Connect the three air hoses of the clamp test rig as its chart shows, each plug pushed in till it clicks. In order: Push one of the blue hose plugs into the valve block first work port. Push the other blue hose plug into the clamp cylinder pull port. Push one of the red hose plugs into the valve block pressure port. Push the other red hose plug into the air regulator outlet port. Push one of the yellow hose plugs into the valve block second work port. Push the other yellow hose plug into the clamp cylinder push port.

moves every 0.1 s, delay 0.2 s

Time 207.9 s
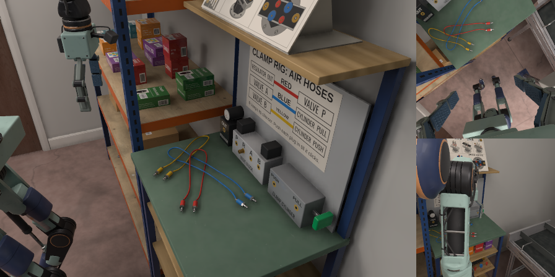C534 R422605457500600501506501400138e336523469

hold
B501499501
B504495503
B509490507
B514485510
B518480513
B522477516
B525473519
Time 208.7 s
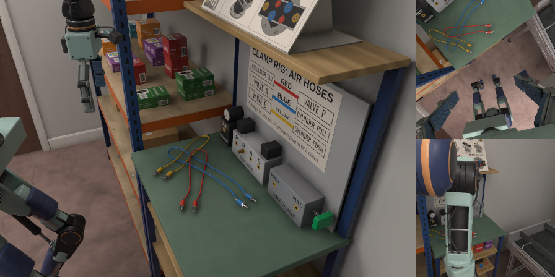C534 R426605456500600500508500400138e340523466

B528470521
B530467523
B532466524
B534464525
B535463526
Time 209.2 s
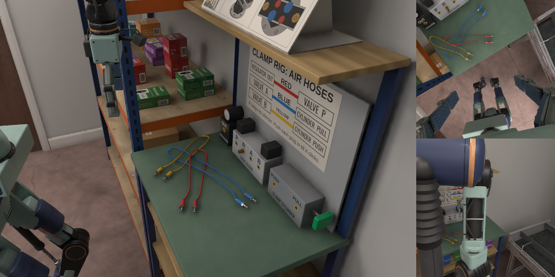C534 R441605450500600500515500401138e355523454

B534464526
B533464525
B532465524
B530468523
B528470521
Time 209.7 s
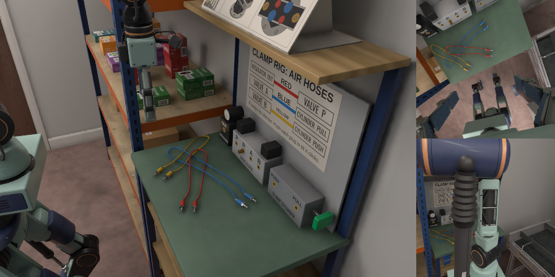C534 R462605444500600500524500403138e376523440

B526473519
B522476516
B518481513
B513486510
B509490507
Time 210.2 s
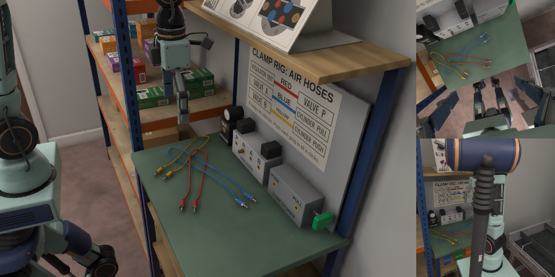C534 R480605441500600501532501405138e393523430

B504495504
hold
hold
hold
hold
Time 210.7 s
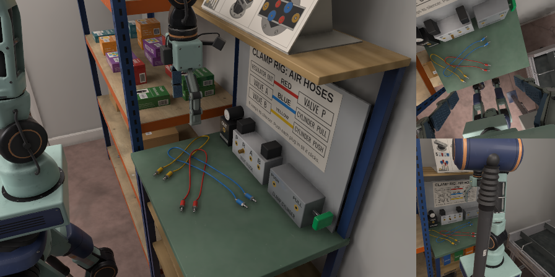C534 R485605440500600501534501406138e399523427

R501511496500501500460
R502525493499504500460
R504540489499512500460
R508549488500520500460
R513554489500525500460
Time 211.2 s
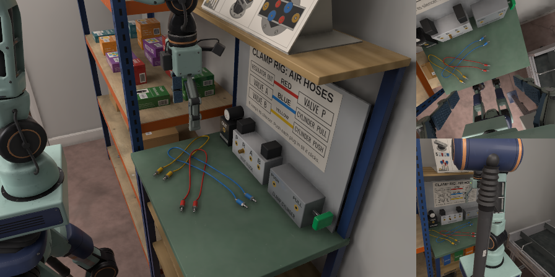C534 R485610439500600500531500405132e400523428

R518557491500528500460
R524556495500529499460
R529553498500529499460
R536550503500529499465
R542545508500529498500
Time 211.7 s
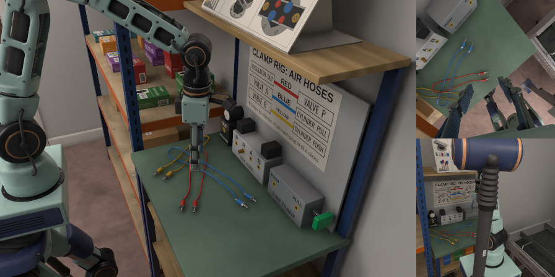C534 R493639434499600500486500401063e416529439

R547539513500529498500e545539528
R549532516500528499500
R549526519500523499500
R545520519500517498500
R535513516500509498500
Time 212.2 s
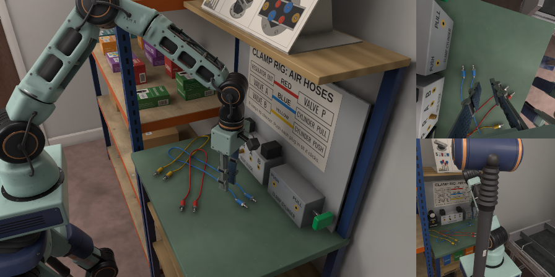C534 R515662439499600500437499422028e442549453

R523508511
R512503506
R504500503501500499500
hold
hold
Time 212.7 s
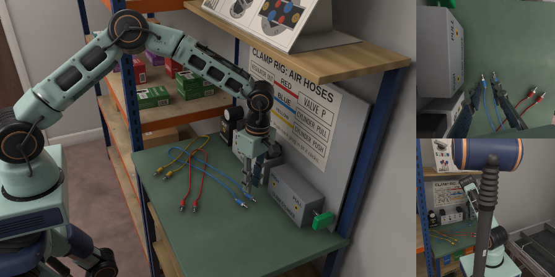C534 R531669445499600499425499433028e453563457

R499506504500500500503
R497512507500501500500
R496517509500502500500
R497518509500502500500
R498518506500502500500
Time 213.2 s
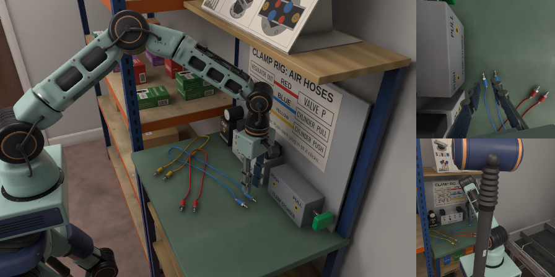C534 R531671447500600500425500434031e453563457

R499516503
R500511500
R500507499
R500504500
hold
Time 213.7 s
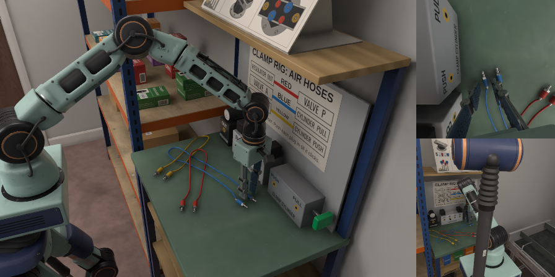C534 R530679449500600500423500436031e454567459

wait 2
R500500500
R500502500
R500504500
R500505500
R500505500
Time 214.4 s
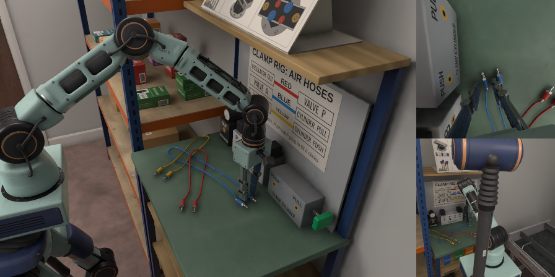C534 R530681449500600500423500436031e455568459

R500505500
R500500500
hold
hold
hold
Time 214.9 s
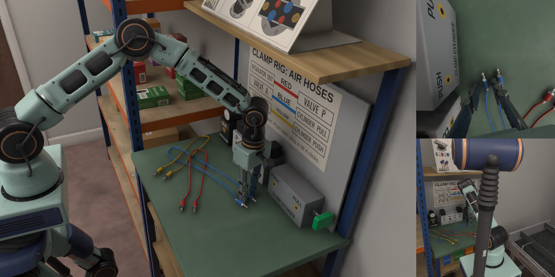C534 R530682449500600500423500436031e455568459

hold
hold
R499501500
R499502499500500500469
R499503499
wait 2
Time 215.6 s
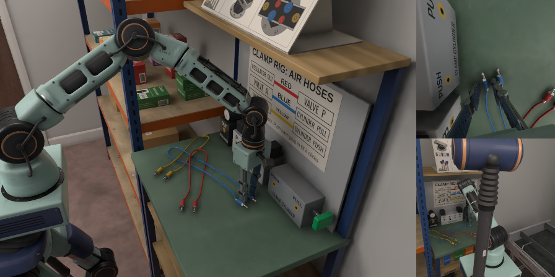C534 R530682449500600500423500436025e455568459

hold
hold
hold
R500501500
hold
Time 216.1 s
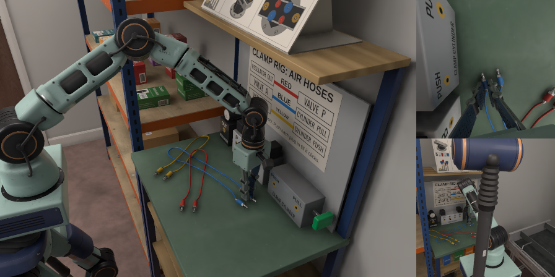C534 R530682449500600500423500436012e455568459

hold
R499493500
R498485500500498500500
R496477503500490500500
R492476506500482500500
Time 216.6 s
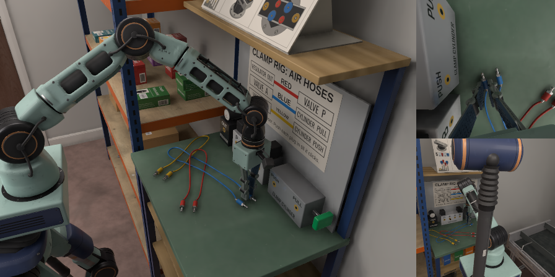C534 R529680449500600500423500436012e455567459

R489479510500475500500
R486484513500471500500
R484490515500470501500
R484494516500470501500
R483497517500469501500
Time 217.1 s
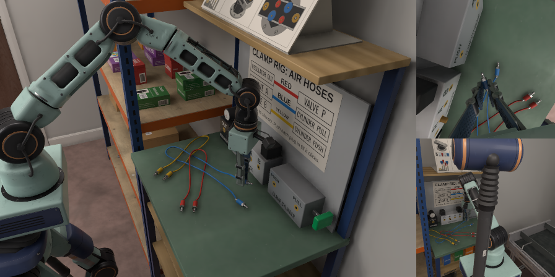C534 R524670454501600500455500411012e448558457

R482499518500469501500
R484500519500470500500
R486501520500470500500
R488501521500472501500
R493502522500476501500e497500505
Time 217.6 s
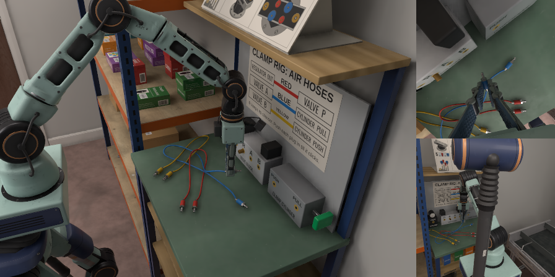C534 R515669463500600500511500401012e443551456

R501503519500485500500e501505507
R508504514501493500500e505508506
R507503508e505506503
Re501502500
hold
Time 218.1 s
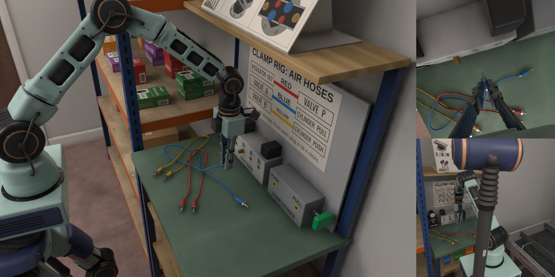C534 R514670473500600500541500409012e442552459

hold
hold
hold
hold
hold
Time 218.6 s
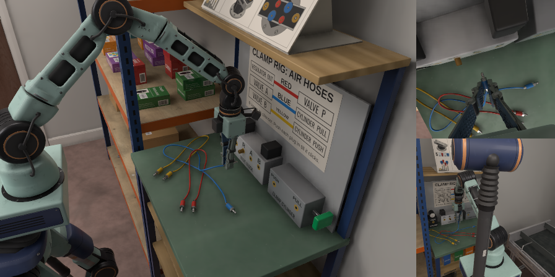C534 R514670473500600500541500409012e443553459

hold
R508500503
R517499506
R520500507
R517500506
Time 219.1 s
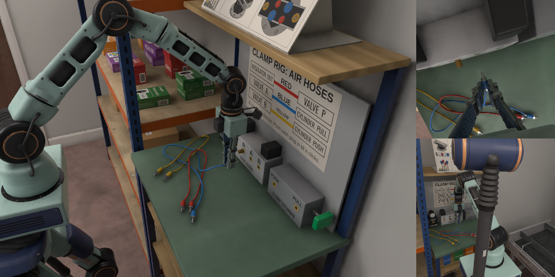C534 R517670474500600500541500409012e443554459

R514500505500500499500
R513500505
R510500504
R507500503
R506500502
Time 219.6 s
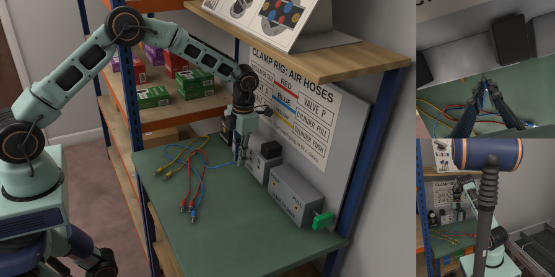C534 R525670477500600500541500409012e449560460

R505500502
R504499501
hold
hold
R503499501
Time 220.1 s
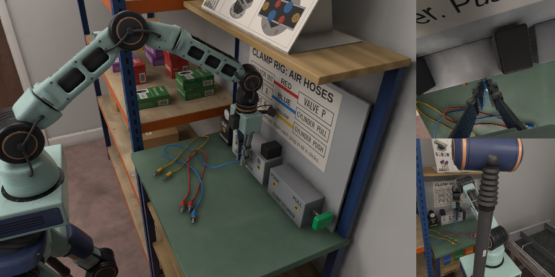C534 R527670478499600500541500409012e450563461

R505499502
R508499503
R510499504
R510499504
R513499505
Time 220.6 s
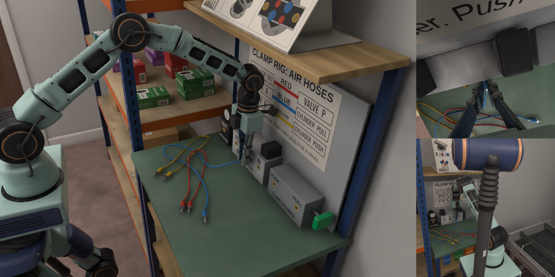C534 R528670479499600500541500409012e451564461

R515499506
hold
hold
R507500502
R503499501
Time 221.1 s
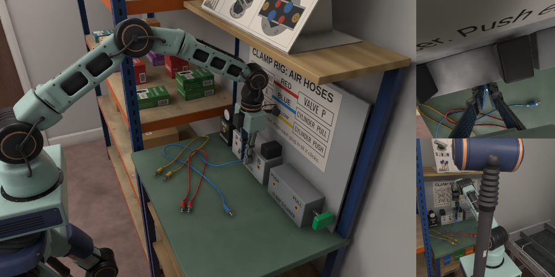C534 R529670479497600499541500409012e453567461

R500499499
R498499498
hold
hold
hold
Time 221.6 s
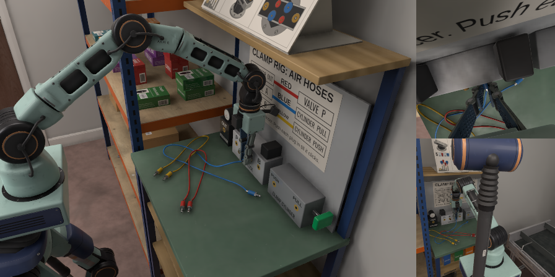C534 R529670479500600500541500409012e452564461

hold
hold
hold
R500499500
hold
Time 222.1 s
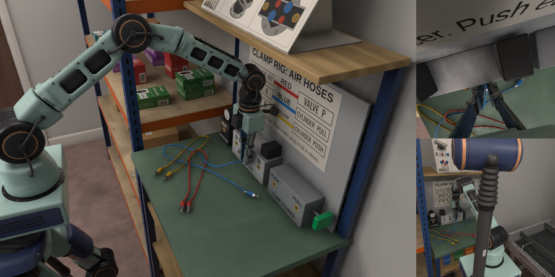C534 R529670479500600500541500409012e452564461

hold
hold
hold
R500500500
hold
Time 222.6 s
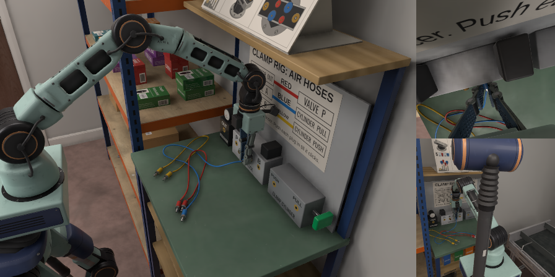C534 R529670479500600500541500409012e452565461

hold
hold
R500500500500500500516
hold
hold
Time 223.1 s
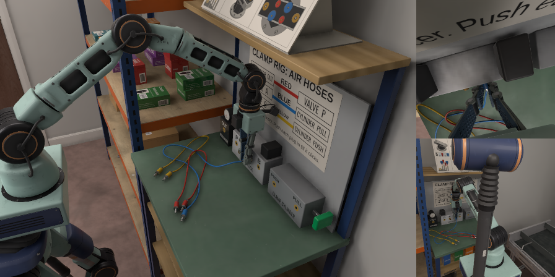C534 R529670479500600500541500409013e452565461

hold
R498497499
R492488496
R484481490500503500500
R475483482500512500500
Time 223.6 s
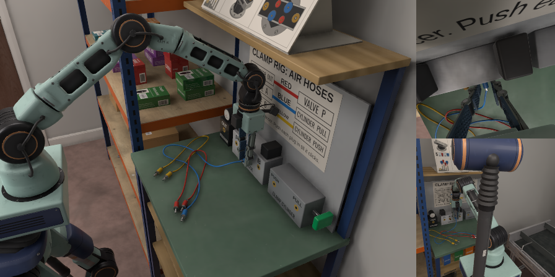C534 R529670479500600500541500409028e452564461

R470489476500522500500
R471495477500530500500
R474498478499534500500
R476500479499535501500
R476500478500536501500
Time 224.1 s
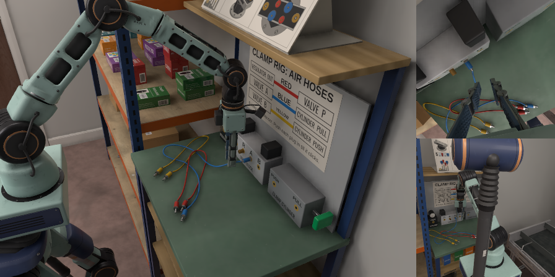C534 R515663468501600501506500400028e441550458

R476499478500535500500
R476499479500535501500
R476500480500535501500e485492504
R476501478499536501500
R476500479499535500500
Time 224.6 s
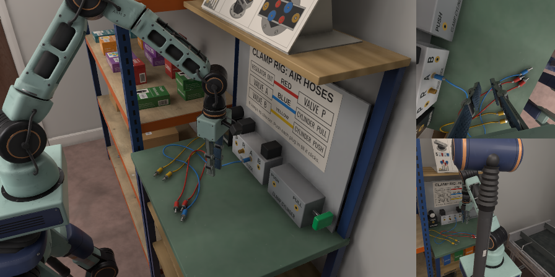C534 R502663457500600501442501418028e431543457

R476501478499536500500
R476503478500536500500
R477504479500534501500
R476506478500531501500
R477508480499525500500
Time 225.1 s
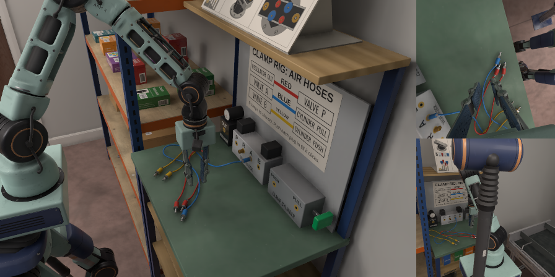C534 R489664445501600500404501472028e423538458

R480509483499515500500
R486508488500506501500
hold
R499501499
hold
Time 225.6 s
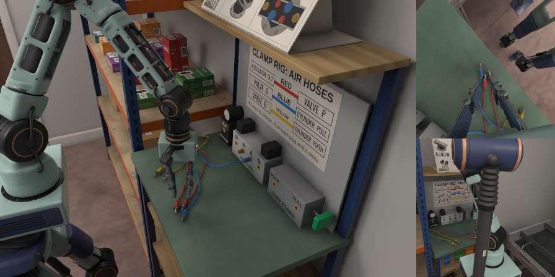C534 R479668436500600500400500504028e421536456

hold
R501492504
R504486510
R511490526500503500500
R518500541499507500500
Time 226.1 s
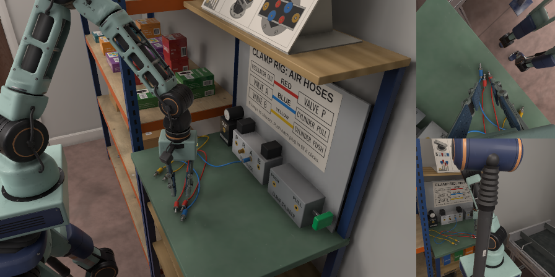C534 R479666437500600500400500504028e420536456

R521507547499508500500
R519509544500508500500
R514508533501506499500
R509506522
R505503511
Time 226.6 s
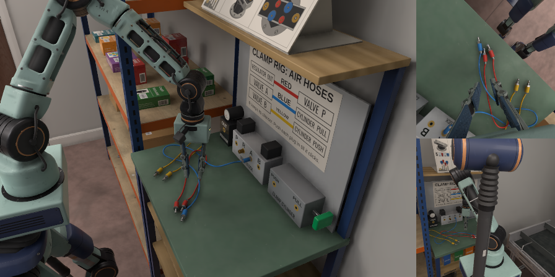C534 R488667458499600499401499516028e420542467

hold
hold
hold
R500507500500501500496e502505505
R500514500500502500500
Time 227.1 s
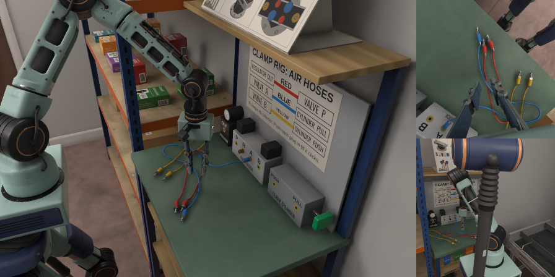C534 R490668462500600500401500517028e421545470

R500519500500503500500
R500520499500504500500
R500519499
R500516500
R500511500
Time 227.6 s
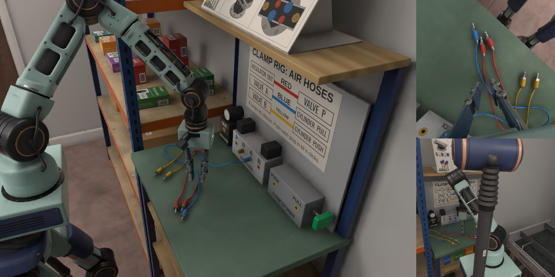C534 R490677462500600500402500522024e425549473

R499507500
R500504500
hold
hold
R500499500500500500476
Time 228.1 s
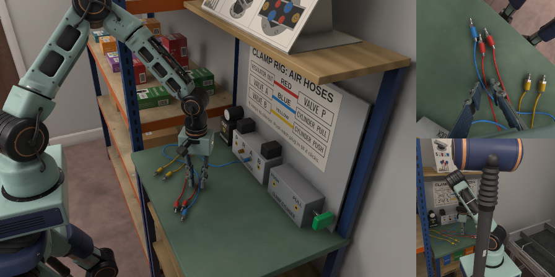C534 R490681462500600500402500522024e427551474

hold
hold
hold
hold
hold
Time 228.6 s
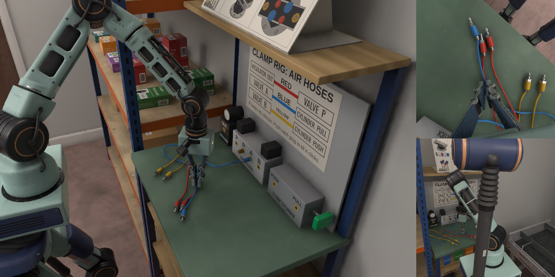C534 R490681462500600500402500522003e427551474

hold
hold
hold
R500494500
R500488501
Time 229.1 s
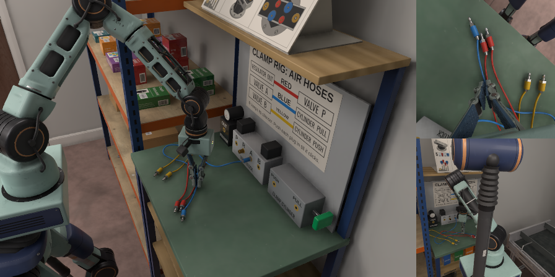C534 R490681462500600500402500522003e427551474

R503482506500499500500
R508481513500497500500
R515485523500494500500
R520491531500491500500
R522497536500491501500
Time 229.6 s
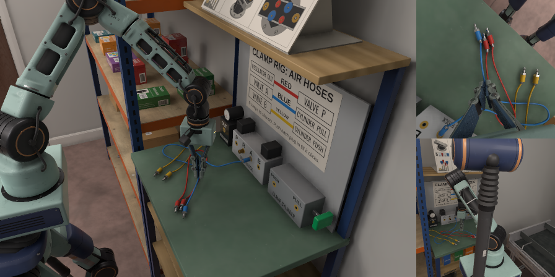C534 R492673466500600500402500519003e424549473

R523499537500491500500
R521503535501490500500
R520505532501491499500
R517510526501494499500
R512514519500496499500
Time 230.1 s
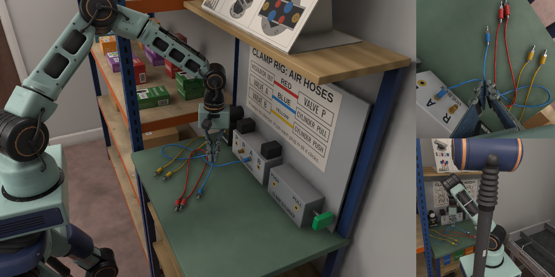C534 R504672485499600500400499501003e429557479

R506515509
R502512503501499500525
R501506499501500500500
hold
hold
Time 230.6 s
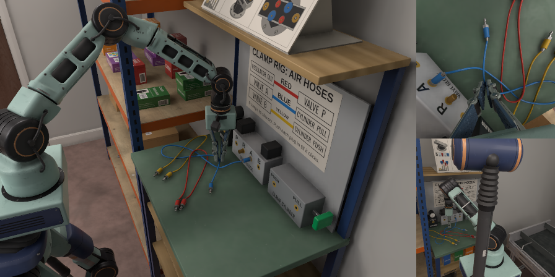C534 R508679491500600500400500495011e434565482

hold
hold
hold
hold
R500487500e494496501
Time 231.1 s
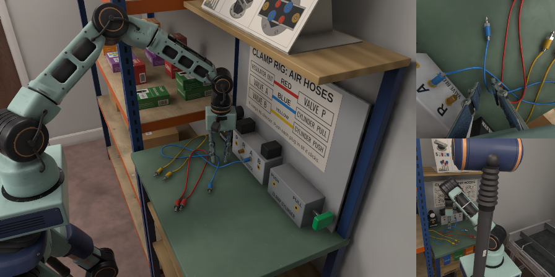C534 R508679491500600500400500496028e434565482

R499474497
R498467483500503500500
R497470465500506500500
R495485453500507500500
R494501450499506500500
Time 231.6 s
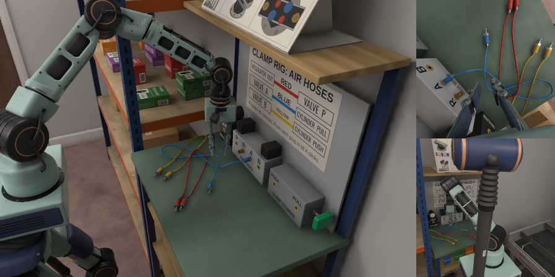C534 R508668487500600500400500499028e431560480

R496508460499504501500
R497508472
R499504487
hold
R500500500
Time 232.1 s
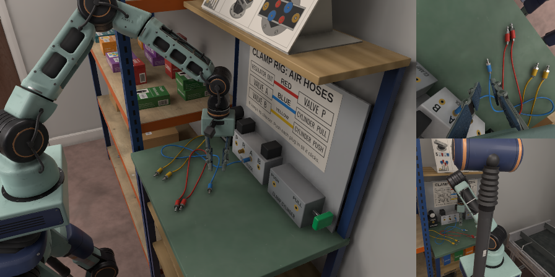C534 R506668466500600500400500506028e431553472

hold
R499500498
R494500489
R488500480
R485500477
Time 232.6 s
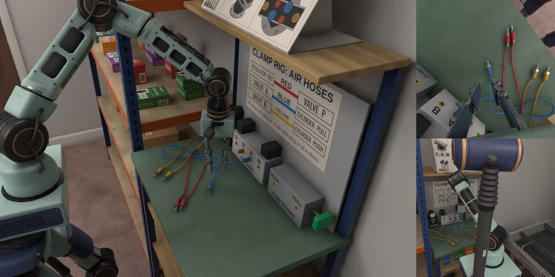C534 R505668465500600500400500506028e431553472

R487500480
R492500488
hold
hold
hold
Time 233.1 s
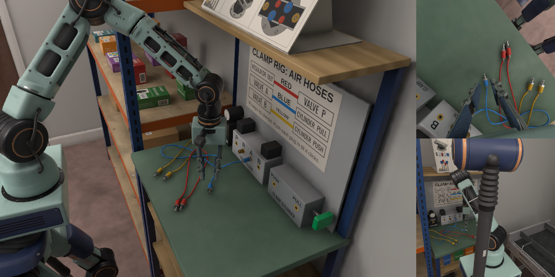C534 R499668456500600500400500506028e429548468

R501506504500501500500
R502514509
R502520511500502500500
R502523510500503500500
R501522506
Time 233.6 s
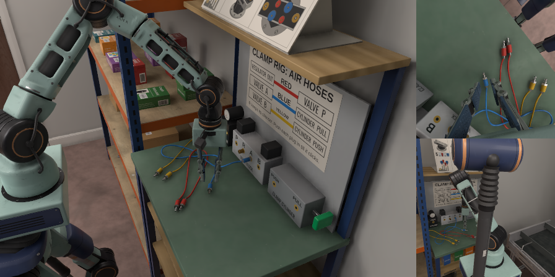C534 R500672458500600500400500507028e430550469

R500519502e507511507
R500514500
R500509499
R500504499
hold
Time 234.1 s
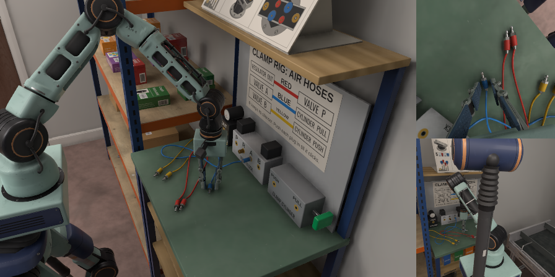C534 R500682460500600500400500510028e435556473

hold
R499503499500500500490
R500503499500500500490
R500503499500500500490
R500503500499500500490
R500502500499500500491
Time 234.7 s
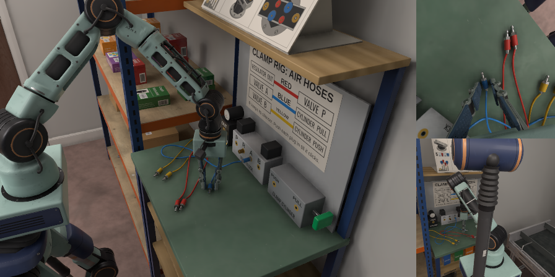C534 R500682460500600500400500510024e435556472

R500502500500500500493
R500502500500500500493
R500502500500500500494
hold
hold
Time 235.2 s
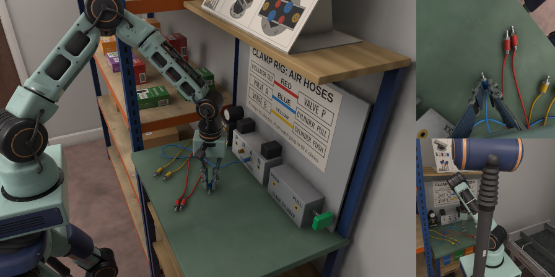C534 R500682460500600500400500510012e435556473

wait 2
R500493500
R501483499500499500500
R504470495500491500500
R507465490500481501500
R511471484500474501500
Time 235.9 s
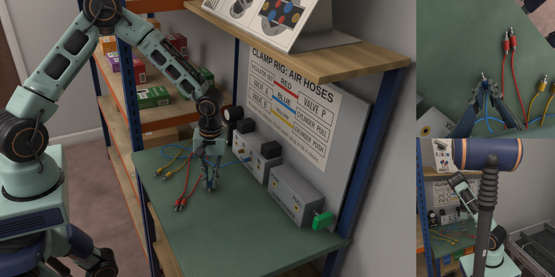C534 R500679460501600500400501509012e433554472

R514479479500470501500
R516487477500467500500
R518492475500467500500
R518497475500468500500
R518499473500468500500
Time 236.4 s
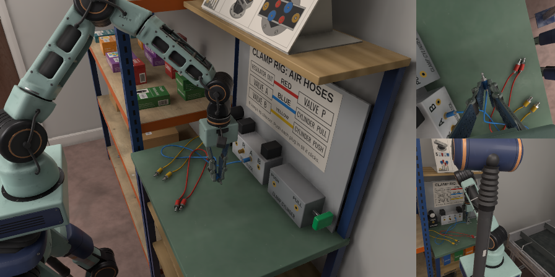C534 R506666451500600500408500461012e434547461

R517500473500468500500
R518500473500467500500
R518500475500468499500e515506482
R518500475500468499500
R518500474500467500500
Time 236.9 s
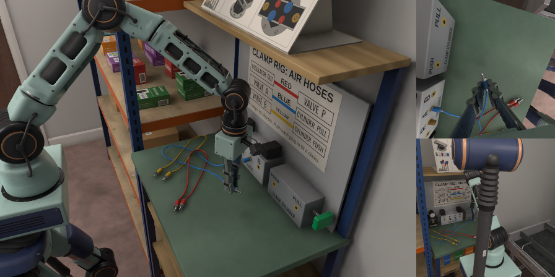C534 R516665437500600500446500416012e443549449

R518501473500468500500
R519502475500468500500
R520503476500468500500
R524505478500471500500
R528509481500475499500
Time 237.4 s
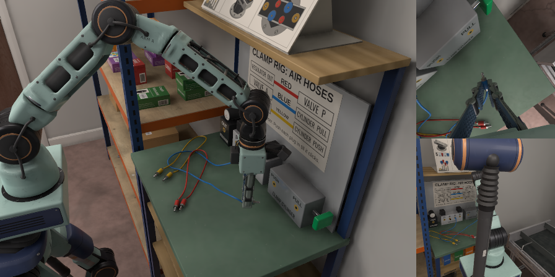C534 R526665423500600500505500400012e452553438

R525512490500484499500
R518512500500494499500
R509506503
R503502501
hold
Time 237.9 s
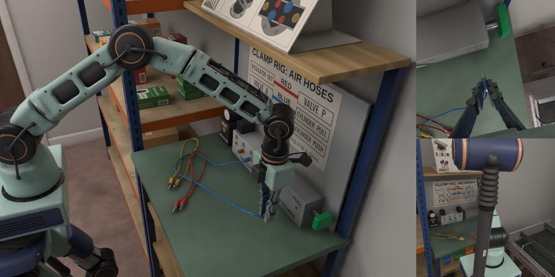C534 R539670416500600500540500408012e461563430

R500500500
hold
R500500501500499501500
hold
hold
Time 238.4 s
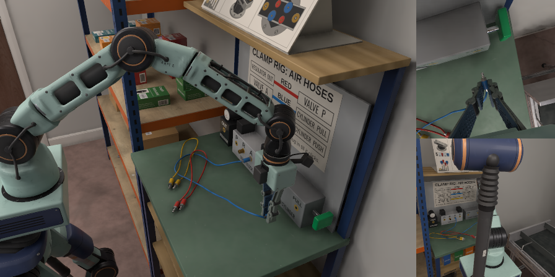C534 R540670416501600500540499408012e461563430

hold
hold
hold
R509500503
R518499506
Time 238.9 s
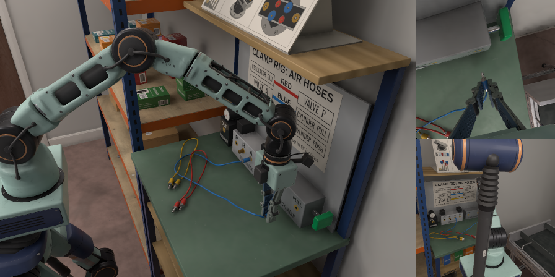C534 R540670417500600500541500409012e461564430

R521500507
R518501506
R516500506
R514500505
R510500503
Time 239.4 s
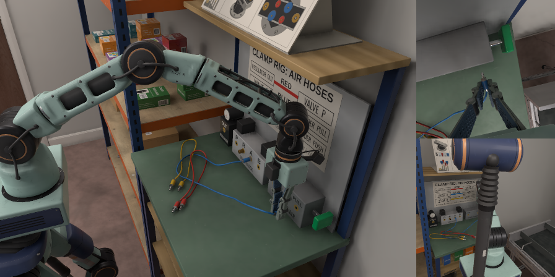C534 R547670419499600499541500409012e466571430

R507500503
R506500503
R505500502
R504500502
R502500502501500499500
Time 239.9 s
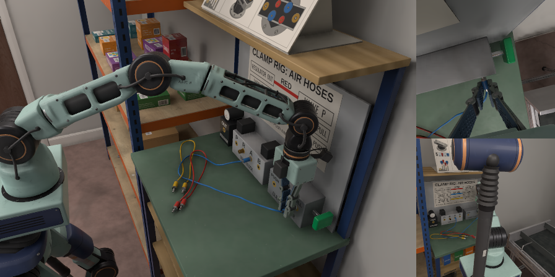C534 R552670421500600499541500409012e469577430

hold
hold
hold
R505500503
R508500504
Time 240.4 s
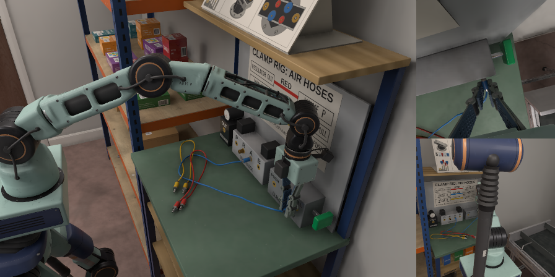C534 R553670421500600500540500409012e469578429

R510500505
R510500505
R513500507
R516501508
R516500508
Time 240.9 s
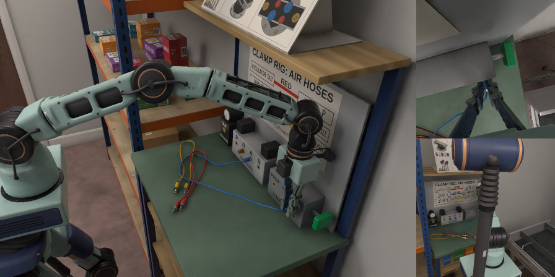C534 R554670422498600500540500409012e470582429

R511499506
R506499503
R502499502
R499499501
R497499500
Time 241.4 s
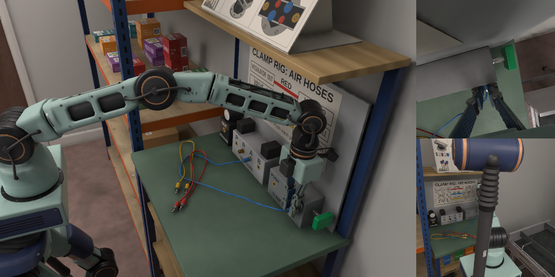C534 R556670423498600500541500409012e471585429

R496498500
hold
hold
hold
hold
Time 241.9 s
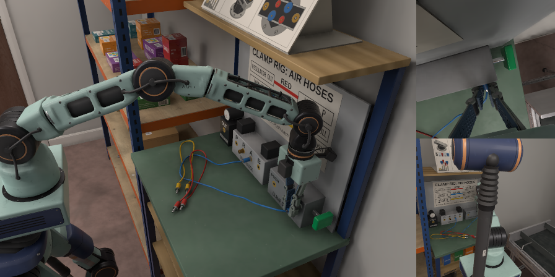C534 R556671423501600500540500409012e470580429

hold
hold
hold
hold
hold
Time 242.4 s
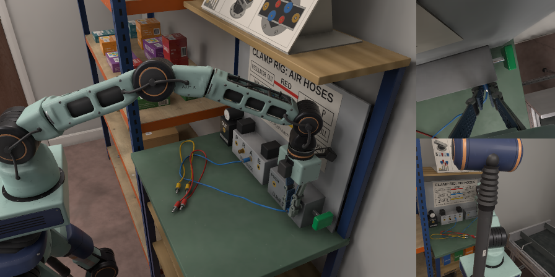C534 R556671423501600500540500409012e470580429

hold
hold
hold
hold
hold
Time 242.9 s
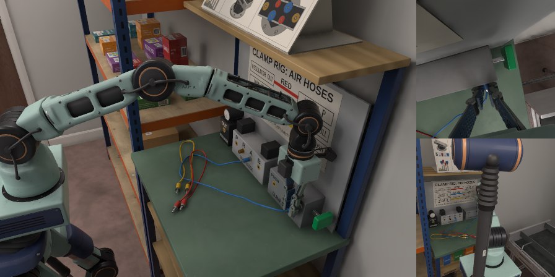C534 R556671423501600500540500409012e470580429

hold
hold
hold
hold
hold
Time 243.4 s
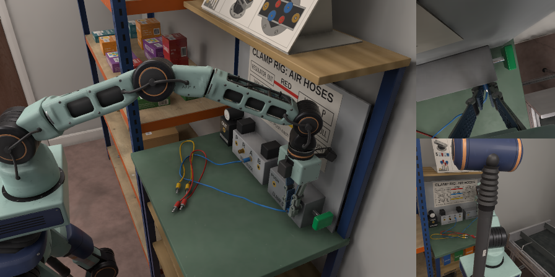C534 R556671423501600500540500409012e470580429

hold
hold
hold
hold
hold
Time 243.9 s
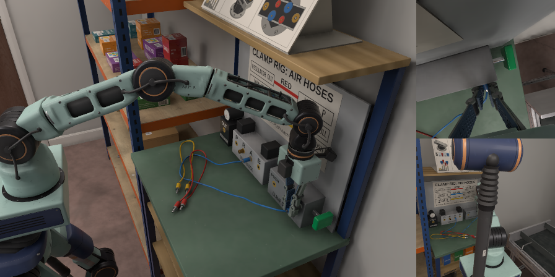C534 R556671423501600500540500409012e470580429

hold
hold
hold
hold
hold
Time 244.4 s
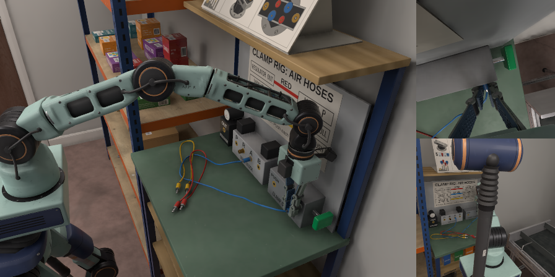C534 R556671423501600500540500409012e470580429

hold
hold
hold
hold
hold
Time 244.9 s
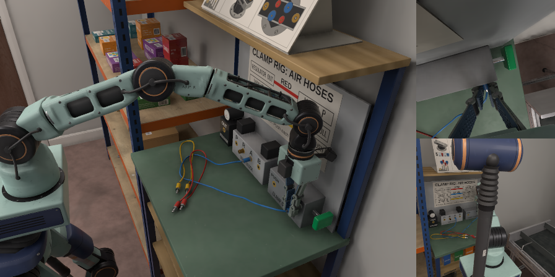C534 R556671423501600500540500409012e470580429

hold
hold
hold
hold
hold
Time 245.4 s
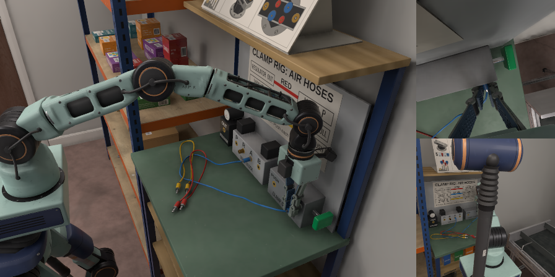C534 R556671423501600500540500409012e470580429

hold
hold
hold
hold
hold
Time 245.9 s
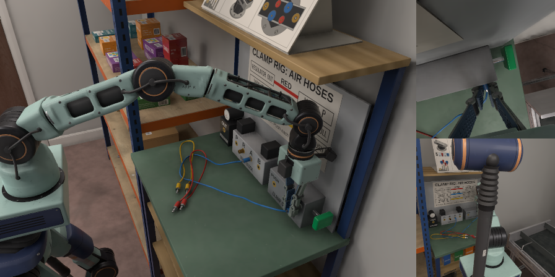C534 R556671423501600500540500409012e470580429

hold
hold
hold
hold
hold
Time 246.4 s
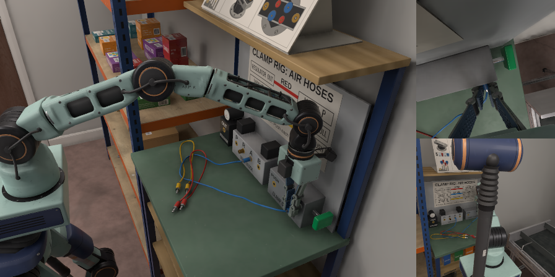C534 R556671423501600500540500409012e470580429

hold
hold
hold
hold
hold
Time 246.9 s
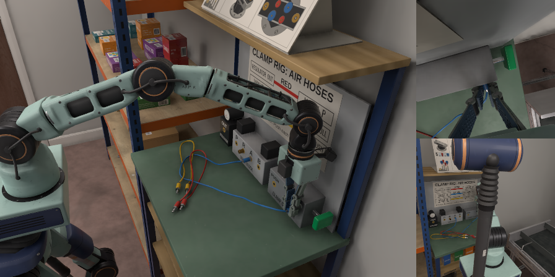C534 R556671423501600500540500409012e470580429

hold
hold
hold
hold
hold
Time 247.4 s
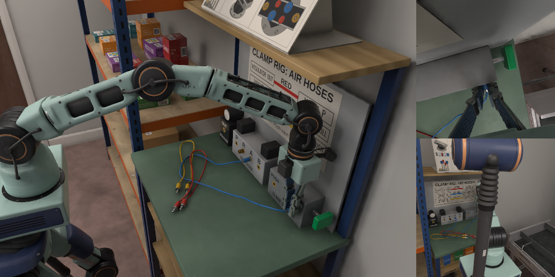C534 R556671423501600500540500409012e470580429

hold
hold
hold
hold
hold
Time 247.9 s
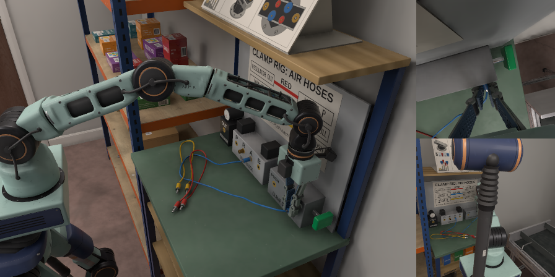C534 R556671423501600500540500409012e470580429

hold
hold
hold
hold
hold
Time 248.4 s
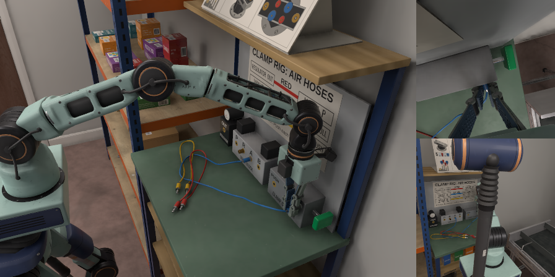C534 R556671423501600500540500409012e470580429

hold
hold
hold
hold
hold
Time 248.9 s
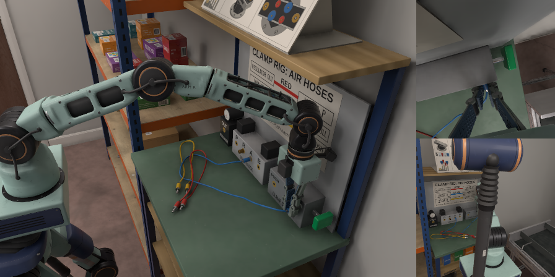C534 R556671423501600500540500409012e470580429

hold
hold
hold
hold
hold
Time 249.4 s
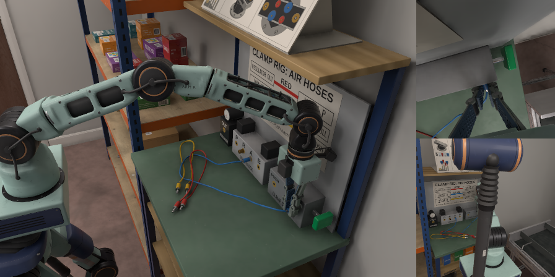C534 R556671423501600500540500409012e470580429

hold
hold
hold
hold
hold
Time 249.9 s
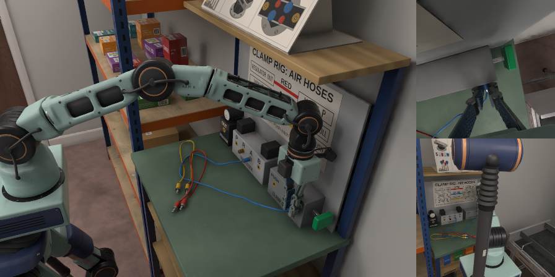C534 R556671423501600500540500409012e470580429

hold
hold
R499499500500500500500
hold
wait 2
R500500500
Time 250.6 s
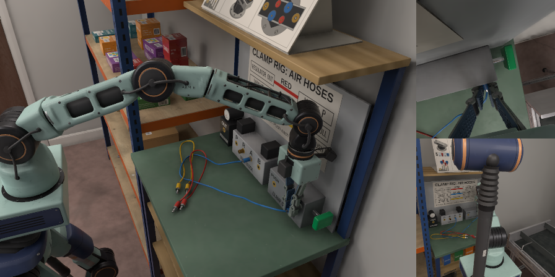C534 R556671423501600500540500408012e470581429

hold
hold
hold
R500500500500500500516
hold
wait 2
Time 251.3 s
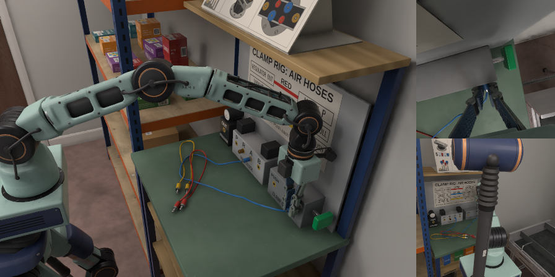C534 R556671423501600500540500408014e470581429

hold
R494493498
R487483496500500501500
R474480497500506501500
R460486501500516501500
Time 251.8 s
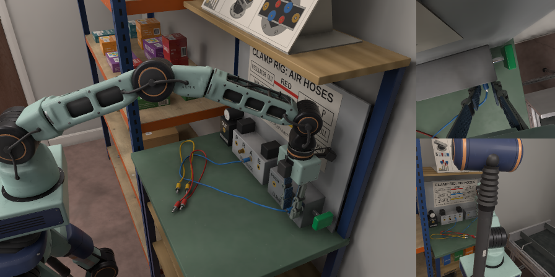C534 R555670422501600500540500408028e469579429

R455492505500526500500
R458496506500533500500
R462499506500537501500
R464500505500537501500
R464500506500537501500
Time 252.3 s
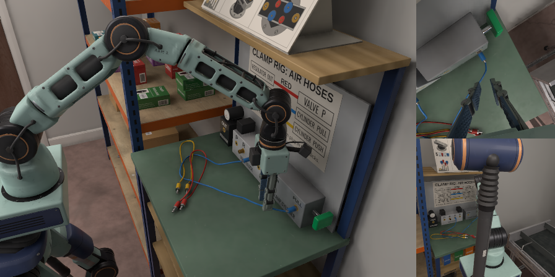C534 R535663423501600500506500400028e456557435

R463499506500538501500
R464499506499537501500e479486519
R464500506500537501500e478487519
R464500506500538501500e478487515
R464500505500537501500e478488512
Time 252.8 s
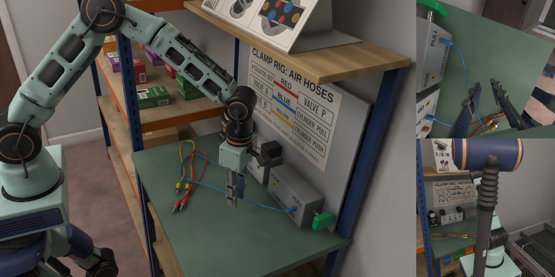C534 R516663426501600500440501420028e444547444

R464500506500537501500
R465500506500536501500
R464501506499537501500
R464502506499537500500
R463505506500535500500
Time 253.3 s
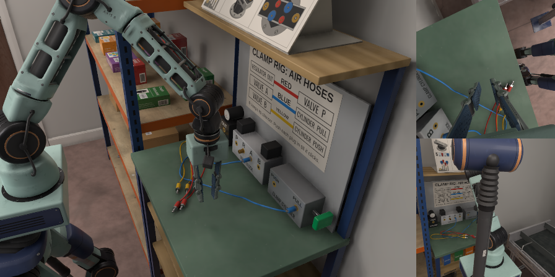C534 R496663429500600500403501478028e431540451

R462507506500531501500
R466509505500522501500
R474509504500510501500
R484507502500503501500
R493503501
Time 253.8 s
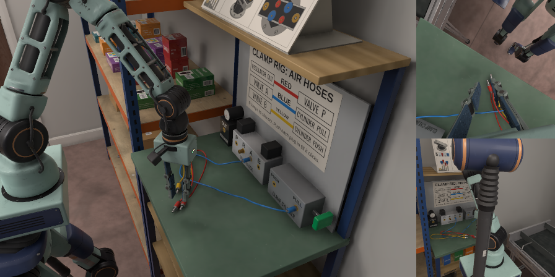C534 R476666432501600500407501536028e418535454

R499501501500500500500
hold
R500500500500500500496
R500504500
R501512500500502500500
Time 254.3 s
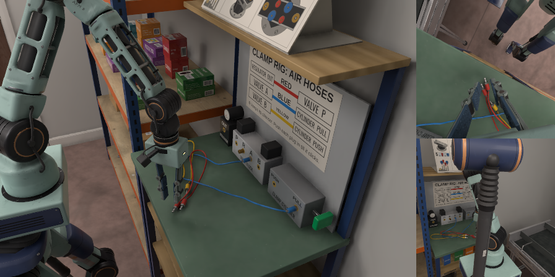C534 R472668433500600500408500539028e417534454

R501519500500503501500
R501522500500504500500
R501521500
R500518500
R500514500500501500500
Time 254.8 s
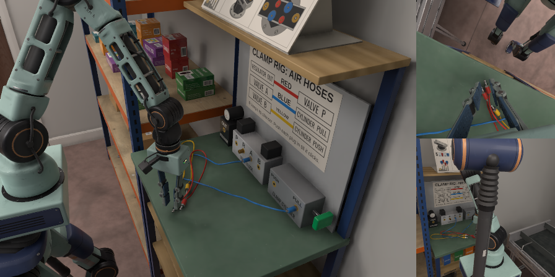C534 R473675433500600500409500542024e423538457

R500509500
R500505500
hold
hold
R500500500500500500490
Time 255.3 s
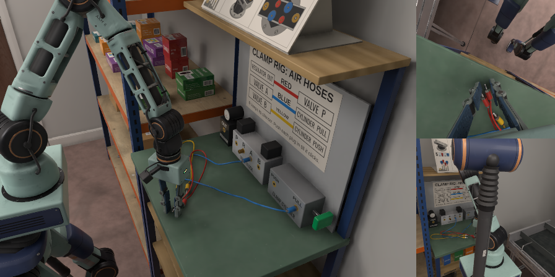C534 R473682433500600500410500544024e428541458

R500500500500500500476
hold
hold
hold
hold
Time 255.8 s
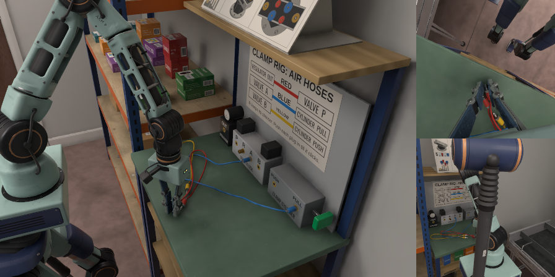C534 R473682433500600500410500544013e428541457

hold
hold
hold
R499499498
R498499495
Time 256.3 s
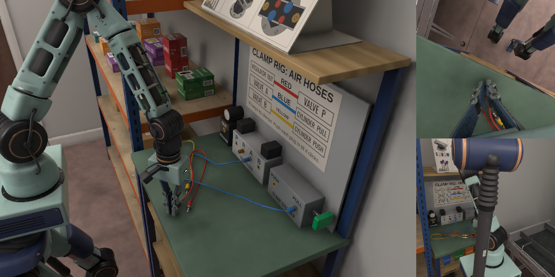C534 R473682433500600500410500544005e428541457

R496499490
R495500487
R495500486
R495501486
R496501489
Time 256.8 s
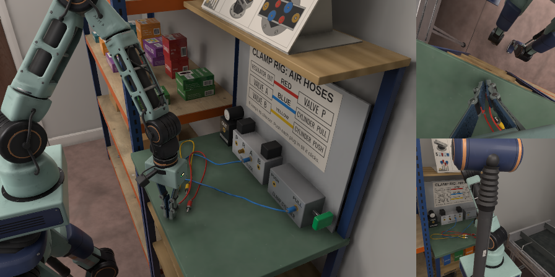C534 R471682428500600500410500544005e428540455

R497500493500500500523
hold
hold
R500501500
hold
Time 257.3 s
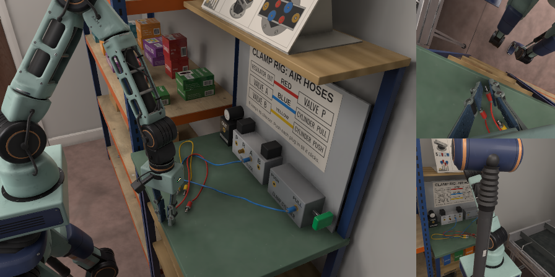C534 R469682424500600500410500544026e429539452

hold
hold
hold
hold
R502500504500498500500
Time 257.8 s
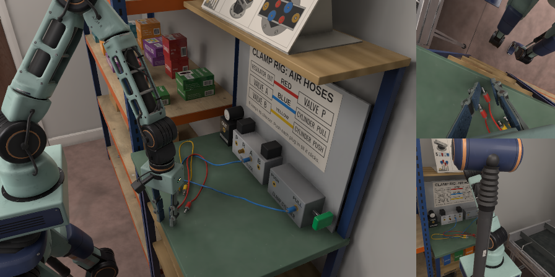C534 R469682424500600500410500544029e430539452

R505500508500495500500
R508500511500493500500
R509500513500493500500
R509500513500493500500
R507500511500493500500e501504508
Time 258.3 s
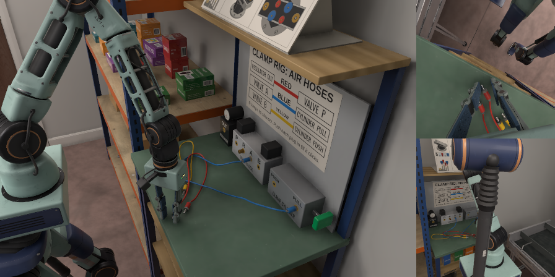C534 R472682428500600500407500537029e429540453

R505502506
R503503503500498500500
hold
R501503502500500500490
R501503502500500500490
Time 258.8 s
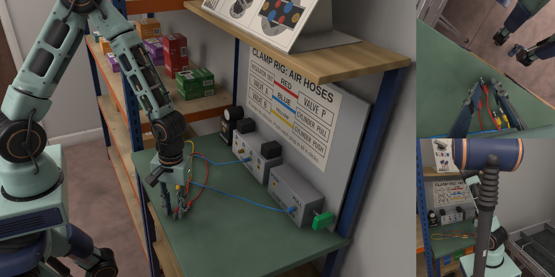C534 R474682431500600500404500529029e430541456

R501503502501500500490
R499503501501500500480
R499503500500500500500
R499502500
hold
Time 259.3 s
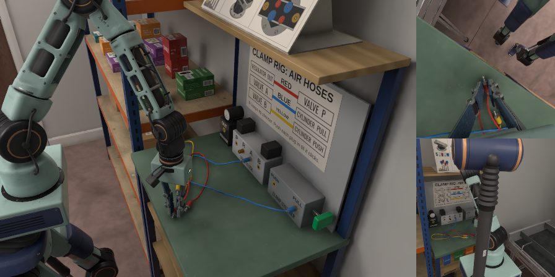C534 R475682432500600500404500529014e430541456

hold
hold
hold
R500500500
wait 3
R500500500500500500510
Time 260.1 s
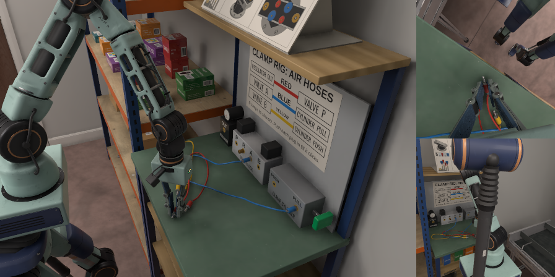C534 R475682432500600500404500529013e430541456

hold
hold
hold
hold
R501500502
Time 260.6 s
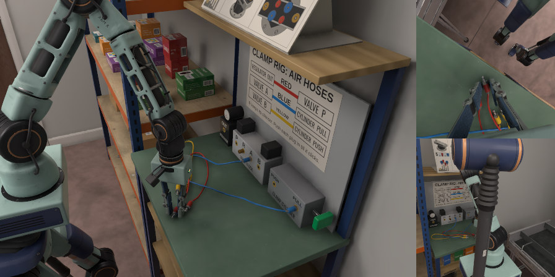C534 R475682432500600500404500529023e430541456

R501500505
R501501506
R501501505
R501502503
hold
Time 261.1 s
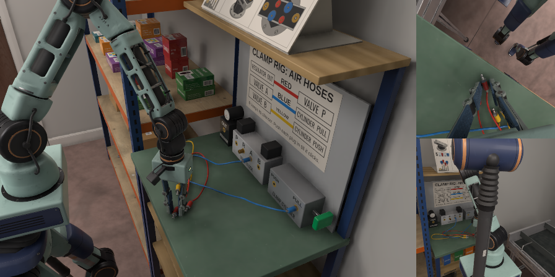C534 R475682433500600500404500529023e429542457

R500503501
R500503501500500500490
R500503501500500500490
R500503501500500500490
R500502500500500500485
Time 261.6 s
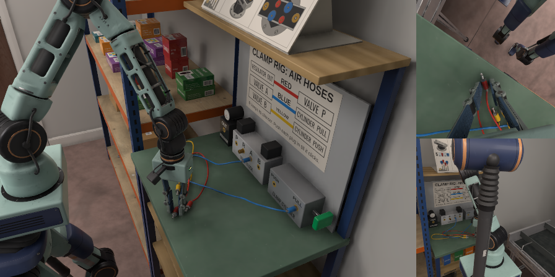C534 R475682434500600500404500529020e429542457

hold
hold
hold
hold
hold
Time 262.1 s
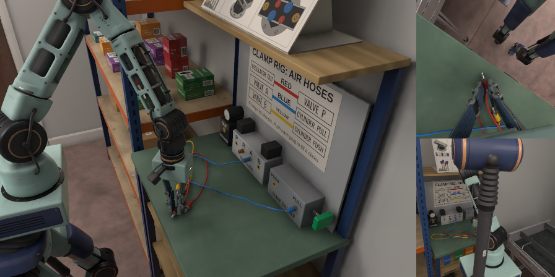C534 R475682434500600500404500529012e430542457

hold
hold
hold
hold
R500500500
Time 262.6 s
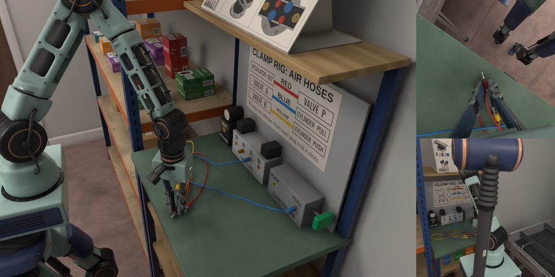C534 R475682434500600500404500529012e429542457

R500493500
R500483501500499500500
R502471505500492500500
R505465512500483500500
R508470519500475501500
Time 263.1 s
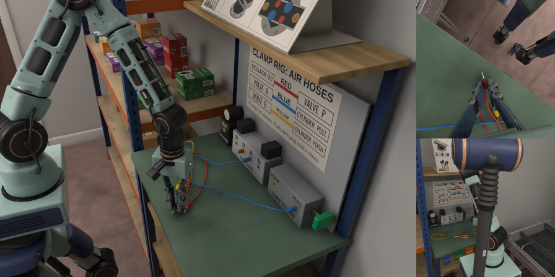C534 R475678434500600500404500527012e427540457

R510480524499470501500
R512488528499468500500
R512494529500468500500
R511497529501468500500
R512499530501468500500
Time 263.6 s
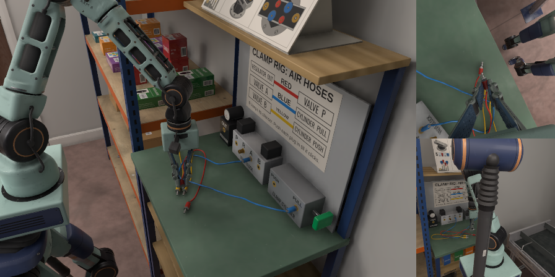C534 R480665446500600499403500476012e418535455

R512500530501469500500
R512501531500468500500
R512501531500467500500
R512500531501468500500
R512500530501469500500
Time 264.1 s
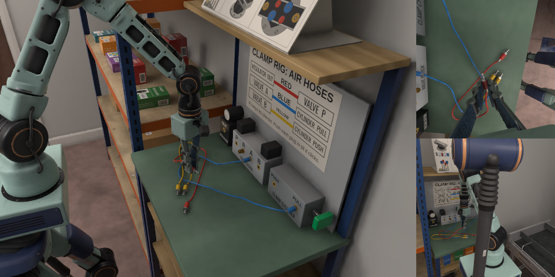C534 R486665463500600499434499425012e421537457

R512500530501468500500e508509508
R512500530500468500500e509509508
R512501530500469500500e511509506
R514501530501468500500e512510506
R514503529501469500500
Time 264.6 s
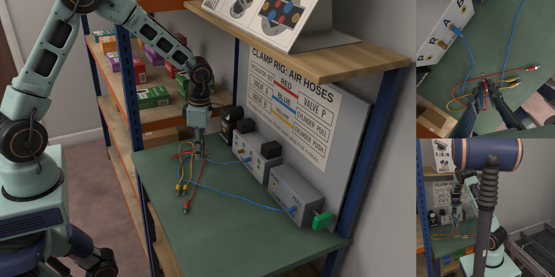C534 R493665479500600499488499401012e425541461

R518507530501472500500
R521510529501477500500
R520511521501485500500
R516511512
R509506505
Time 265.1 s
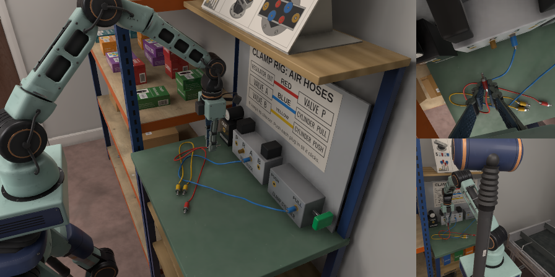C534 R502668495499600500538500408012e434550465

R503502502500500499500
hold
hold
hold
hold
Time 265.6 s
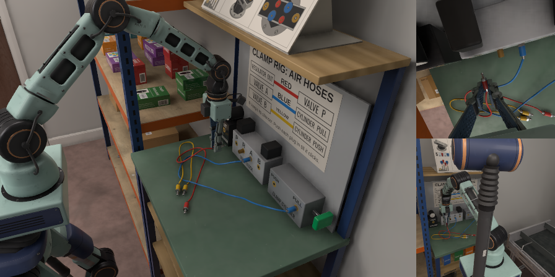C534 R505671497500600500541500409012e438554467

hold
hold
R507500502
R515500504
R517500504
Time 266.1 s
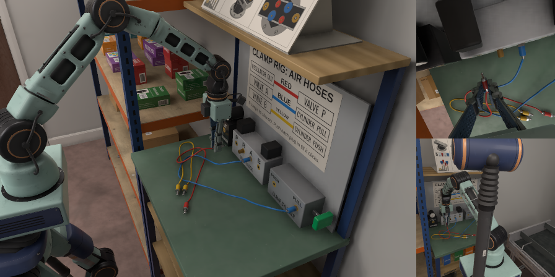C534 R506670497500600500541500409012e438554467

R516500504
R513499504
R511500504
R509500503
R507500503
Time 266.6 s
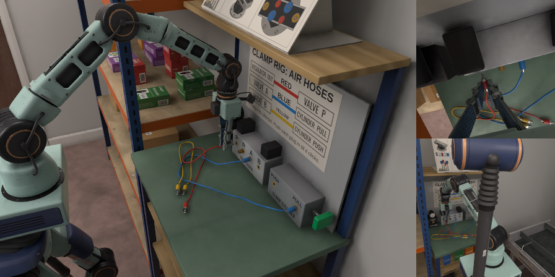C534 R514670500500600500541500409012e443560468

R506500503
R505500502
hold
R503500500
hold
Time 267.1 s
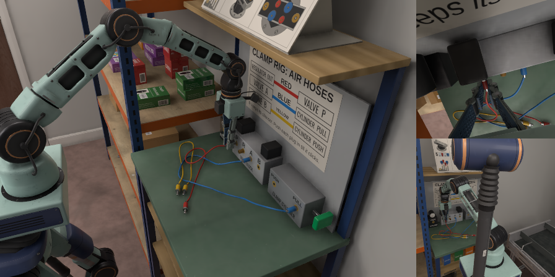C534 R516670501499600500541500409012e445563469

hold
R505500501
R508500502
R510500503
R510500503
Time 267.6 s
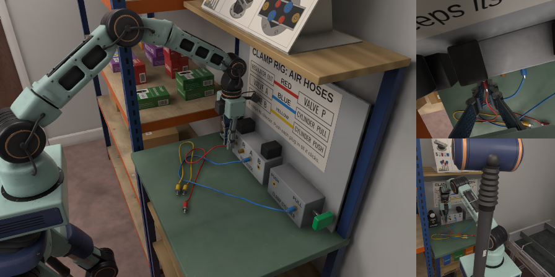C534 R517670501499600500541500409012e445563469

R512500504
R514501505
R514501505
hold
R507500502
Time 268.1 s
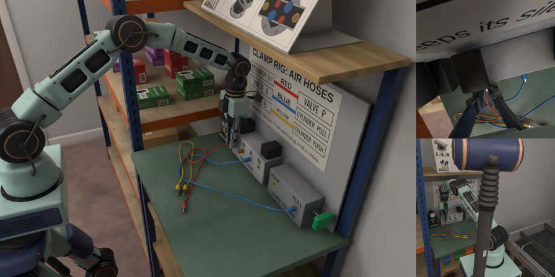C534 R519670502497600499541500409012e448567469

R503500500
R500500499
R498500498
R497500498
hold
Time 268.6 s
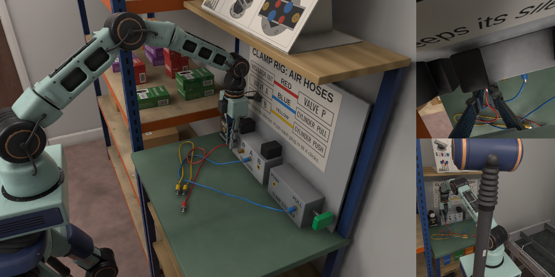C534 R519670502500600500541500409012e447565469

hold
R500499500500500500500
hold
hold
hold
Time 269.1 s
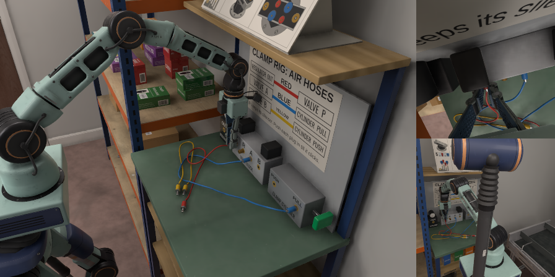C534 R519670502500600500541500409012e446564469

R500500500
hold
hold
hold
R500500500500500500516
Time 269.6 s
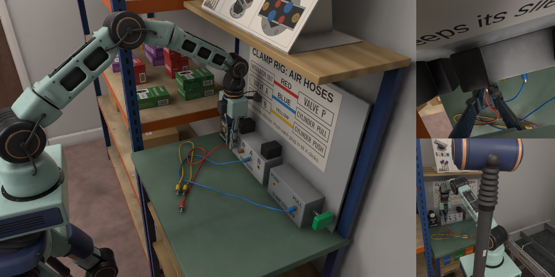C534 R519670502500600500541500409012e446565469

hold
hold
hold
hold
R495494497
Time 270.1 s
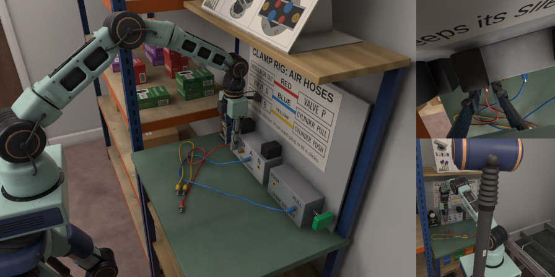C534 R519670502500600500541500409028e446565469

R488484493
R482480483500506500500
R477486470500516500500
R477493463500525501500
R479496464500531501500
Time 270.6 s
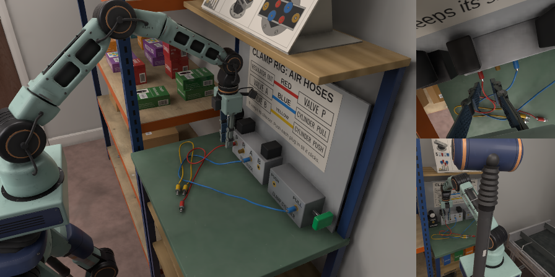C534 R513665496501600500534500406028e442557467

R481499467499535501500
R481500467499536500500
R482500467499536500500
R482499466499535501500
R482500467500536501500
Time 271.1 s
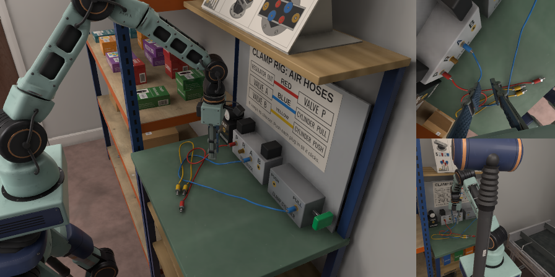C534 R502663477501600500473501404028e432545461

R482500466500536500500
R481499466499536500500
R481500467499536500500e487493499
R482501467499535501500
R482502466500536501500
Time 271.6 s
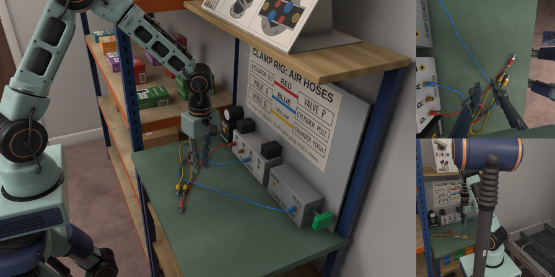C534 R492663459501600500419501442028e425539457

R482505466500533500500
R481508465499530500500
R484509470499521500500
R488510477499511500500
R492507486
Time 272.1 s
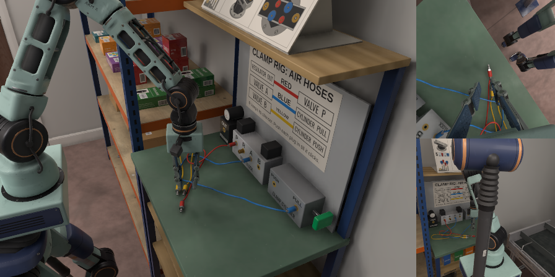C534 R482666441500600500400500499028e421536455

R497503495
hold
hold
R500501501
R499506505
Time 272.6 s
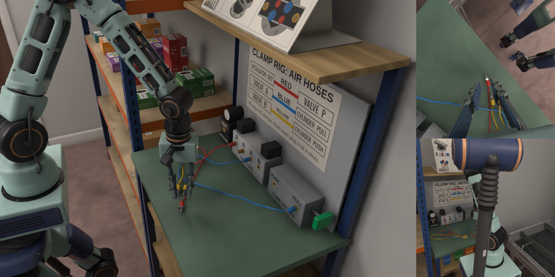C534 R480668436500600500400500505028e421535453

R499513509
R498520510500499500500
R498523510
R499522506
R500519502501500500500
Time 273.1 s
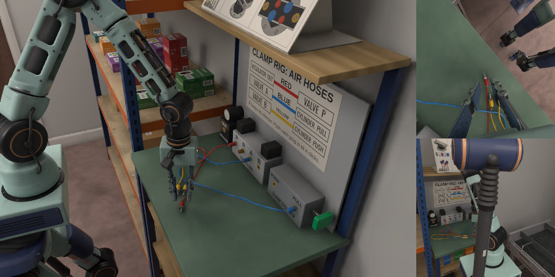C534 R479675439500600499400500504028e424538456

R500514500
R500509500
hold
hold
R500503501500500500490
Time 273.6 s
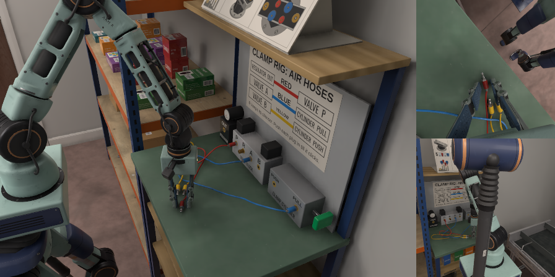C534 R479682440500600500400500504028e430542457

R500503501500500500490
R500503500500500500490
R500502500500500500480
hold
hold
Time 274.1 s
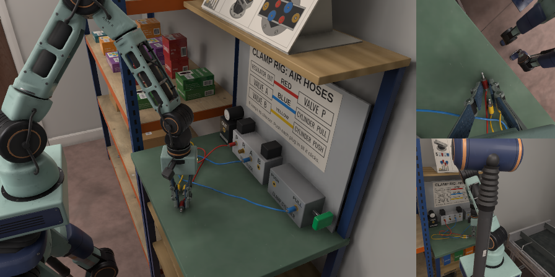C534 R479682440500600500400500503017e430542457

hold
hold
hold
hold
R500493500
R500482501500499500500
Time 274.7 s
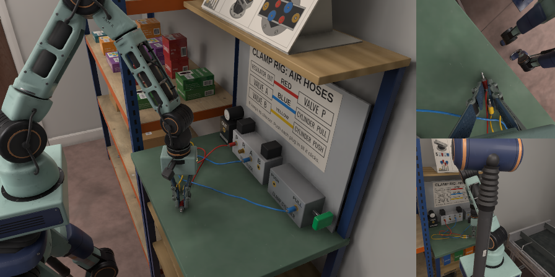C534 R479682440500600500400500503012e430542457

R501469508500492500500
R502462517499485500500
R503468527499477501500
R505479535500470501500
R506489541500467501500
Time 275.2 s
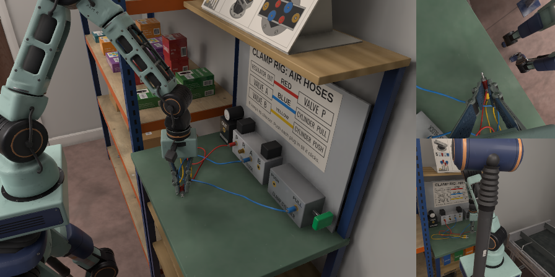C534 R479669445501600500401501488012e421536455

R505496542500467500500
R505499543500467500500e500505512
R505500542501468500500
R504501542501468500500
R505500542501468500500
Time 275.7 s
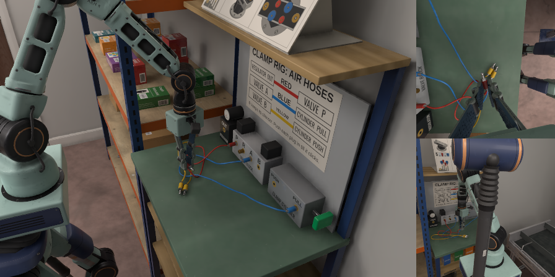C534 R482665467500600499426499433012e417536459

R505500542501468500500
R505500543501467500500
R505500542501468500500
R505500542501468500500
R506502542501468500500
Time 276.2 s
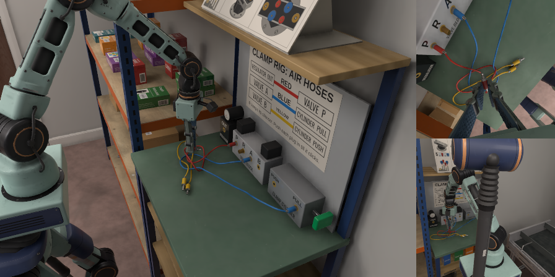C534 R485665490500600500478500402012e420540464

R508503542501468500500
R512506542501472500500
R516510538501479500500
R517512528501488500500
R514511514
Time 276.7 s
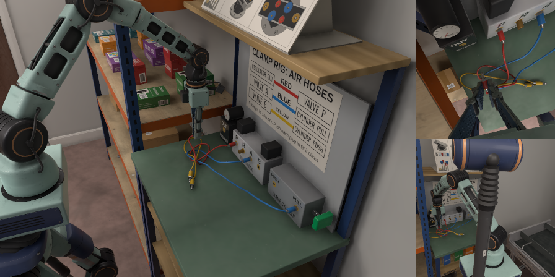C534 R489667513500600500534500406012e427549471

R509507505501499499500
hold
hold
hold
hold
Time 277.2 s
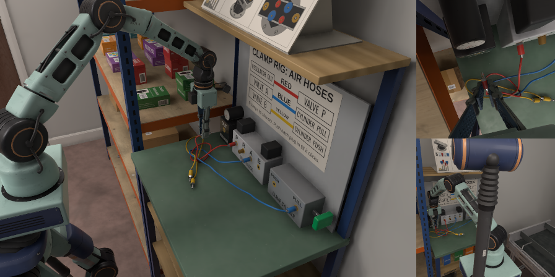C534 R494671519500600500541500409012e433556475

R508500503
R516500506
R519500506
R516500506
R514500505
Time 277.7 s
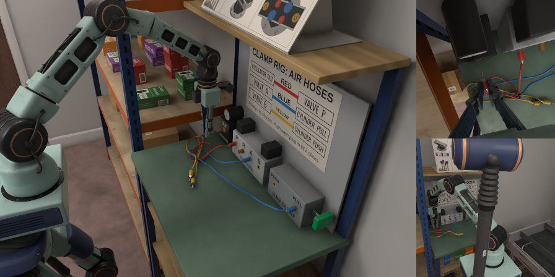C534 R499670520500600500541500409012e434559476

R512500505
R509500504
R507500503
R506500502
R505500502
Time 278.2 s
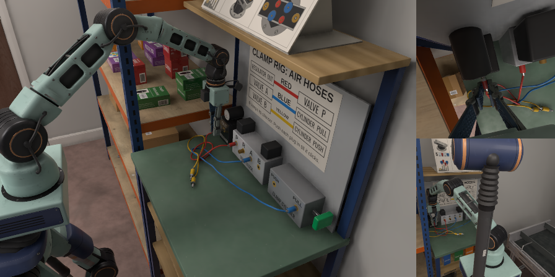C534 R505670523500600500541500409012e439565477

hold
hold
hold
R505500502
R508500504
R510500505
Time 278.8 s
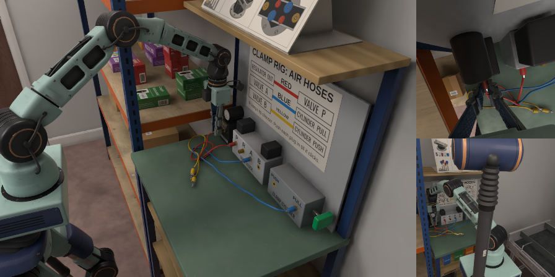C534 R506670523500600500541500409012e440566477

R510500504
R513500505
R515500506
hold
hold
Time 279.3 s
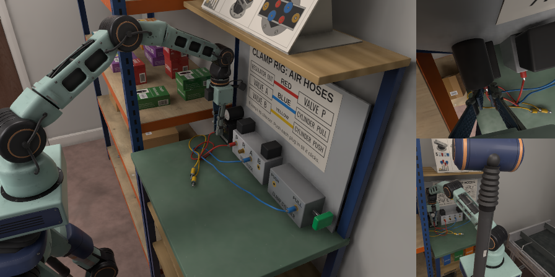C534 R508670524498600499541500409012e443570478

R507500503
R503500501
R500500500
R498500499
hold
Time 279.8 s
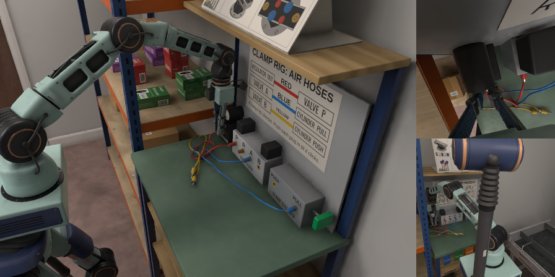C534 R509670524499600500541500409012e443570478

R498499499
hold
hold
R500499500
hold
hold
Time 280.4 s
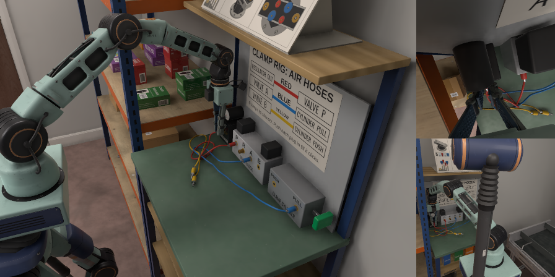C534 R509670524500600501541500409012e441568477

hold
R499500500500500500516
hold
hold
R500500500
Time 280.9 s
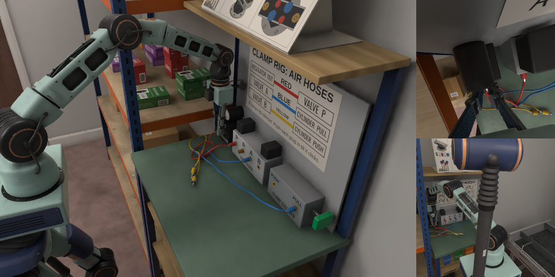C534 R508670524500600500541500409019e442568478

R498496498
R492488495
R486482488500504500500
R483484475499513500500
R484490466499523500500
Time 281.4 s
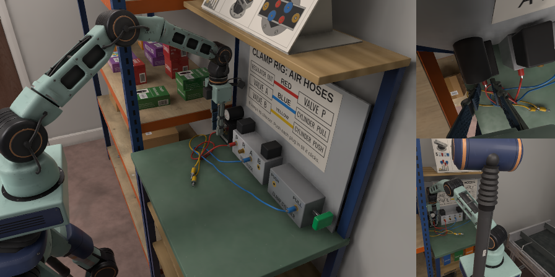C534 R506667523500600501540500408028e440565477

R487495465500530500500
R489498468500534500500
R491499470500535501500
R491500470499535501500
R490500469499536500500
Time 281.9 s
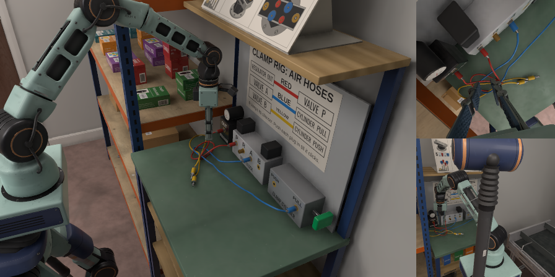C534 R499663506501600501491501400028e431551471

R490500469499536500500
R491499469500535500500
R491500469500535501500
R490500469500535500500
R490501470499534500500e489494500
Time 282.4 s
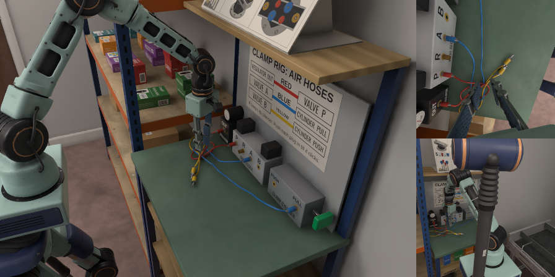C534 R494663489500600501431501428028e425545468

R490503470499535500500
R490505470499534501500
R490507468500531501500
R491508470500525500500
R493509475499514500500
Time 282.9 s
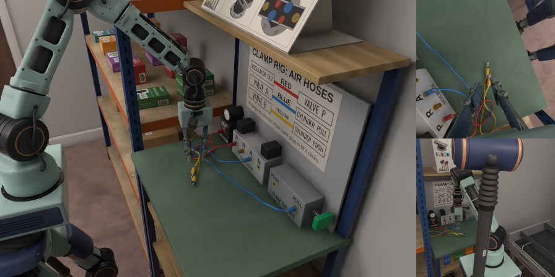C534 R488665472500600500401500484028e420541466

R495507484499505500500
R497504492
R499501498
hold
hold
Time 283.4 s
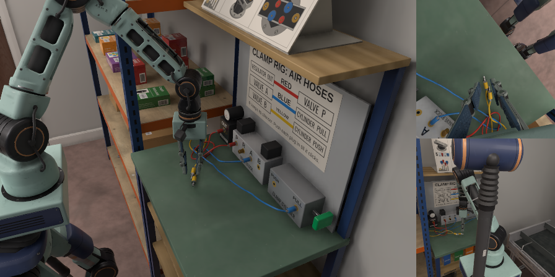C534 R486668463500600500400500503028e420540464

hold
R502506504500501500494
R504514508500502500500
R505520509500503500500
R504522508500503500500
R502520506
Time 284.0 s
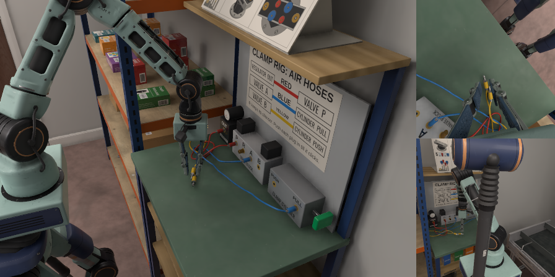C534 R486671464500600500400500504022e422542466

R501518502
R500513500
R500508500
R500504502
R500502504
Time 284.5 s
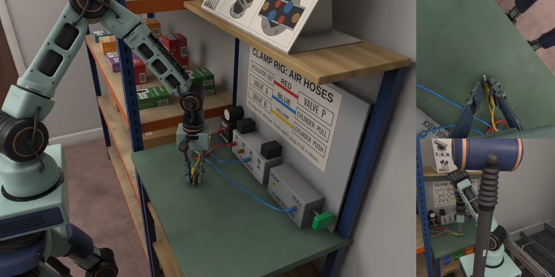C534 R488681467500600500400500507022e427548470

R500501505
R500501506
R500502504
hold
R500502501500500500490
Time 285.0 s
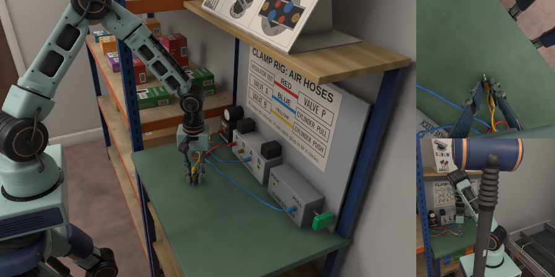C534 R488682468500600500400500507022e428549471

R500502501500500500490
R500503501500500500490
R500502500500500500486
hold
hold
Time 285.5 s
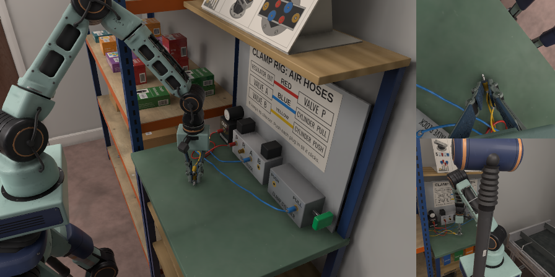C534 R488682469500600500400500507014e428549471

hold
hold
R500493500
R501485500500498500500
R502477499500490500500
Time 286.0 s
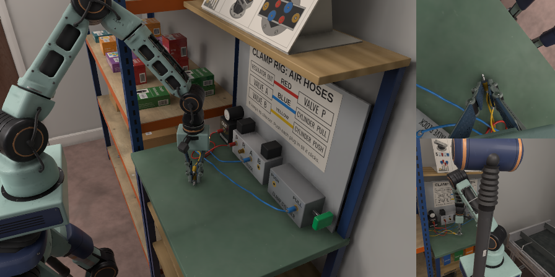C534 R488682469500600500400500507013e428549471

R504475498500480500500
R506478497500473501500
R509482496500470501500
R511486496500470500500
R513487495500469500500
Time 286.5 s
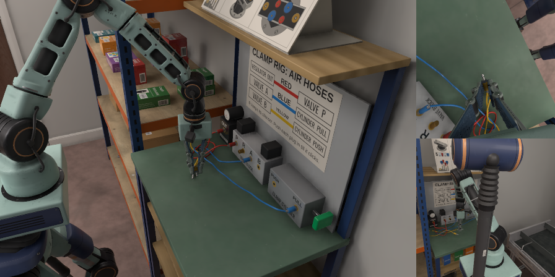C534 R489672468500600500402500481013e424543465

R514490495500469500500
R516493494500469500500
R517496493500469500500e512503492
R517498493500469500500e513505493
R517499494500469500500
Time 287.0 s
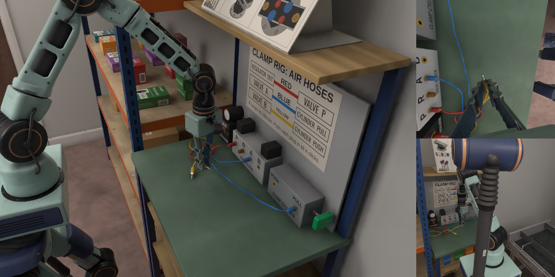C534 R496665466500600500429500430013e428541458

R518500494500469500500
R518501494501469500500
R518502495500469500500
R518503496500469500500
R518504497500470500500
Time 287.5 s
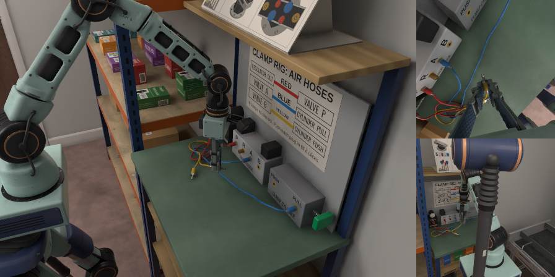C534 R506665462500600500480500402013e436544453

R518506498500472500500
R519507500501475499500
R518509502500483499500
R516510504500492500500
R509507504
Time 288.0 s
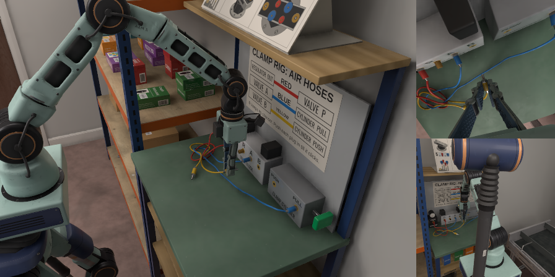C534 R516668461500600500533500406013e444549449

hold
hold
hold
R509500503
R517500505
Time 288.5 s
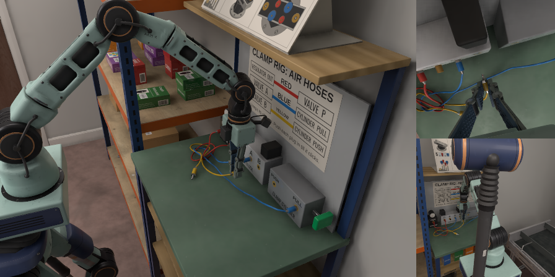C534 R520670462500600500540500408013e448553449

R520500506500499500500
R519500506
R515500506
R513500505
R510500504
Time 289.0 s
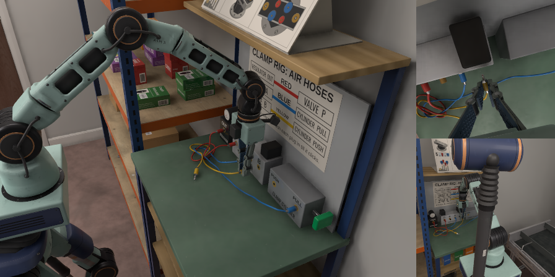C534 R528670465500600500541500409013e453559450

R507500503
R506500502
R505500502
R504500501
hold
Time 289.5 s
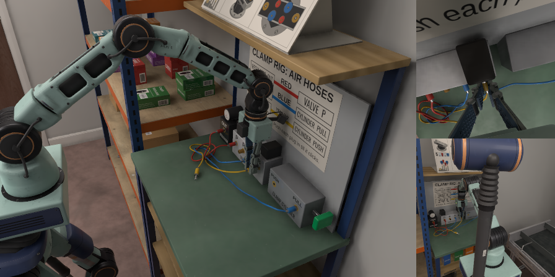C534 R533670467500600500541500409013e456563451

hold
R505500502
R508500503
R510500504
R510500504
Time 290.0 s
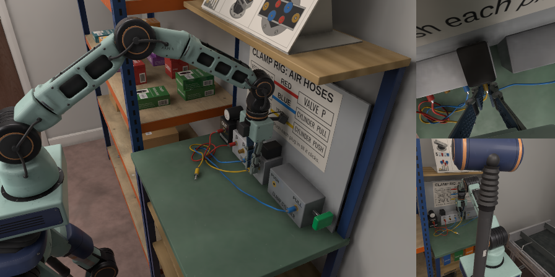C534 R534670468499600500541500409013e456564451

R513500505
R515501506
hold
hold
R507500502
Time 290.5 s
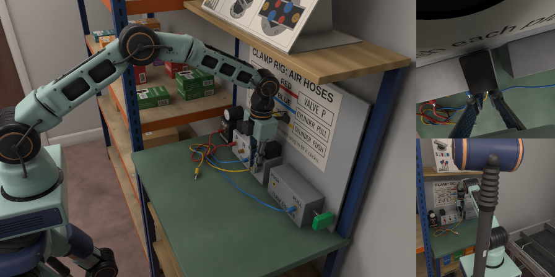C534 R536670468497600499541500409013e459568451

R503500501
R500500499
R498500498
hold
hold
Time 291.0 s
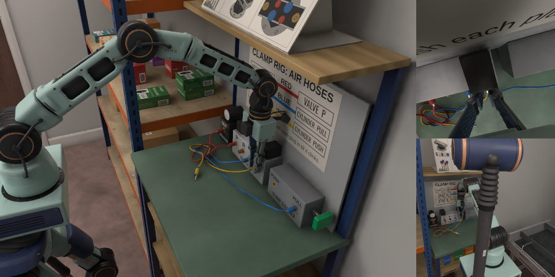C534 R536670468500600500541500409013e458566451

R500500500500500500500
hold
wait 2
R499500499500500500515
hold
hold
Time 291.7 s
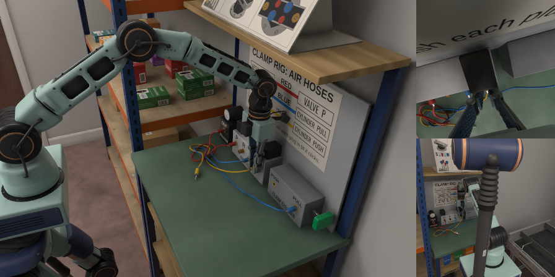C534 R536670468500600500541500409013e457565451

hold
R500499501
R495492498
R488484495500501500500
R480483497500510500500
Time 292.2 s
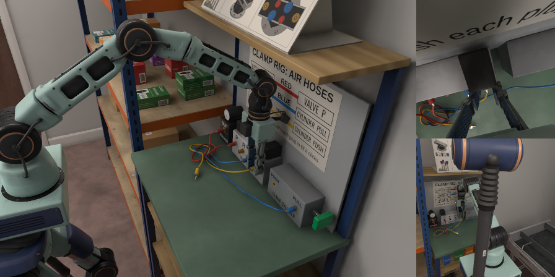C534 R535670468500600500541500409028e457565451

R473488501500520500500
R473493504499528501500
R478496504499533501500
R481499504500534500500
R480500504500535500500
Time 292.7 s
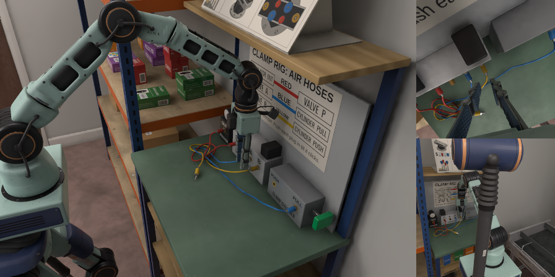C534 R524664468500600500515500401028e448554452

R480499504500535500500
R480500504500535501500
R480500505500535500500
R481500504500535500500
R481500504500535500500
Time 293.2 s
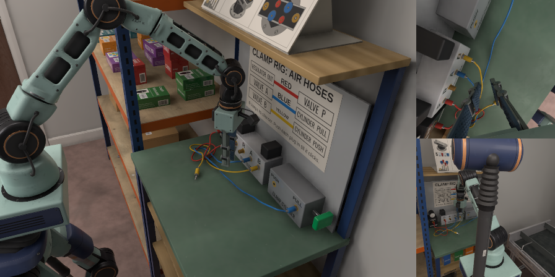C534 R513663470500600500452500413028e439549458

R481501504500534501500
R480502505499534501500
R481502504499535500500e483498515
R481503504500535500500
R481504504500534500500
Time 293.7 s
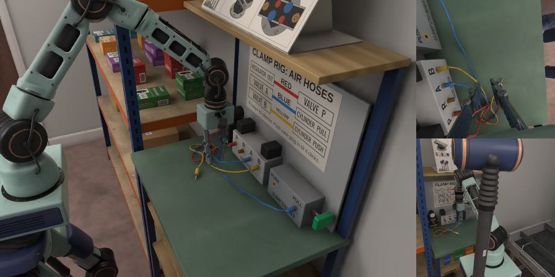C534 R503664472500600500408500461028e430546463

R481505504500532500500
R480506505500529500500
R481507504500521500500
R483508504500511500500
R488506502
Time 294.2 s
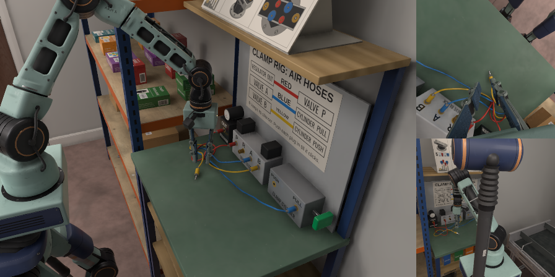C534 R492666474500600500402500521028e422544470

hold
R499500500500500501500
hold
hold
R502506500504498499500
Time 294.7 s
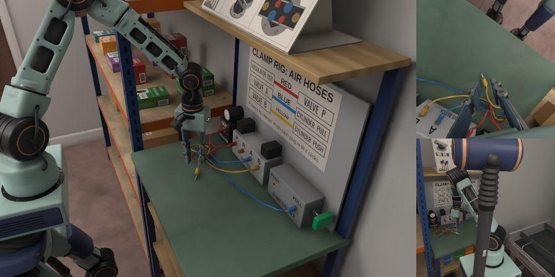C534 R487668475500600500405500531028e419544471

R504513500509496497500
R504518500512494497500
R504520501513493497500
R503519503514494496500
R502516504513497496500
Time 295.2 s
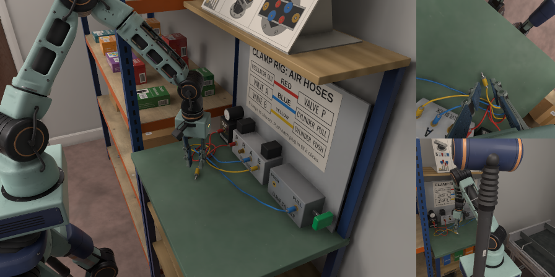C534 R488673475502599511403499526028e424543466

R501511503509500498500
R501508502
R500504502
hold
hold
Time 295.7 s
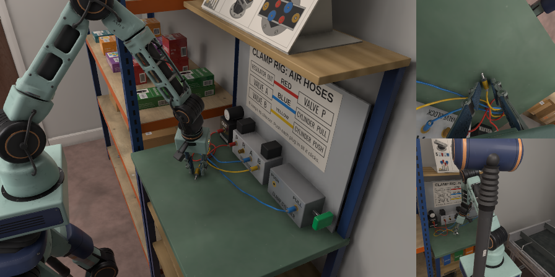C534 R489681477506596528402500521028e434544456

R501500500500500500472
hold
R500500500
hold
hold
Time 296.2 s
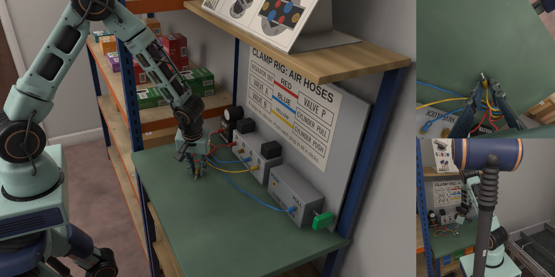C534 R490681477506596528402500521016e434544456

hold
hold
hold
R500491498497500500500
R500482495493498501500
R502474491492490501500
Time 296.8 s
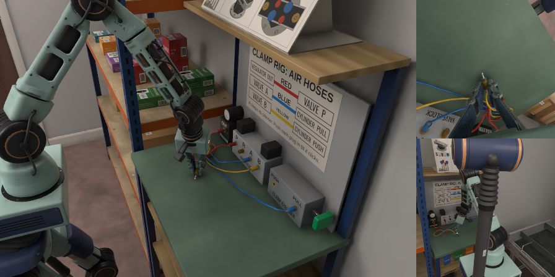C534 R489681477506596528402500521012e434544456

R505472487492481501500
R509475483492474501500
R511483482491471500500
R513489481492470499500
R514493481492470498500
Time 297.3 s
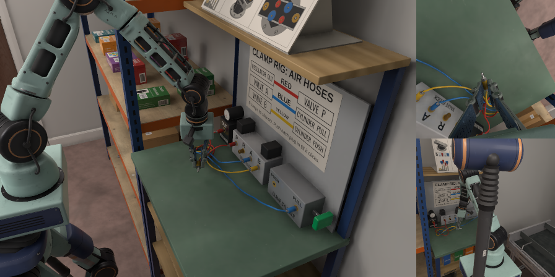C534 R491669471500599516400500496012e427540458

R515496481493470497500
R515498482493471497500
R516498481496471498500
R516499481499470499500
R516500481500470500500e512503488
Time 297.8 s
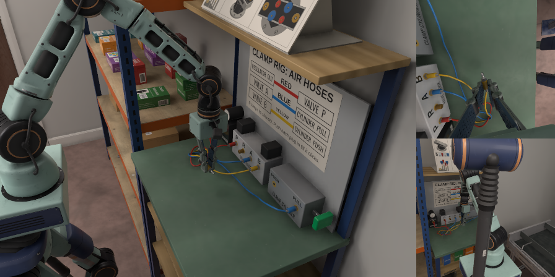C534 R499665461499600501418500443012e431542456

R516500481500471500500e512504488
R516500482500471499500e513504486
R516501481500470500500e513503485
R517501482500470500500e514505485
R517501483500471500500e514506485
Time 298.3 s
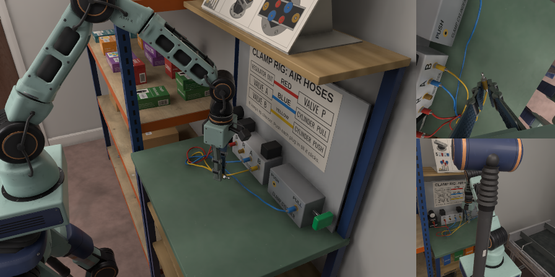C534 R508665451500600500460500408012e437544450

R518502484500471500500e514507485
R520503485500470500500e515509486
R525507489501471499500
R527509493501474499500
R524510499500484500500
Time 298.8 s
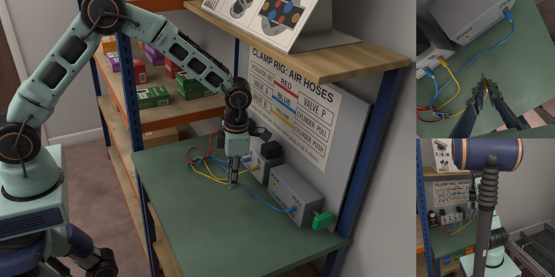C534 R518666442500600499515499401012e445547442

R519509503500493500500
R510506504500498499500
hold
hold
hold
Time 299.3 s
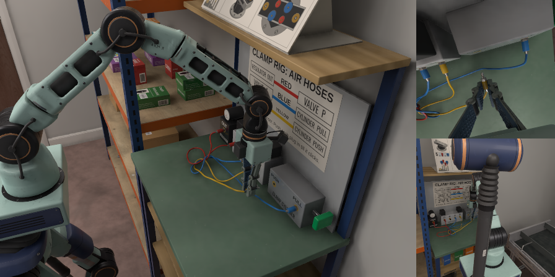C534 R529670442500600500540500409012e454556439

R509500503
R517500505
R520501506
R518501505
R514500505
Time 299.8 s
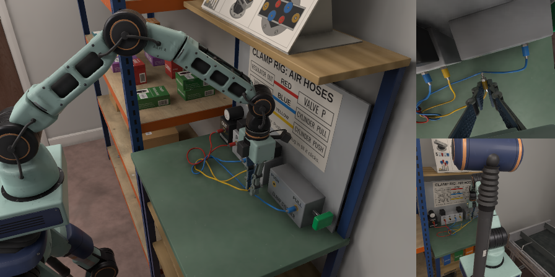C534 R532670443500600500540500408012e456558439

R512500504
R509500504
R507500503
R506500502
R506500502
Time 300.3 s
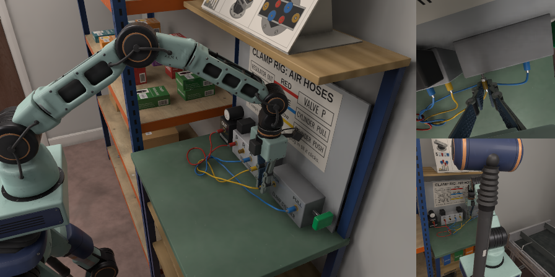C534 R540670445500600500540500408012e460564440

hold
hold
hold
R505499502
R508499503
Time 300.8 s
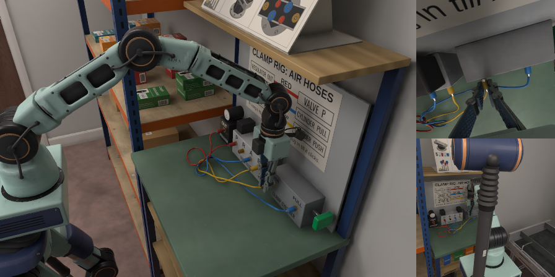C534 R541671446500600500540500409012e461567440

R510499504
R510499504
R513499505
R515500506
hold
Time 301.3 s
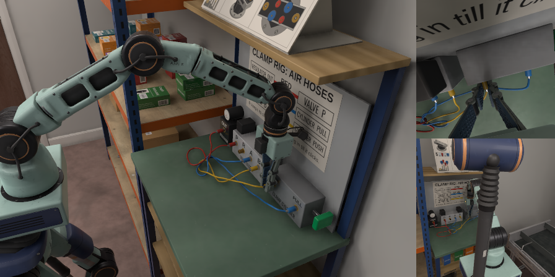C534 R543670447498600500540500409012e463569440

hold
R507499502
R503499501
R500499500
R498499499
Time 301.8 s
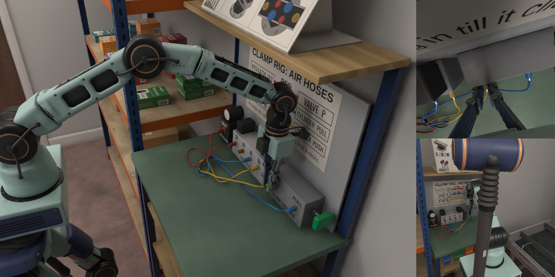C534 R544671447499600500541500409012e464571440

R498498498
hold
hold
R499499500
hold
hold
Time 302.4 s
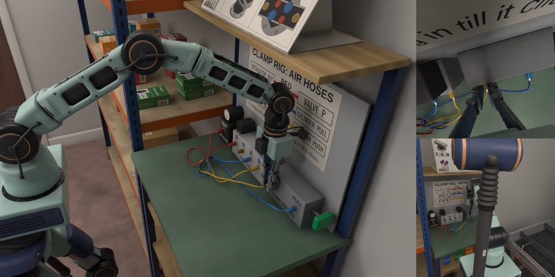C534 R544671447500600500540500409012e462568440

hold
R500500500
hold
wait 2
R500500500500500500516
hold
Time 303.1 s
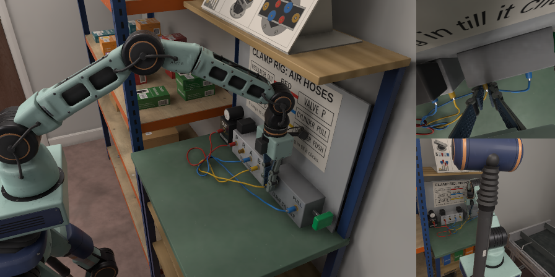C534 R544671447500600500540500408012e463569440

hold
hold
R498497499
R494489497
R488480494
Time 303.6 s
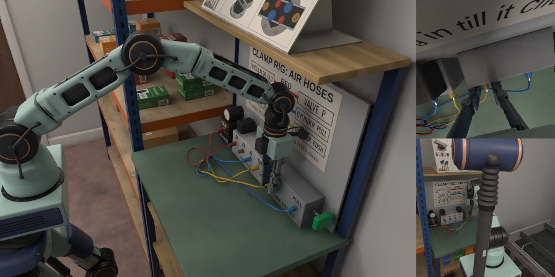C534 R544671447500600500540500408028e463569440

R477476490
R466477485500500501540
R458479482500500501540
R454482480500500501540
R451485479499500501540
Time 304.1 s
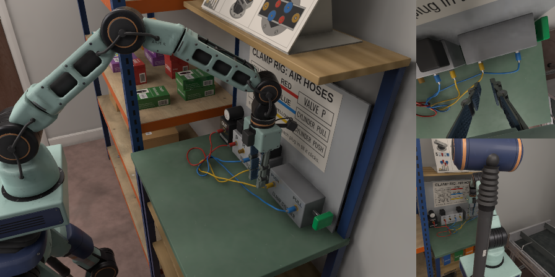C534 R532660442501600500540500408031e454555438

R452487478499500501540
R455488480500500501540
R463490483500500501540
R473493488500500501540
R482496492500500501535
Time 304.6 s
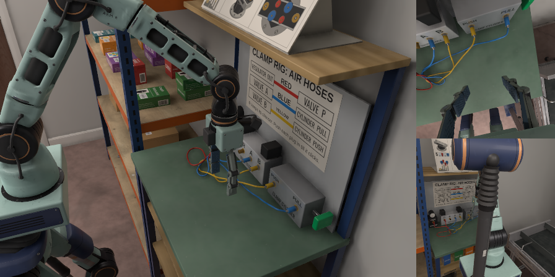C534 R507653431501600500540500409096e434537432

R492498496
R498500499
hold
hold
hold
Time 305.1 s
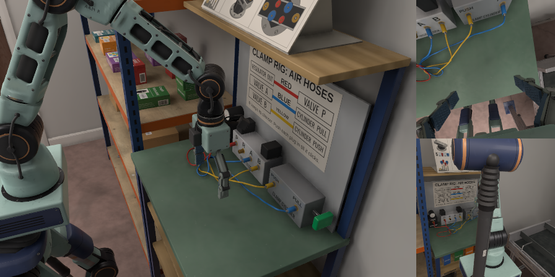C534 R500651428501600500540500409138e427533430

hold
hold
hold
hold
hold
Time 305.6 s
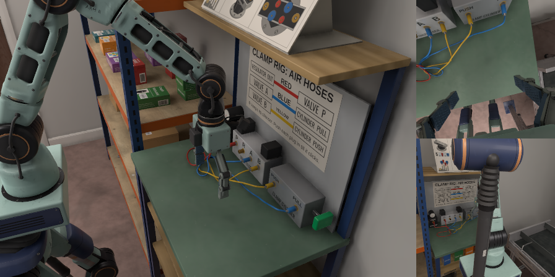C534 R500651428500600500540500409138e427533430

hold
hold
hold
hold
hold
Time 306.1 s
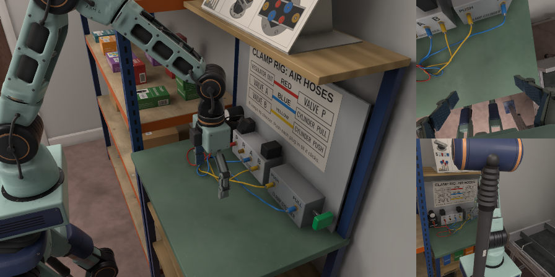C534 R500651428500600500540500409138e427533430

done
